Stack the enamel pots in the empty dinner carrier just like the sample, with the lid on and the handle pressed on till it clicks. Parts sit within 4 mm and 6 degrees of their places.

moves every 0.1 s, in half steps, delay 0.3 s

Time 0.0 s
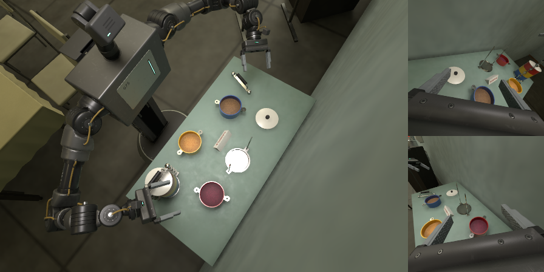C571 R457708262587540529540479411110e347715243 L545726406511546412405480478110e497716510

hold
R500496500 L500496500
R500488500e500488500 L500488500e500488500
R500476500e500474500 L500476500e500474500
R500462500e498462501 L498462501e498462501
R498452501e502454499 L498452501e500454500
R500440500e503446496 L500440500e503446501
R500444500e503446496 L500444500e503446501
R500450500e502452499 L500450500e502452499
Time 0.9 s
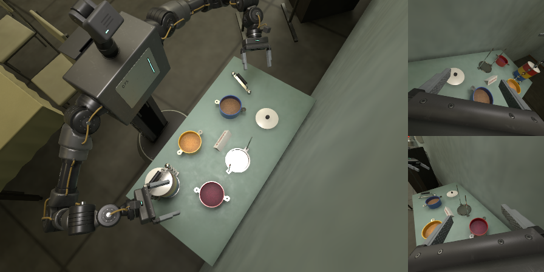C571 R457703262587540529540479411110e347709243 L545721406511546412405480478110e498710510

R500454500e500454500 L500454500e500454500
R500454500e498456501 L500456500e500456500
R500456500e500456500 L500456500e500456500
R500456500e500458500 L500456500e500458500
R500458500e500458500 L500456500e500456500
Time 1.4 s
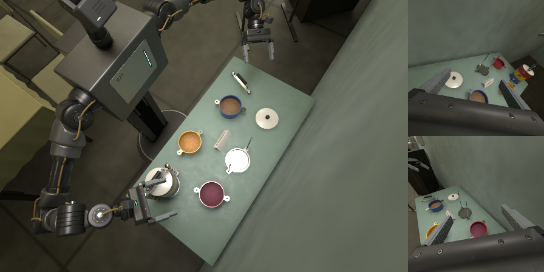C571 R457690262587540529540479411110e347697243 L545708406511546412405480478110e498698510

R500458500e500458500 L500458500e500458500
R500458500e498458501 L500458500e500458500
R498456501e500456500 L500456500e500458500
R498458501e500458500 L500458500e500458500
R500458500e500458500 L500458500e500458500
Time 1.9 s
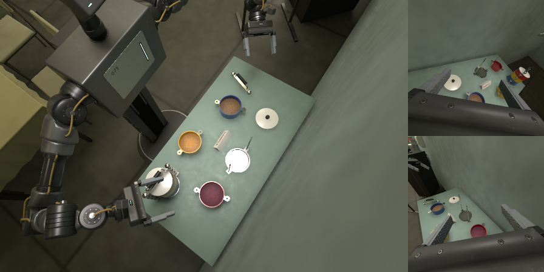C571 R457679261587540529540479411110e347686243 L545698406511546412405480478110e498687510

R500458500e500458500 L500458500e500458500
R500458500e500458500 L500458500e500458500
R500460500e500460500 L500460500e498460501
R500464500e499462503 L498464501e497462499
R500472500e496468505 L498474501e496468500
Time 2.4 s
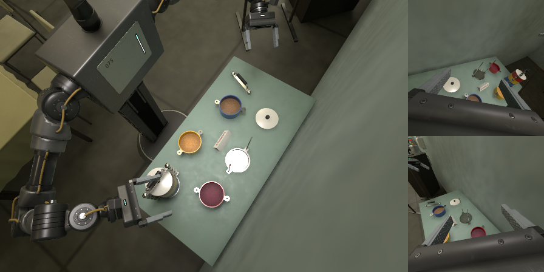C571 R457669262587540529540479411110e347676243 L545688406511546412405480478110e498677510

L500484500
L500496500
hold
hold
hold
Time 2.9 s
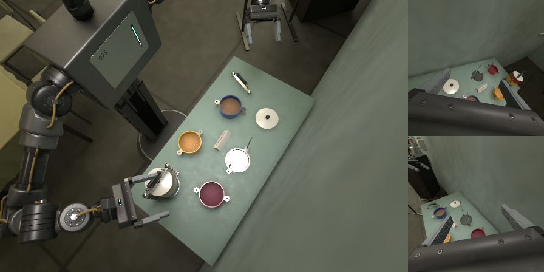C571 R457663262587540529540479411110e347670243 L545681406511546412405480478110e497671510

hold
B497500500
B486500500
B470500500
B458500500
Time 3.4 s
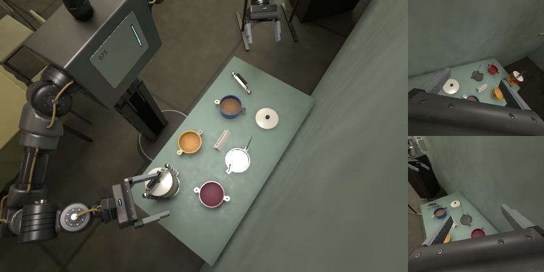C571 R457663262587540529540479411110e346670243 L545681406511546412405480478110e497671510

B454500500
B458500500
B472500500
hold
hold
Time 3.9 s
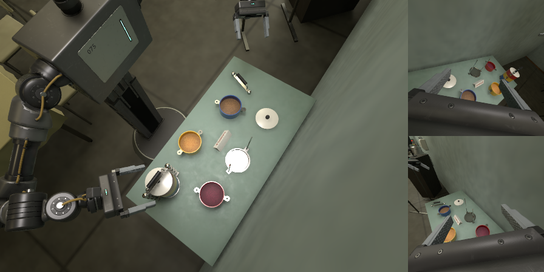C571 R441663272587540529540479411110e330670254 L529681416511545412404480478110e481671520

L517508489
hold
hold
hold
hold
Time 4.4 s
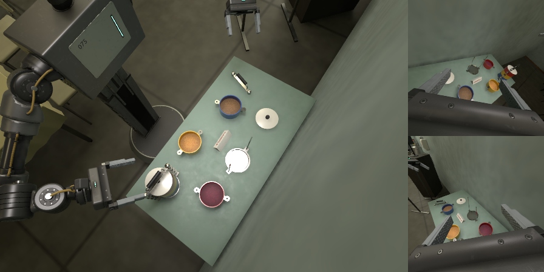C571 R439664272586541529540480410110e328670255 L527682417511546412405480478110e478671521

hold
hold
hold
hold
L497504495500496500500
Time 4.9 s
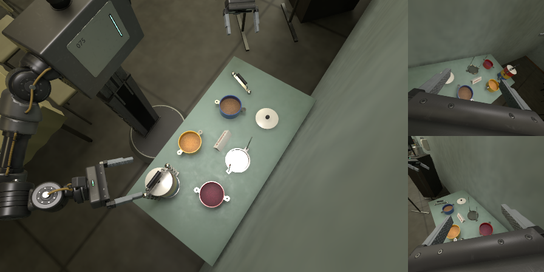C571 R438663273587540529540479411110e327670255 L526681418511546412405480478110e478671522

L504514482503490501500
L511532462505480502500
L518546446505470502500
L519556435506462503500
L518558433506460503500
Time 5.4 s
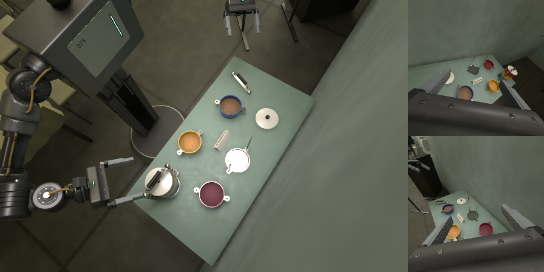C571 R437663274587540529540479411110e327670255 L526683416515547413406480474110e480673520

L516560434508458502500
L513564436508458502496
L509566438508458502500
L504566441508460502491
L498568446509458504500
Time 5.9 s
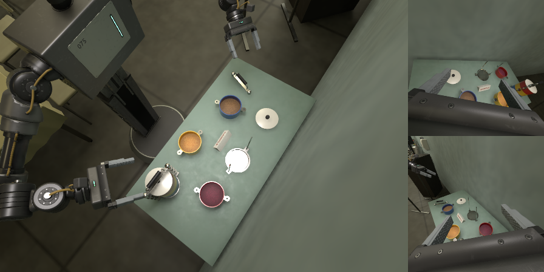C571 R438663274587540529540479411110e327670255 L531696401539552424419480445110e485687504

L492570452509458504492
L483572457510458501500
L478574460510458501491
L472576465508460502500
L468578467508458502490
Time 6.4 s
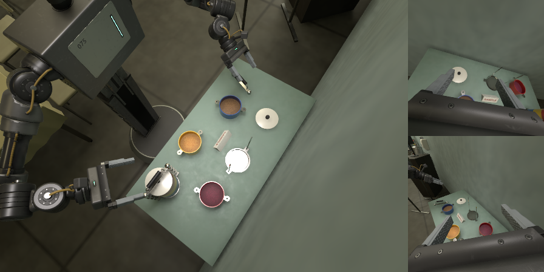C571 R438663273587540529540479411110e327670255 L531713388560558444442483420093e488702482

L462580473509458504500
L460578474508458502489
L459582475509460504500
L460580477508460502490
L457580476509460504500
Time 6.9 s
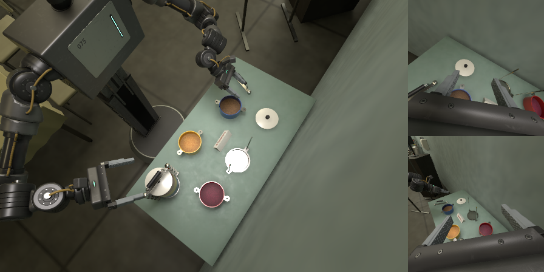C571 R438663274587540529540479411110e327670255 L524731379573562472473488404067e484711463

L457576476508460502490
L456576474508460502500
L457572476508462502495
L463564479508466502500
L471550484505474502500
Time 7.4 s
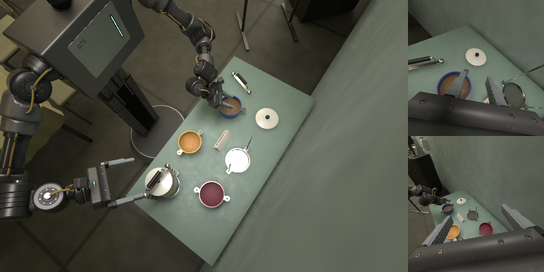C571 R438663273587540529540479411110e327670255 L514750373576565501506494400043e479716443

L481534490504482503500
L488520495501490502500
L495508498
L497502499500500500497
L500500500500500500497
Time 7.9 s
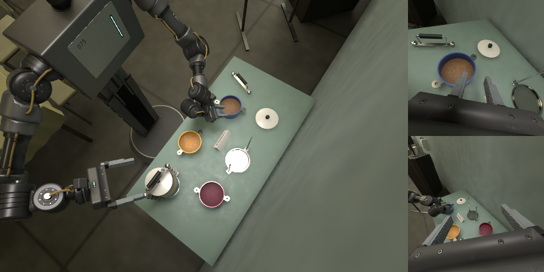C571 R438663273587540529540479411110e327670255 L507762369572566522529500404038e473717430

hold
hold
hold
hold
L508508502
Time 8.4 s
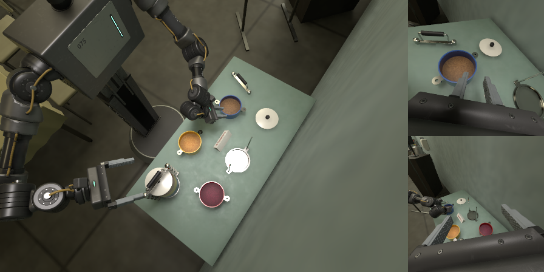C571 R438663273587540529540479411110e327670255 L506763369572566523530500405035e473717429

L516520505
L533538509
L543550513
L550554516
L550554516
L543548513
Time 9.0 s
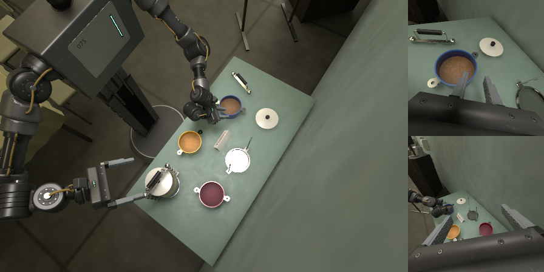C571 R438663273587540529540479411110e327670255 L511769370572565523530500405035e476714429

L538542511
L524528507
L516518505
hold
hold
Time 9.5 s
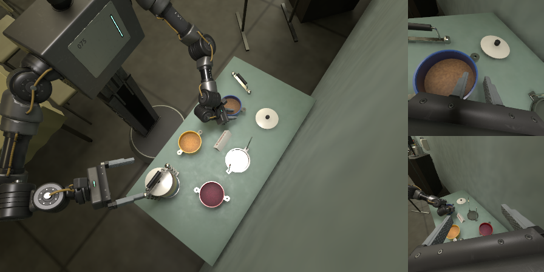C571 R438663273587540529540479411110e327670255 L521780373572565523530500405035e482709426

hold
L501500502500500500465
hold
hold
L498500501
hold
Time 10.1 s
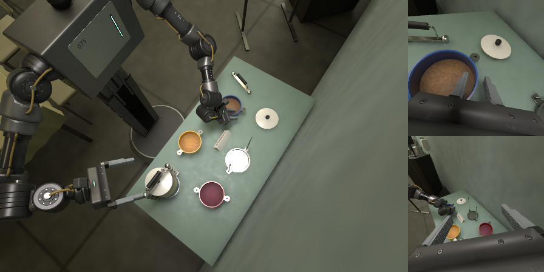C571 R438663273587540529540479411110e327670255 L522781374572566523530500405022e482708426

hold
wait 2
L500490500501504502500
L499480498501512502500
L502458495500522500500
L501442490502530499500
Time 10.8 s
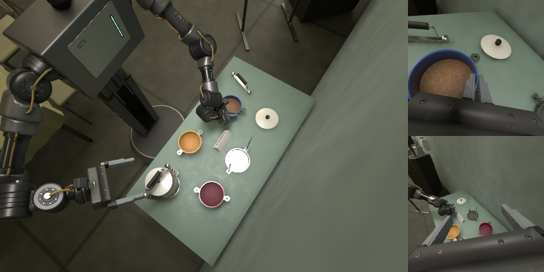C571 R438663273587540529540479411110e327670255 L522781374572566522530499405007e482708427

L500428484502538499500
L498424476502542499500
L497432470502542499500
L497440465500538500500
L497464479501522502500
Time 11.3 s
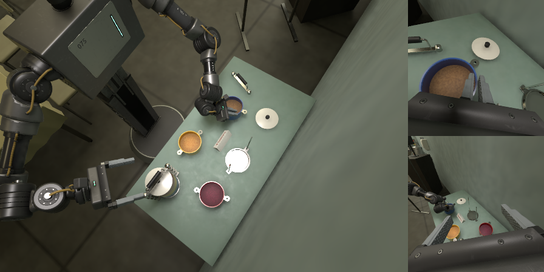C571 R438663273587540529540479411110e327670255 L522769371575566505508499400000e490704436

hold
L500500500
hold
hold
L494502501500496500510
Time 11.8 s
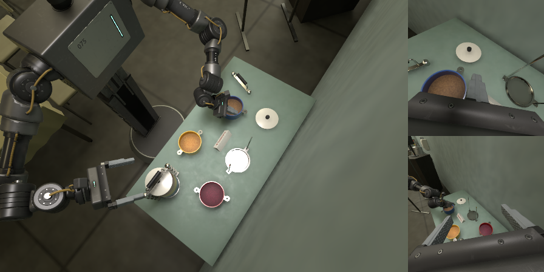C571 R438663273587540529540479411110e327670255 L522760366574566490487500401000e494700439

L486502503500492500515
L472506507500484500500
L461510508500478500517
L450514509500472500500
L448514510499470498507
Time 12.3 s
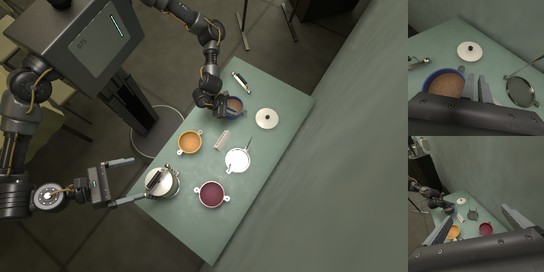C571 R438663273587540529540479411110e327670255 L519760367575566494492500400015e490704438

L455512509501472497500
L465508508502478499500
L478506505500486500500
L489504504500492500500
hold
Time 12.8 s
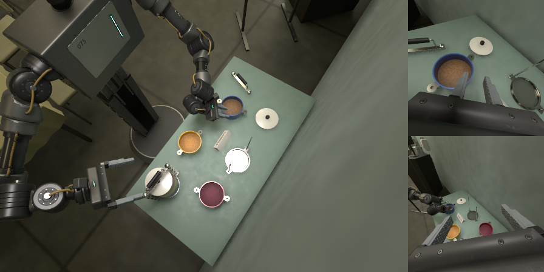C571 R438663273587540529540479411110e327670255 L509763368574566511514500401035e477715434

L498500501
hold
hold
L508508502
L518518504
L531536506
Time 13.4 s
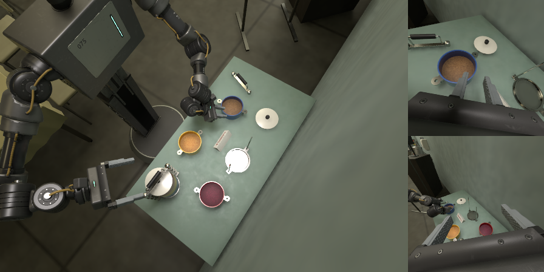C571 R438663273587540529540479411110e327670255 L507764369574566513517500402035e475716433

L541548507
L548554508
L548552508
L543548508
L538540507
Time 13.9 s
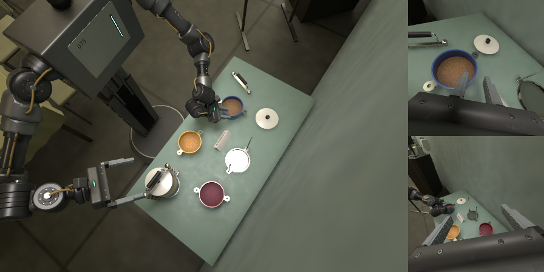C571 R438663273587540529540479411110e327670255 L514772370574566513518500402035e481711431

L528528505
L515516503
L505508502
hold
hold
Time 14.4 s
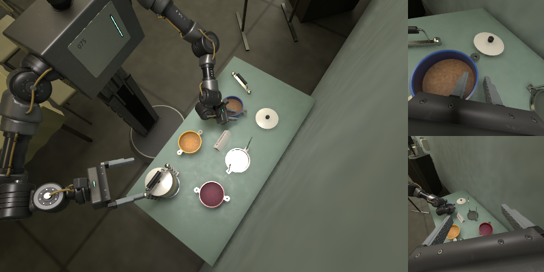C571 R438663273587540529540479411110e327670255 L523781372574566513518500402035e485706427

L500500500500500500465
hold
hold
hold
hold
hold
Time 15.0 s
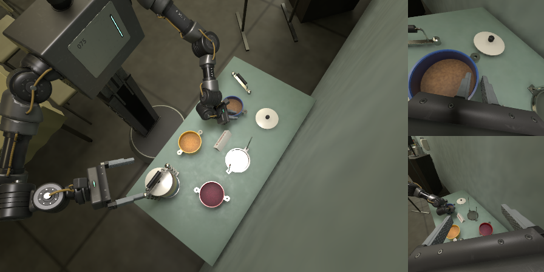C571 R438663273587540529540479411110e327670255 L523781372574566513518500402009e485705427

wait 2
L500490500500504500500
L499478498500510500500
L502454495500522500500
L500438491502532499500
L498424483502538499500
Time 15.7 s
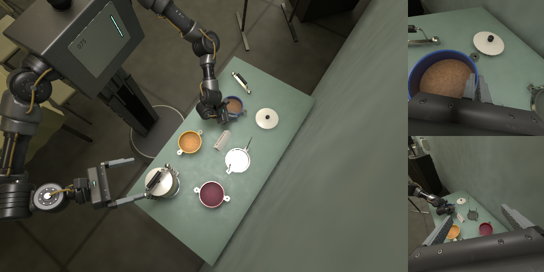C571 R438663273587540529540480411110e327670255 L523780371574566510515499401007e487705429

L494420473502542499500
L494420464502542499500
L495422457502544499500
L494424453502544499500
L492424452502544499500
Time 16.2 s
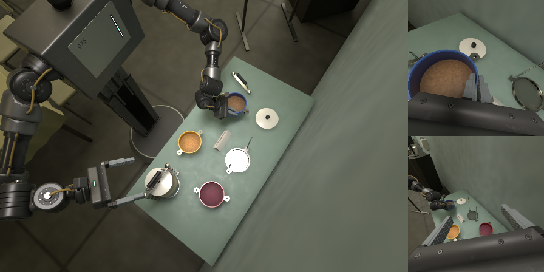C571 R438663274587540529540479411110e327670255 L522764367574566487484499401007e497695437

L490424453502542499500
L490426453502542499500
L490424453502544499500
L490424453502544499500
L488426454502544499500
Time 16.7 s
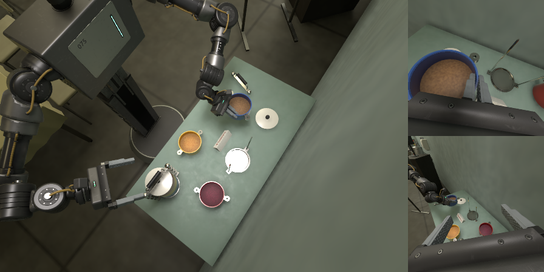C571 R438663273587540529540479411110e327670255 L520746355565566463451499413007e507677438

L488428454502542499500
L487430452499542498500e516436507
L485434449499542498500
L484440447501544497500
L483444445501544497500
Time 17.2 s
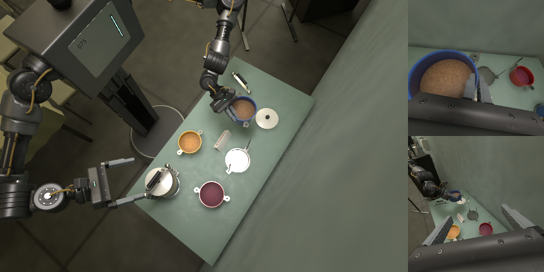C571 R438663273587540529540479411110e327670255 L517730344548566442423499436007e513660440

L484450442499544498500
L485460440500542500500
L482472434501542497500
L480486427501542497500
L478498423501542497500
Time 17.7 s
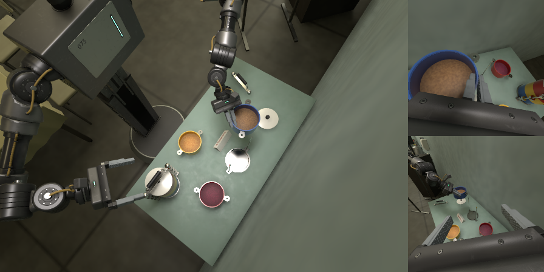C571 R438663273587540529540479411110e327670255 L514718331524566429405499468007e514651438

L480510422499540498500
L484526438499532498500
L488538458499520498500
L494536481501510497500
L497526495
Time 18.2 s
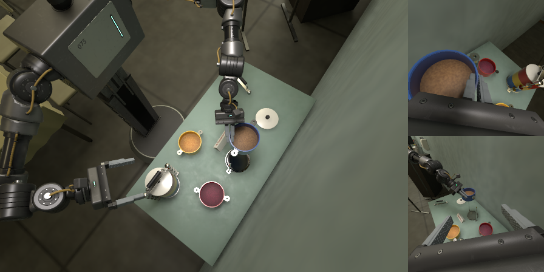C571 R438663273587540529540480411110e327670255 L509719313498566425400499501007e510652425

hold
hold
L500498500
L500498500498500496500
hold
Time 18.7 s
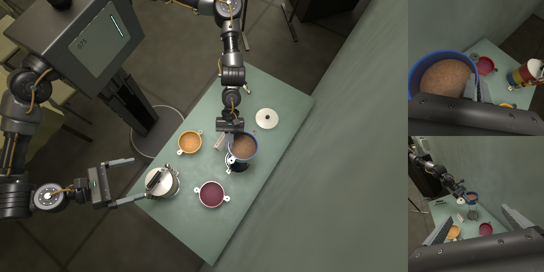C571 R438663273587540529540479411110e327670255 L508725311495566425400499505007e509655421

hold
hold
hold
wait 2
L499494503
hold
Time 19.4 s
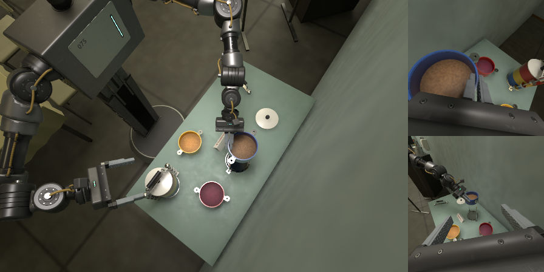C571 R438663273587540529540480411110e327670255 L508725310496566425400500505007e509656421

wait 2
L500512500
L499530498501502497500
L497552499
L499560498498502496500
L499558503
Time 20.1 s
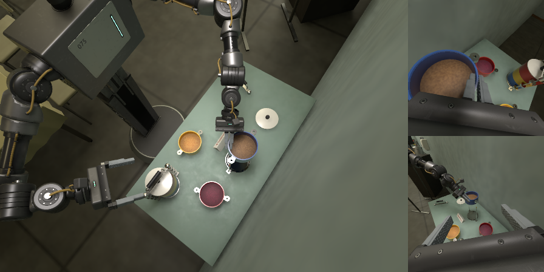C571 R438663273587540529540479411110e327670255 L508726310496566425400500506007e508657421

L499548503e490528490
L499546503
L498556501
L499574503
L501588502
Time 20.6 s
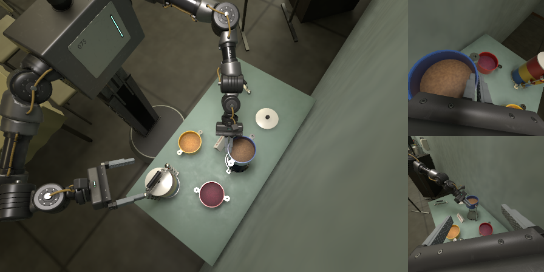C571 R438663273587540529540479411110e327670255 L508740310495566425400501507007e505665418

L499600503
L501600502
L499598503501500497500
L498590501
L499572503
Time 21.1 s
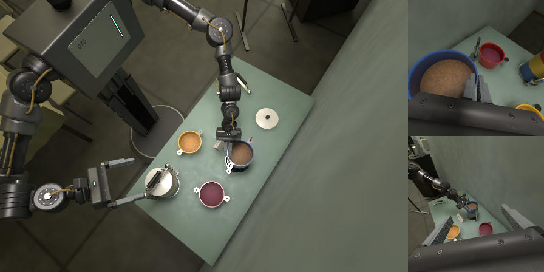C571 R438663273587540529540480411110e327670255 L508760310495566425400501507007e497680413

L499552503
L501532502
L500524500500500500529
hold
L500504500
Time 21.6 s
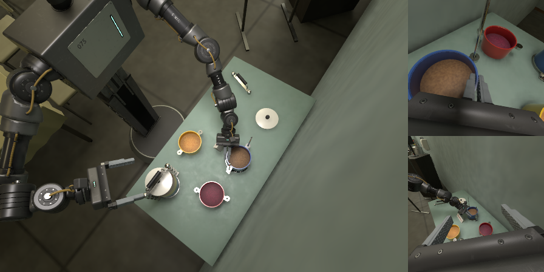C571 R438663273587540529540480411110e327670255 L508778310495566425400501507007e485693406

L501502502
hold
hold
hold
hold
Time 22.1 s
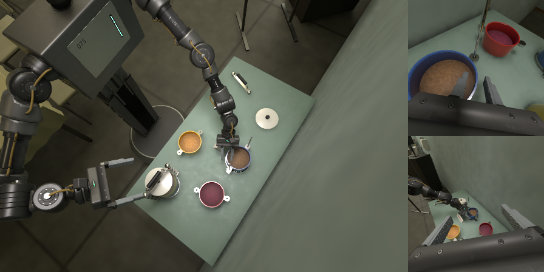C571 R438663273587540529540479411110e327670255 L508780310495566425400501508036e482694404

L500490509
L502478520
L502460537
L497448552500498500500
L478444560500496500500
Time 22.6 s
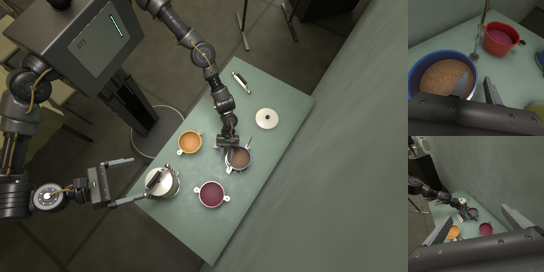C571 R437663273587540529540480411110e327670255 L508779311495566425400501507036e486693407

L451452561500496500500
L421468555498494501500
L403482547498492501500
L391490542499490503500e506510540
L390492540501490502500
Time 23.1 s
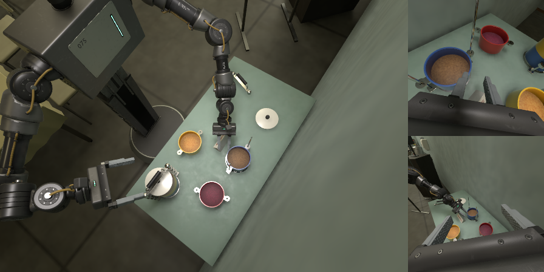C571 R438663274587540529540479411110e327670255 L500768325498566425400502504036e501684427

L392494539501490502500
L392494539498490501500
L392494541498488501500
L389494543500488500500
L390494540500490500500
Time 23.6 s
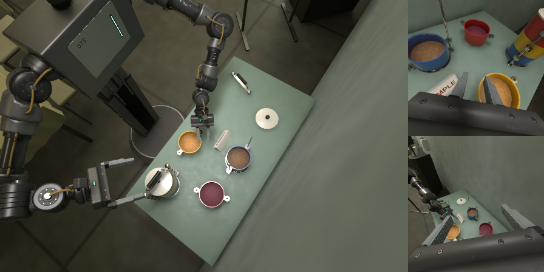C571 R438663273587540529540479411110e327670255 L475765334504566425400501495036e501688435

L396494539500490500500e464552501
L411496533498492501500e464548497
L430496527498492501500
L454498516
L474498510500496500500
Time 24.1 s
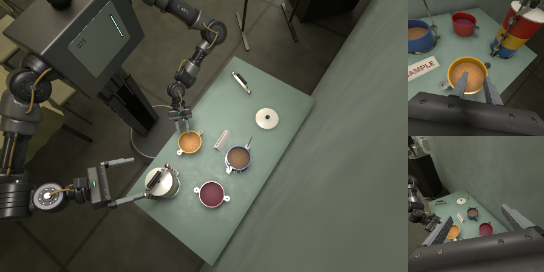C571 R438663273587540529540479411110e327670255 L450764344510566425401500486036e493700437

hold
hold
L500500500
hold
hold
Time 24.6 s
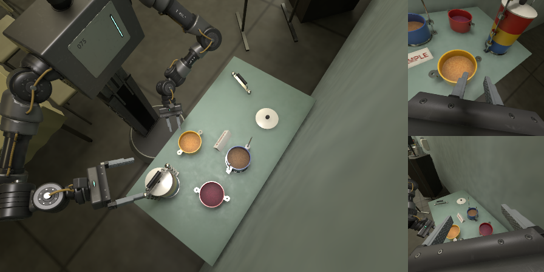C571 R438663273587540529540479411110e327670255 L443764346512565425401500484036e489705437

L501508493
L502520483
L505536468
L506548458
L508554452
L508552452
L506548458
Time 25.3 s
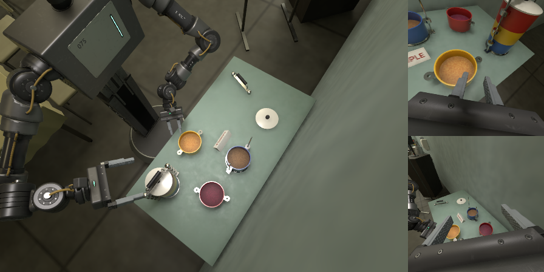C571 R438663273587540529540479411110e327670255 L444770341512565425401500484036e487706433

L505542463
L505528472
L504516482
hold
L500502500
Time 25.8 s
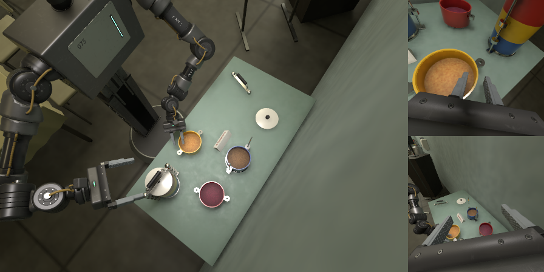C571 R438663273587540529540479411110e327670255 L446781331512565425401500484036e481710426

hold
L498500501500500500464
hold
L500500500
hold
hold
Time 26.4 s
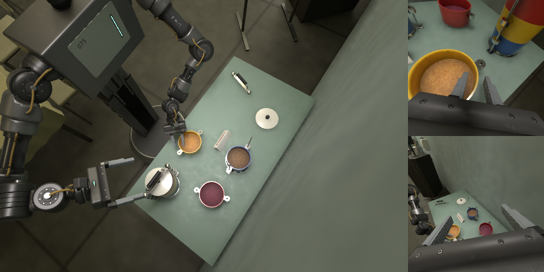C571 R438663273587540529540479411110e327670255 L446781330512565425401500484026e480710426

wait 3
L501486502
L503466501
L512432500
L525406504499498498500
L548394508
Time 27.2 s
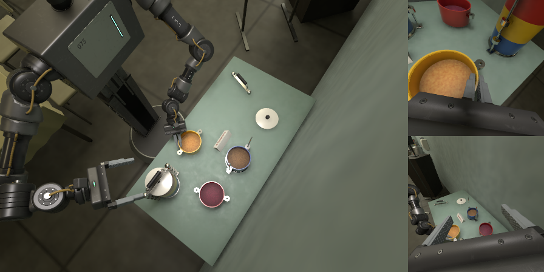C571 R438663273587540529540480411110e327670255 L446780330512566426401499484007e481709426

L570396511499498498500
L585402513499498498500e566430532
L589406512e563424531
L591406511499498498500e559420529
L593408508499496498500
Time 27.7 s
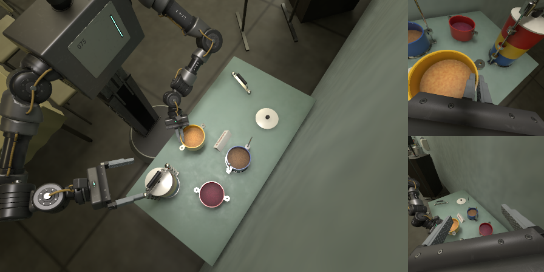C571 R438663273587540529540479411110e327670255 L456759332513566426402499482007e494697432

L594408496
L595412482501496497500
L595418466
L594426451501496497500
L590434435
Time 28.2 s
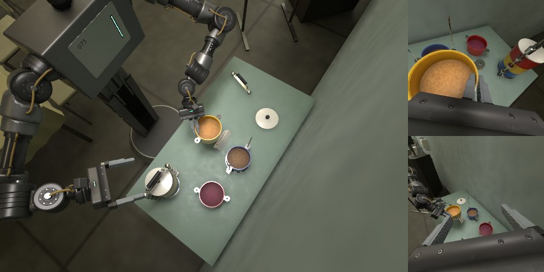C571 R438663273587540529540479411110e327670255 L477739333515565426402499480007e506679438

L584442424498496496500
L579450415e496452434
L572462415501496497500e488462429
L557488430e483482436
L541514450e482506455
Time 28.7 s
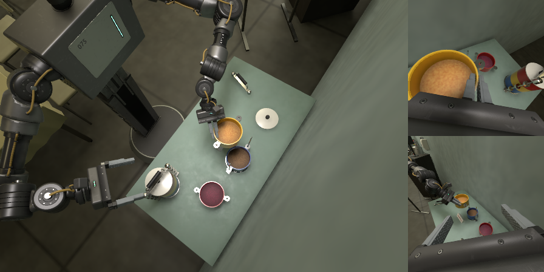C571 R438663273587540529540479411110e327670255 L498723319516565426403499477007e509666428

L523524476e487516477
L508520493498498496500e493514492
hold
hold
hold
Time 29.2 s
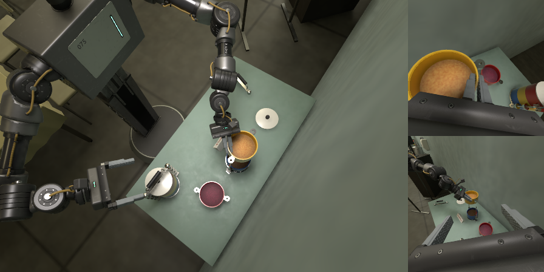C571 R438663273587540529540480411110e327670255 L509724306517566427403499476007e506665418

L500498500501500497500
hold
L500506500501502497500
L499518503503504496500
L498536501
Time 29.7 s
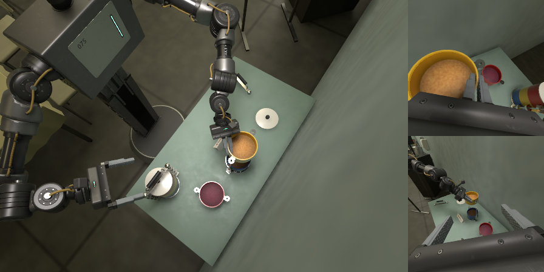C571 R438663273587540529540480411110e327670255 L509725306518565427403499476007e506665418

L498552501500504496500
L498560501500502496500
L499552503
L499542503
L499542503
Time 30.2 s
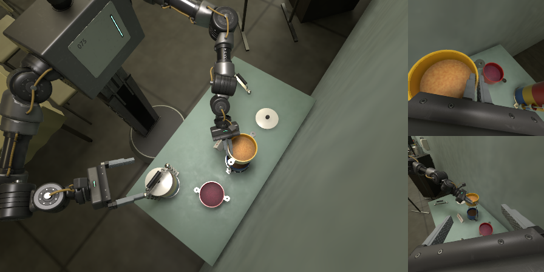C571 R438663273587540529540479411110e327670255 L509733306517566427402501478007e503671417

L496556502
L499574503
L501584502
L501588502
L499574503
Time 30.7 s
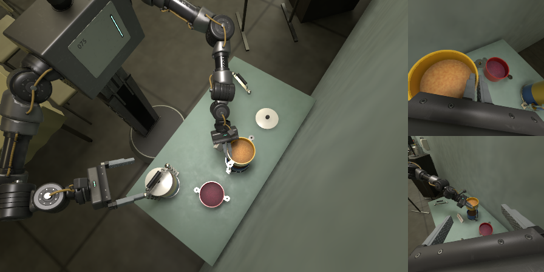C571 R438663273587540529540479411110e327670255 L509746306517566427402502478007e499679416

L499556503
L499538503
L499524503
L499516503500500500529
L501506502500500500500
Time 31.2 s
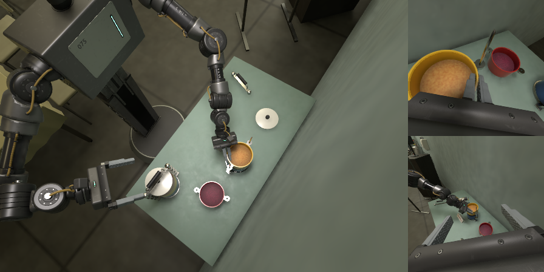C571 R438663273587540529540480411110e327670255 L509764306517566427402501478007e492688412

hold
hold
hold
L500500500
hold
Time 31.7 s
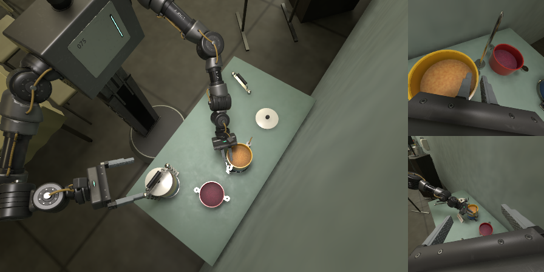C571 R438663273587540529540479411110e327670255 L509767306517566427402501478035e491689411

hold
L499490510
L495478521
L493458538
L492446552
L497442570500496500500
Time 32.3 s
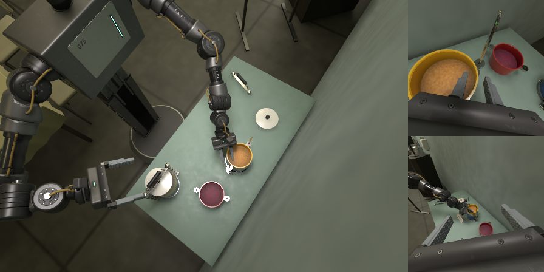C571 R438663273587540529540480411110e327670255 L509765307517566427402502478036e493688414

L504444582498494501500
L515452597497490499500
L526460605496488500500
L532466612496486500500
L535466613493484499500e520476615
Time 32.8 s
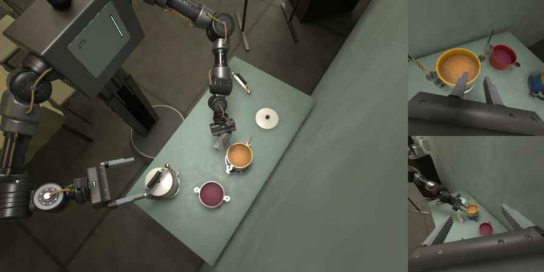C571 R438663273587540529540479411110e327670255 L509752324520565427403502475036e504682433

L532466612495484498500
L532466612495484498500
L531468611495486498500
L531470606495486498500
L528474592496488500500
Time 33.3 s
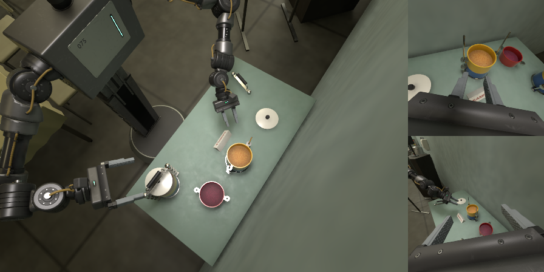C571 R438663273587540529540479411110e327670255 L516744351530562427407501462036e508676460

L523478574496490500500
L514486547497492499500
L507492526
L503496510
hold
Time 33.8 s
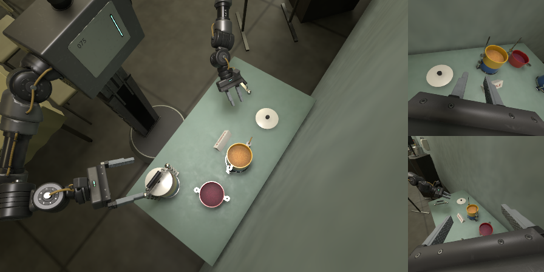C571 R438663274587540529540479411110e327670255 L522738371538559428411500454036e506672481

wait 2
R500500500
R507504496503504501500
R517512489505510502500
R529524482510516501500
R538534474513522502500e531540506
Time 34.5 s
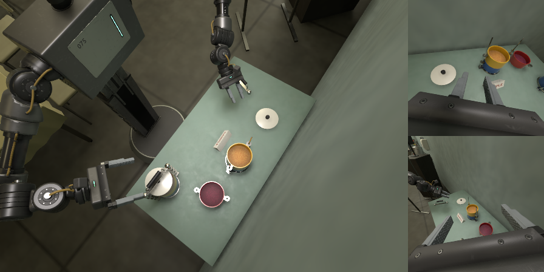C571 R438663273587540529540479411110e328670255 L523737372538559429412501453036e505672482

R550546470515528503500e544552510
R559556465519536505500e553558514
R566570466522540506500e558560518
R572584469524544510500e568566524
R573594476525548512500e578570530
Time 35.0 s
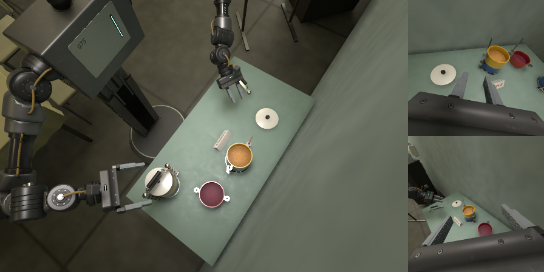C571 R446671268590540518524489404110e336680257 L523737372538559429412501453036e505672482

R574602484524550514500e588572538
R571606497523552517500e594570546
R569606512520550519500e598566553
R565604526515550519500e602562560
R557598542513548520500e601556567
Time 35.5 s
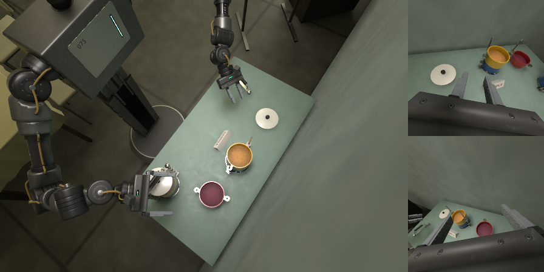C571 R463692262588547494488509401110e355696265 L523738372538559429412501453036e505672482

R551586552508546518500e601548575
R543570561503544519500
R538556568500540516500
R531538569496536514500
R525526571492532511500
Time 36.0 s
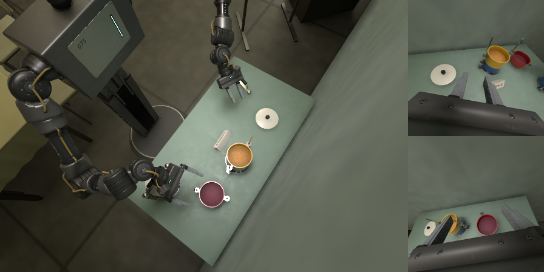C571 R478715270572562468449515415110e378709281 L523737372538559429412501453036e505672482

R519512567489528509500
R514502563488524507500
R511496553489518506500e551504559
R508494544490514503500e541504550
R505492534494510501500e530502538
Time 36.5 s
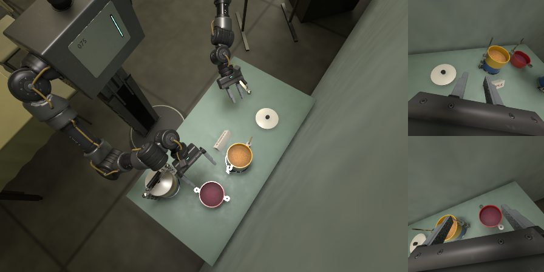C571 R484722286555565448427506432110e395713297 L523738372538559429412501453036e505672482

R504494523496508500500e518500524
R501496511
hold
hold
R505508493500500500496
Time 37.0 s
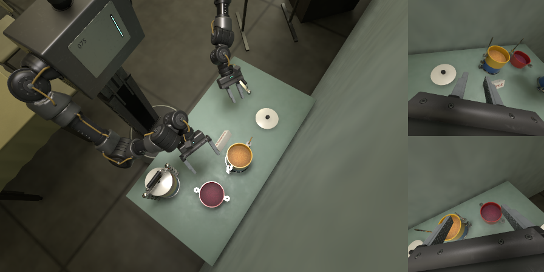C571 R486721295548563439421500439110e402713305 L523737373538559429412500453036e505672482

R512522484500500500479e498476455 L500500500
R518552479e500454425
R519582476500498500464e506430408
R515608478e518410408
R510620481501500502473
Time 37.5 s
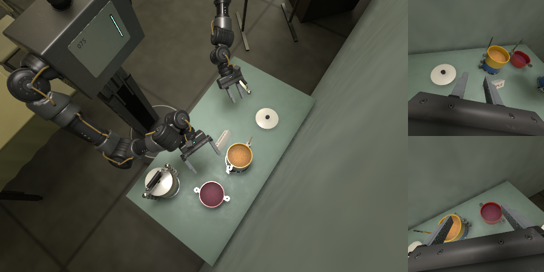C571 R487723294547563438421500439099e402709298 L523737373538559429412500453036e505672482

R506624483
R506618485503500501483
R505600488
R505580493503498501497
R503554496
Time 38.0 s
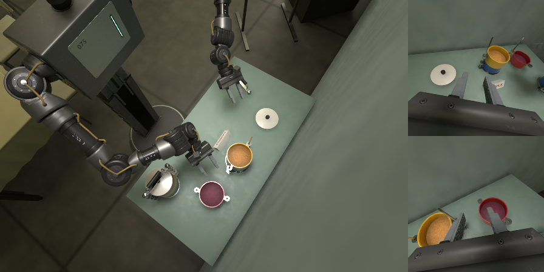C571 R490749289547562437420499440043e409690284 L523738372538559429412501453036e505672482

R502534499
R501514502
R501504502500500500500
hold
hold
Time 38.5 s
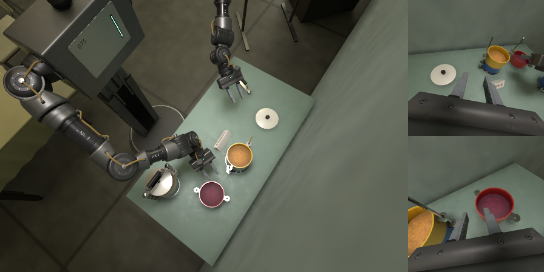C571 R491764287547563438421500439036e412689287 L523738372538559429412501453036e505672482

hold
R503508494
R508520486
R519536476
R527546467
R532552462
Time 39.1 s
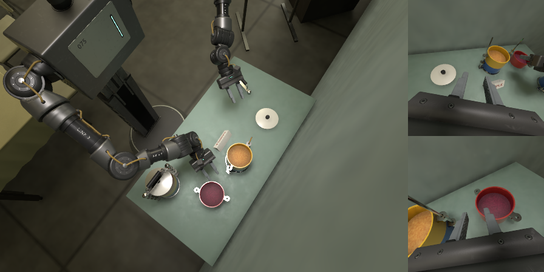C571 R492765286547563438421500439036e413689288 L523738372538559429412501453036e505672482

R531550460
R528546464
R524538469
R515526478
R509516488
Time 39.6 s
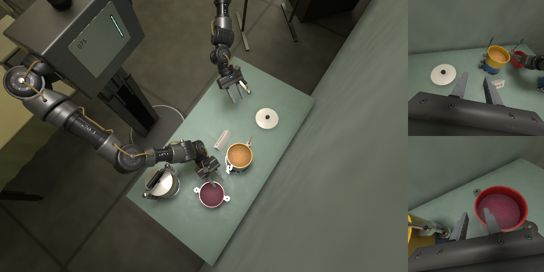C571 R498777278547563438420499439036e418692297 L523738372538559429412501453036e505672482

hold
hold
hold
R499500498500500500464
hold
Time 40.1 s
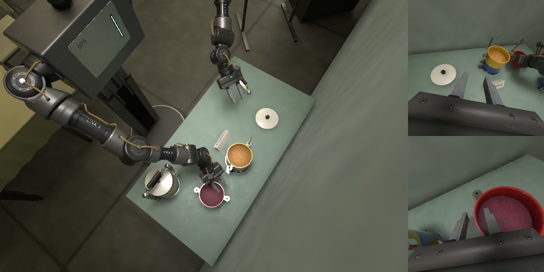C571 R501781274547563438421500439036e420694302 L523738372538559429412501453036e505672482

hold
hold
hold
hold
hold
hold
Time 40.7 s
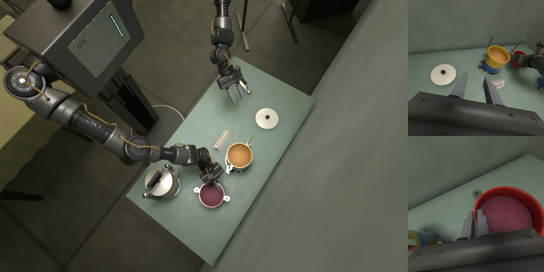C571 R501781274547563438421500439007e420694302 L523738372538559429412500453036e505672482

R498488501500496500500
R501470502500492500500
R503438501498484501500
R504410500498478501500
R504388503498470501500
R505378504498468501500
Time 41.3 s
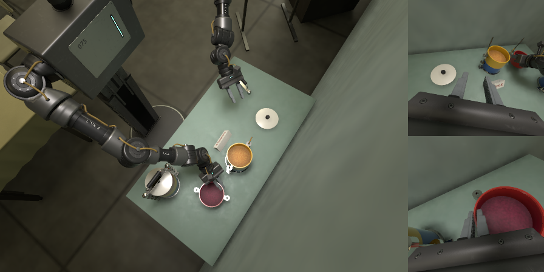C571 R502779274549563440423500436007e418690295 L523738372538559429412500453036e505672482

R506376506498466501500
R508376510499464498500
R511378517499462498500
R515380526497460499500
R518388540498460501500e488414470
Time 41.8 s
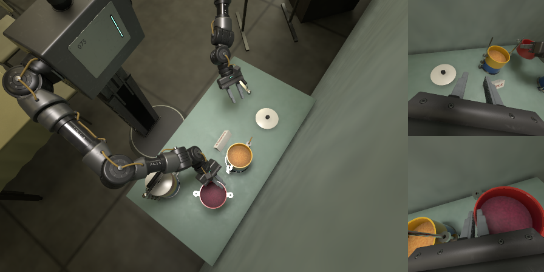C571 R502753276562563454440500420007e412669275 L523738372538559429412500453036e505672482

R523400554498460501500e497420481
R528414567498460501500
R532428578497458499500
R536440590497458499500
R536454599499460498500
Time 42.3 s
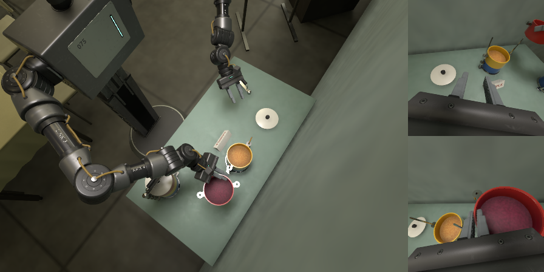C571 R506728284574563477469501405007e409651267 L523738372538559429412501453036e505672482

R539470608500462500500
R542484614498462501500
R542496614497466499500e553500551
R539508604497470499500e552504553
R527526579497478499500
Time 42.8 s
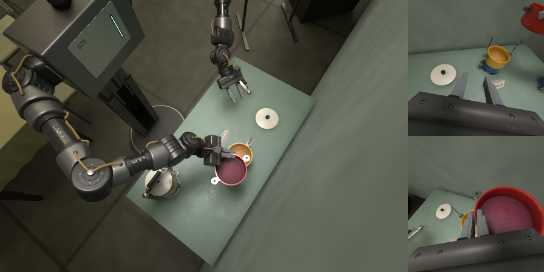C571 R515718307577563502502501400007e416646273 L523738372538559429412501453036e505672482

R515536549499486498500
R504534520499494498500
R497522504
R496510497
hold
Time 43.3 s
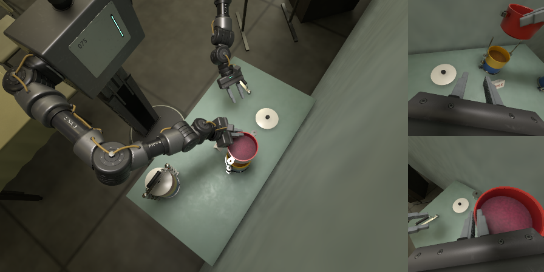C571 R523723327575563518522501403007e424650282 L523738373538559429412500453036e505672482

hold
R498498501497500499500
hold
R499504498497500499500
R499514498
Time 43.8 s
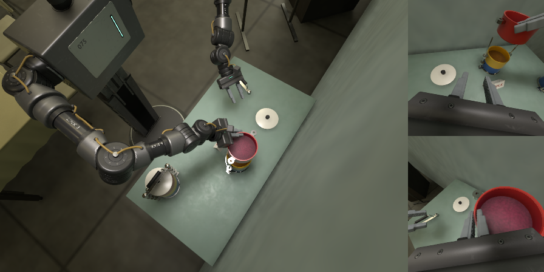C571 R522725327575563518522501403007e424652282 L523738372538559429412500453036e505672482

R500530500495500498500
R498548501
R498554501
R497550499
R497540499
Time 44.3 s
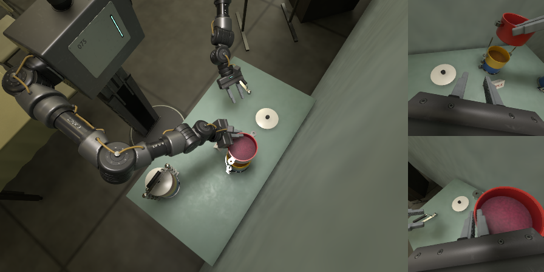C571 R523729327576563517523499403007e425655283 L523738372538559429412501453036e505672482

R497536499
R498540501
R498550501
R497552499
R497544499
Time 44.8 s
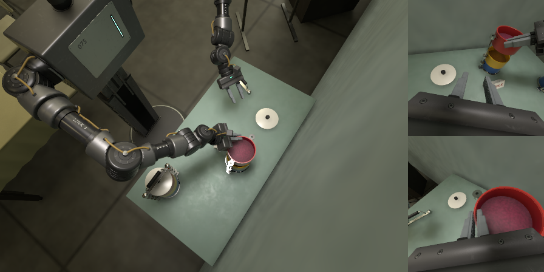C571 R523741327576563517523499403007e425664286 L523738372538559429412501453036e505672482

R499530498
R497520499
R497512499500500500529
hold
R497502499
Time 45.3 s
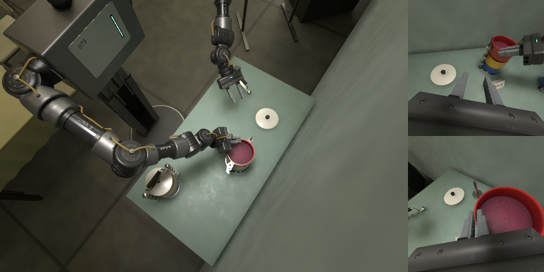C571 R523752327576563517523499403007e425671290 L523738372538559429412500453036e505672482

hold
hold
hold
R500500500
hold
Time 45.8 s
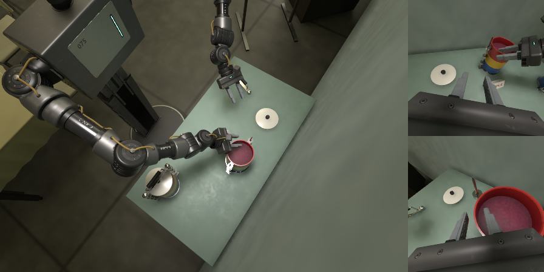C571 R522753327576563517523499403036e425672290 L523738372538559429412501453036e505672482

hold
R490492499 L510510501500496500500
R480480497 L523524504501492502505
R466462492 L546546509501484502500
R454450487e477452451 L564564513501478502509e497526474
R442442482 L578580517501472502500
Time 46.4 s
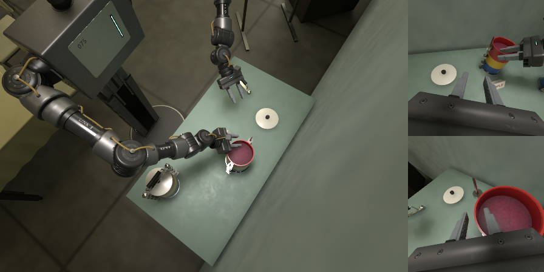C571 R521751327576563517523499403036e424671288 L525740373540559430413500451036e505673481

R435440477 L585584517503470501504
R427440467 L586588519503470501500
R422438458 L585586517503470501500
R418438454 L573576517503474501500
R417438452 L558560514503478501503
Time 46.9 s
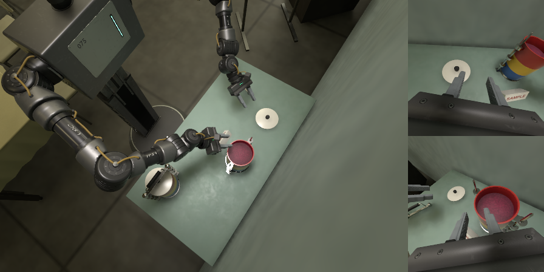C571 R507738322576563516522499403036e415659274 L543758376552561440425500434049e504682473

R417440452 L540538510502486499500
R420442455e422448449 L522524506500490500500
R434452463 L510508501500496500500
R448462472
R466476480
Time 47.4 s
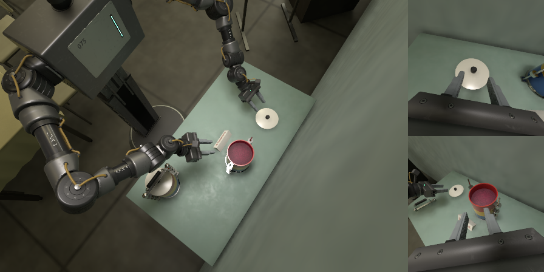C571 R488724311576563517522499403036e397647259 L555771379561562450436500423052e501689465

R482486487
R492494493
hold
hold
hold
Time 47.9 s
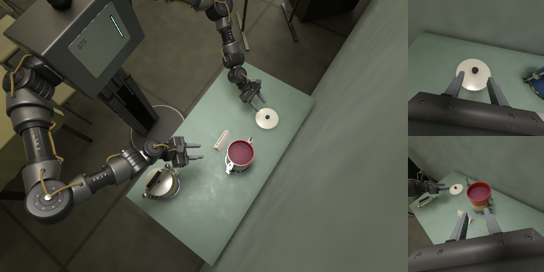C571 R480718306576563517523499403036e388642255 L556771379561562450436500423052e501690465

L505508497
L511518491
L520534482
L528544476
L532550471
L535546472
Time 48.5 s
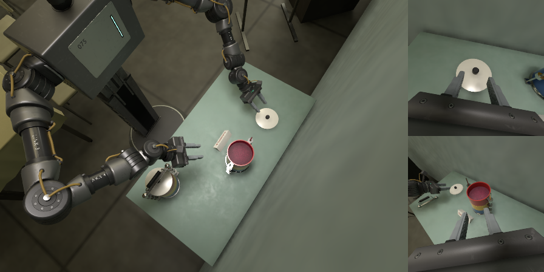C571 R480718306576563517523499403036e388642254 L558774377561562450436500423052e501692461

L533542473
L529534477
L518524483
L511514491
hold
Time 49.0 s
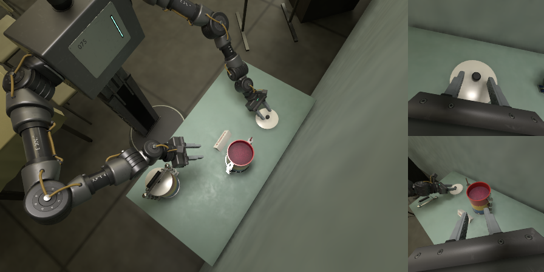C571 R480718306576563517523499403036e388642254 L566785371560562450436500423052e495700443

hold
hold
L500498500500500500460
L500500500500500500460
R500500500 L500500500500500500460
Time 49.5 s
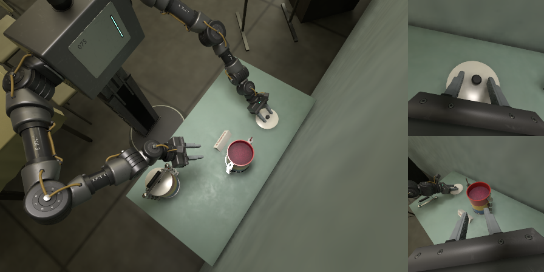C571 R480718306576563517523499403036e388642254 L567787370561562450436500423052e493701439

L500500500500500500460
L500500500500500500472
L500500500
hold
hold
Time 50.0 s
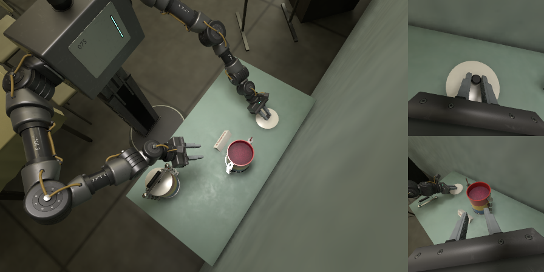C571 R480718306576563517523499403036e388642254 L567787370561562450436500423021e493701438

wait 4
L499500498
hold
hold
L500488500
L500470500500502500500
L500438500500506500500
L497412499500510500500
L498390496500512500500e553422567
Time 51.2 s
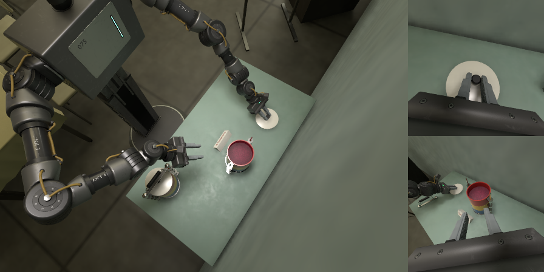C571 R480718306576563517523499403036e388642254 L567785369561562450436500423021e495700441

L493382492500514500500e547418561
L488380482500514500500e540420548
L479382470500514500500
L471388459498514501500
L463394450498514501500
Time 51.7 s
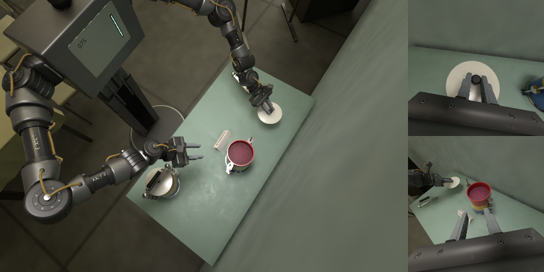C571 R480718306576563517523499403036e388642255 L566761368556562445430501429021e506683456

L455402440500514500500
L450408430500514500500
L447416424500512500500
L443422422500512500500
L438430417500512500500
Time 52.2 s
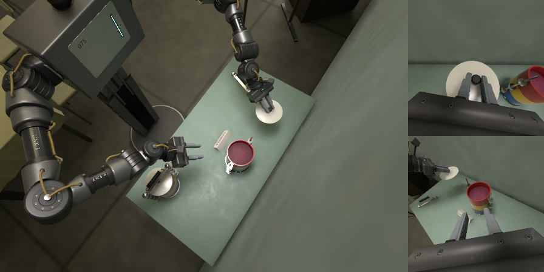C571 R480718306576563517523499403036e388642255 L557736356549562439422500437021e511670457

L436436414500514500500e507466442
L433450411500514500500e502474433
L431460408500514500500e497478424
L427480405500512500500
L430496406500512500500
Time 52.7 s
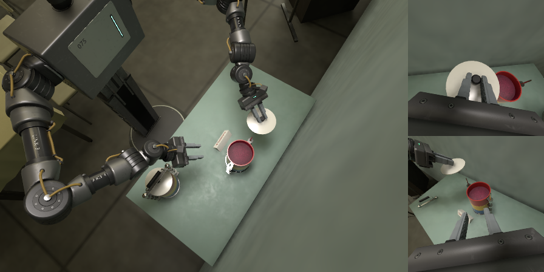C571 R480718306576563517523499403036e388642255 L543720336543562434416500446021e513662445

L433516411500512500500
L440532421500510500500
L457548446498506501500
L475554471498504501500
L491546491
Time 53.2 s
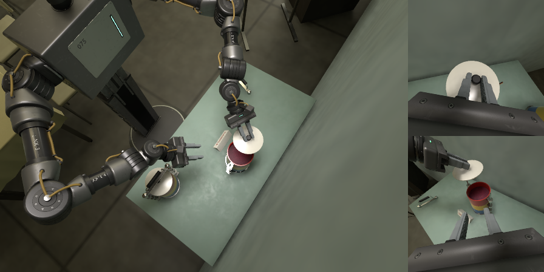C571 R480718306576563517523499403036e388642255 L527721315536562430411500455021e508664425

L499528498
L501512502
hold
hold
hold
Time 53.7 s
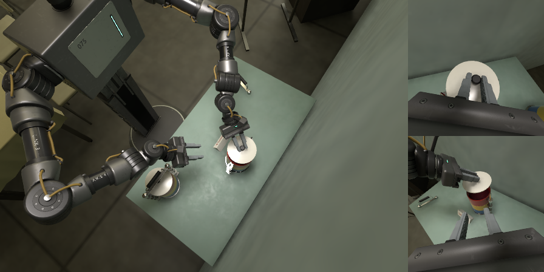C571 R480718306576563517523499403036e388642255 L524730311534562429410500456021e505670421

hold
L499512503
L498526501502500499500
L498544501
L497552499
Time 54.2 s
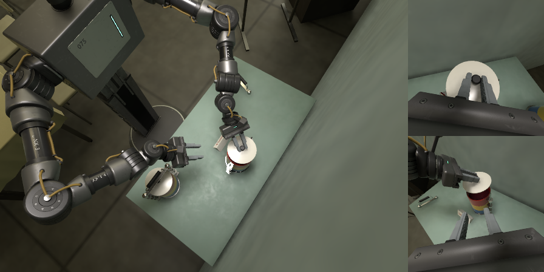C571 R480718306576563517523499403036e388642255 L524731311534562429410500456021e505670421

L498554501
L498546501
L501530502
L501520502499500498531
hold
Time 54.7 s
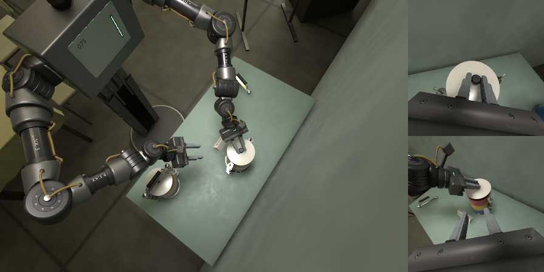C571 R480718306576563517523499403036e388642255 L523742310534562430410500456021e502676420

L498504501500500500500
hold
hold
hold
hold
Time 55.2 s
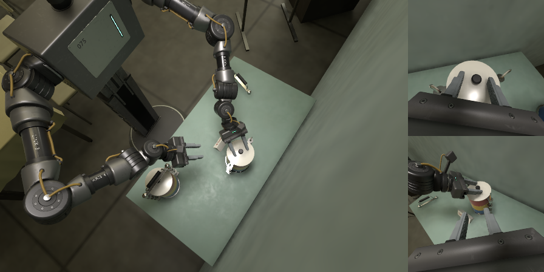C571 R480718306576563517523499403036e388642255 L523745311535562430410500456052e501678419

hold
L496490509
L492478523
L488464548504498498500
L483466573507496496500
L488486598514494492500
L495512615521492488497
L501530623525490488500e518488561
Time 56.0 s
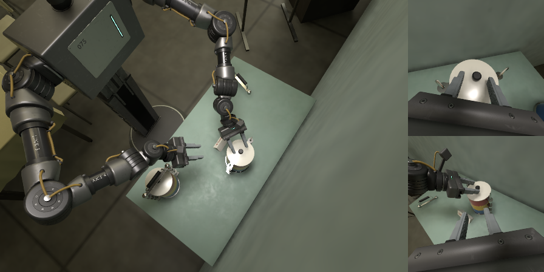C571 R480718306576563517523499403036e388642255 L522740317536563431410502455052e506675427

L503538626527488487500
L504542628529488486500
L503542629529488486500
L503540629529488486500
L503540629527490487500
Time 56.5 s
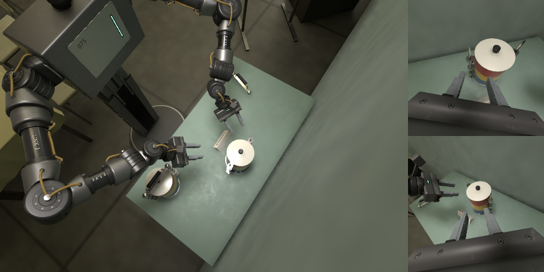C571 R480718306576563517523499403036e388642255 L521744344546570446415518451049e509673443

L504542631529490486500
L503540629529488486497
L504538628528488485500
L504540631528488485500
L504540631526488485500
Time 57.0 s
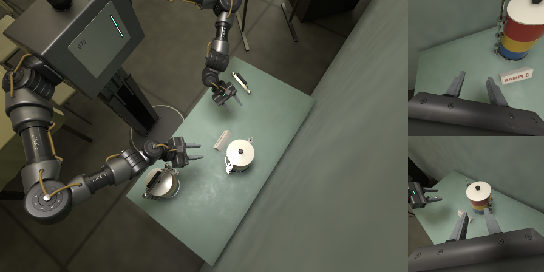C571 R480718306576563517523499403036e388642255 L521754375558574467422538450049e509675455

L502538632527488487500
L503538629527488487496
L502536624527488487500
L503532608525490486500
L501524589519492489500
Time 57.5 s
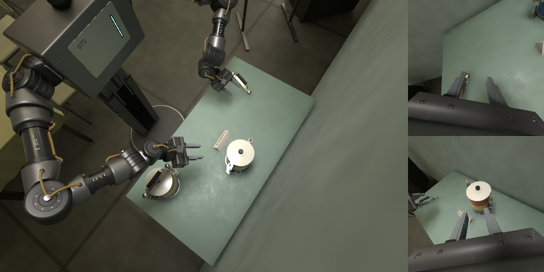C571 R480718306576563517523499403036e388642255 L522762405569572488432557454045e505682467

L501516559512494493500
L501510536509496495500
L502506515
hold
hold
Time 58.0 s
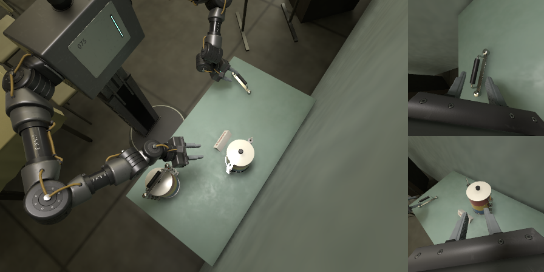C571 R480718306576563517523499403036e388642255 L522768427575567504440569459045e500687475

hold
L509510500
L521522500
L538538499
L549548502
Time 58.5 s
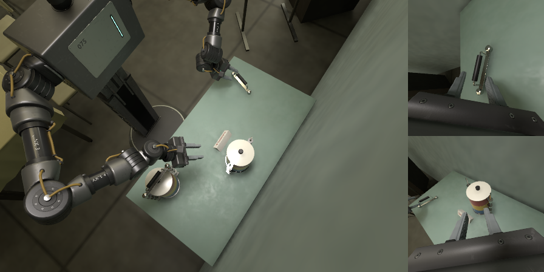C571 R480718306576563517523499403036e388642255 L522769428575566506441570460045e501687474

L555548504
L551544506e507486464
L536532503e500500491
L521520505e498504505
hold
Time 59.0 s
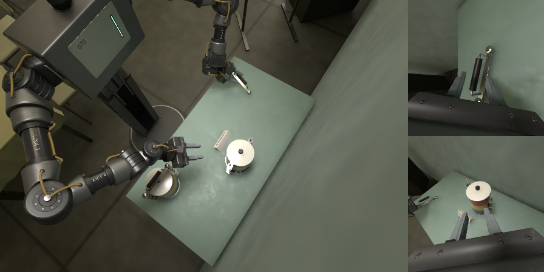C571 R480718306576563517523499403036e388642255 L532779428575565506442571460045e508678456

L503502501
hold
L500500500500500500460
L498500501500500500460
L498500501500500500460e499502510
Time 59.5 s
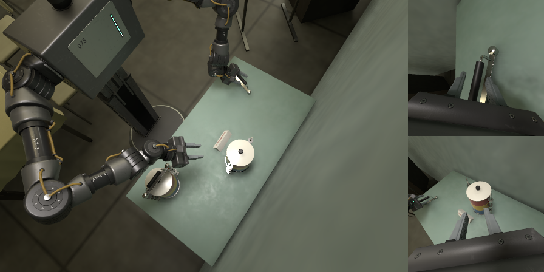C571 R480718306576563517523499403036e388642255 L536782429575566506441570460045e508678457

L498500501500500500465e499502510
Le499502507
hold
hold
hold
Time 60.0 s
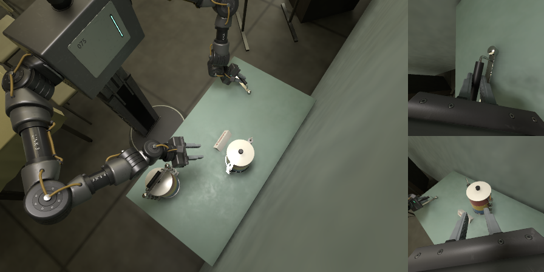C571 R480718306576563517523499403036e388642255 L536783429575566506441570460017e507679458

L499486498500504500500e505486513
L500466496500510500500e508472527
L495434482500518500500e516448541
L486412467500526500500e519434542
L475406438498532501500e515438528
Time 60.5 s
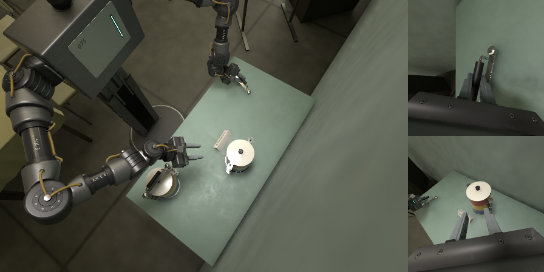C571 R480718306576563517523499403036e388642255 L536780428575566504440570462017e508677460

L465414416500534500500e514450504
L458422400499534498500e513462482
L455428394499532498500e511472471
L455430394500532500500
L453428394500534500500
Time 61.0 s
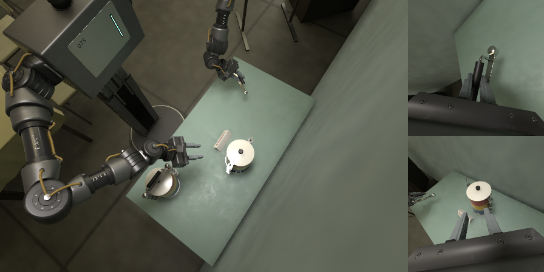C571 R480718306576563517523499403036e388642255 L530760413574566485432570478017e512664465

L452430396500534500500
L454430395498532501500
L460432390500532500500
L469436387500532500500
L478442382500534500500
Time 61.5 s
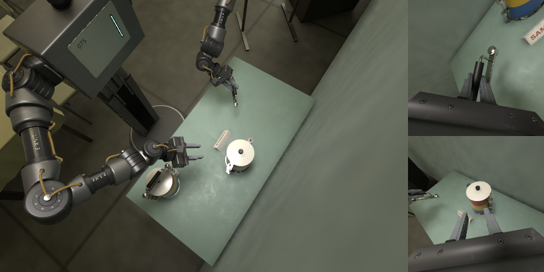C571 R480718306576563517523499403036e388642255 L519743388567566466429570497017e513663460

L486446380500534500500
L496450377500536500500
L505454376498536501500
L515460375498534501500e499464448
L522466374498534501500e496468443
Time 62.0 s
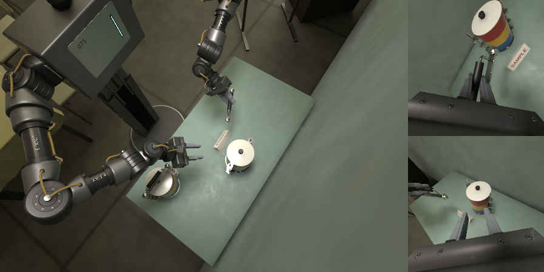C571 R480718306576563517523499403036e388642255 L514730360555566449431570517017e514657445

L526470374499534498500
L527470375497534499500
L526472378497532499500
L526478385498530501500e479484425
L520498409500524500500e477492430
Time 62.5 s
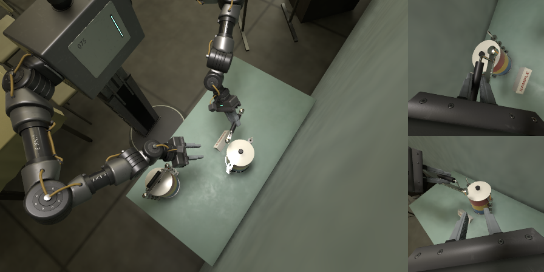C571 R480718306576563517523499403036e388642255 L519722330538566436438570535017e512651431

L516518434499518498500
L508530466499510498500
L505526488
L504514503
hold
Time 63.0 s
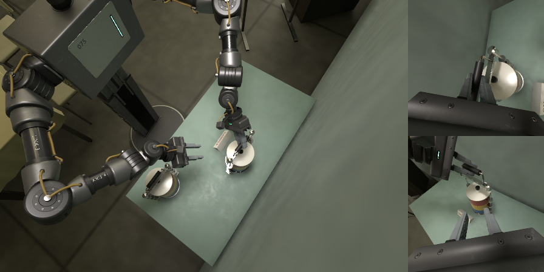C571 R480718306576563517523499403036e388642255 L523723309526566430446570546017e508651416

hold
hold
hold
L500508500
L500516500499498498500
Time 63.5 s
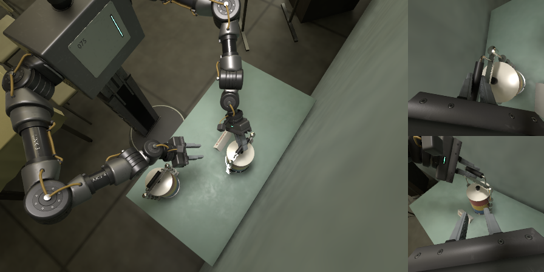C571 R480718306576563517523499403036e388642255 L524725310526566429446570546017e507652416

L500524500
L500528500
L500528500
L497530499
L500528500
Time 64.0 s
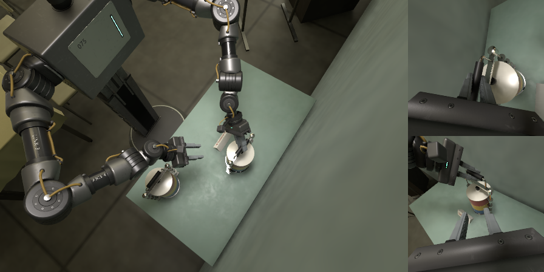C571 R480718306576563517523499403036e388642255 L524729310527566429446571545017e507655415

L499530503
L501538502
L501544502
hold
R507504496501500502500
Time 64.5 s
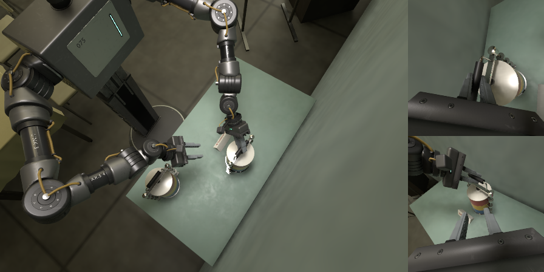C571 R479718307576563517523499403036e388642255 L524732309528564428447573544017e506658415

hold
hold
hold
L499534503
L499526503
L498512501
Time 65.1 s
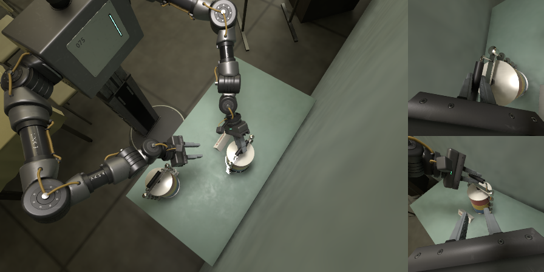C571 R479718307576563517523499403036e388642255 L524732309528563428447573543017e506659415

L498502501
L500494500
L500490500
hold
L500488500
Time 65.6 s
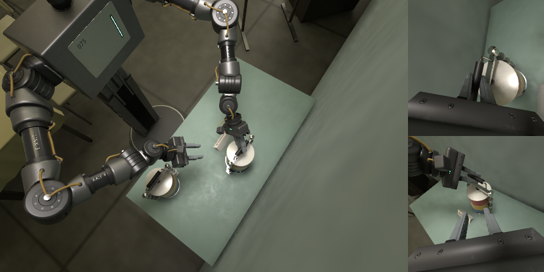C571 R480718306575563517523499403036e388642255 L524732309527565429446572545017e506658415

hold
hold
L498494501
L498498501499500498527
hold
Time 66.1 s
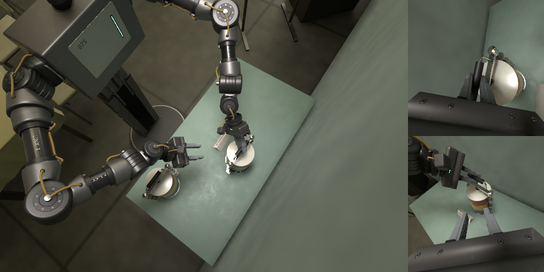C571 R480718306575564517523499403036e388642255 L524732309527566430446571545017e506657415

L497500504500500500500
hold
hold
hold
hold
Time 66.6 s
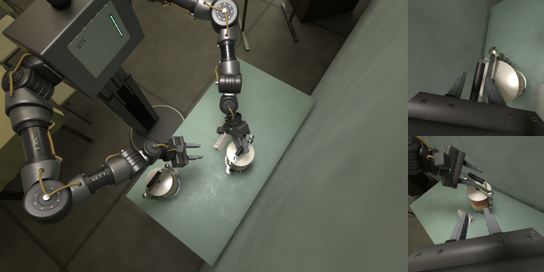C571 R480718306575563517523499403036e388642255 L524731309527565429446571545044e506657415

L496494509
L492484518
L488468532
L484458545500500500509
L481442556
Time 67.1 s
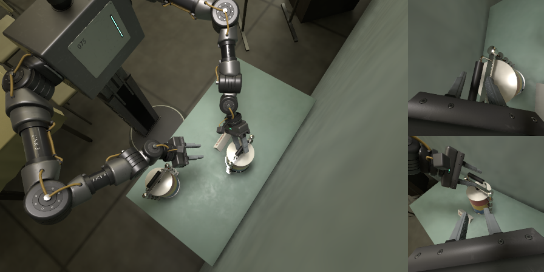C571 R480718306575563517523499403036e388642255 L523730311527566429446571545044e507656417

L478432560500500500519
L477426561
L477426561500500500506
L481436552
L484450541
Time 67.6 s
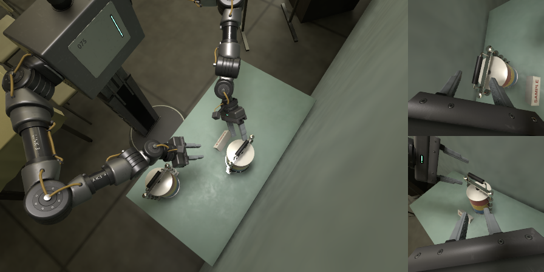C571 R480718306575563517523499403036e388642255 L518717323527565429446571545063e512646430

L488468525
L494482515
L498492505
hold
hold
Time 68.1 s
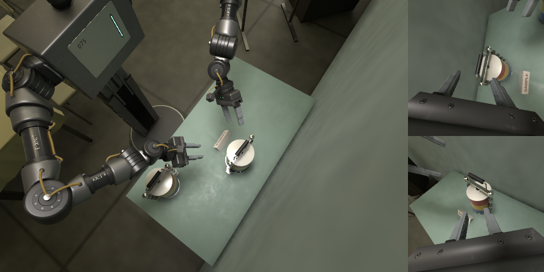C571 R480718306575563517523499403036e388642255 L515706332527565429446571545069e514638438

hold
hold
hold
hold
hold
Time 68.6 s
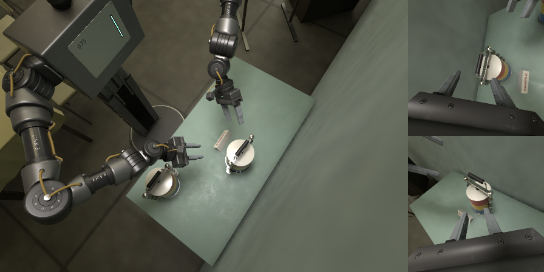C571 R480718306575563517523499403036e388642255 L515705333527565429446571545069e514637439

hold
hold
hold
hold
hold
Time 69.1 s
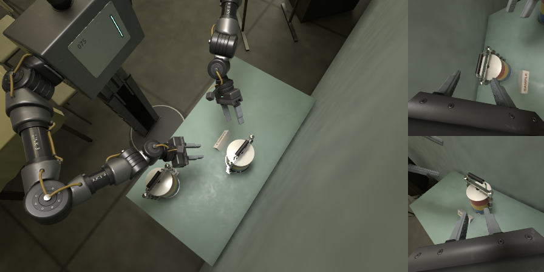C571 R480718306575563517523499403036e388642255 L515705332527565429446571545069e514637439

done
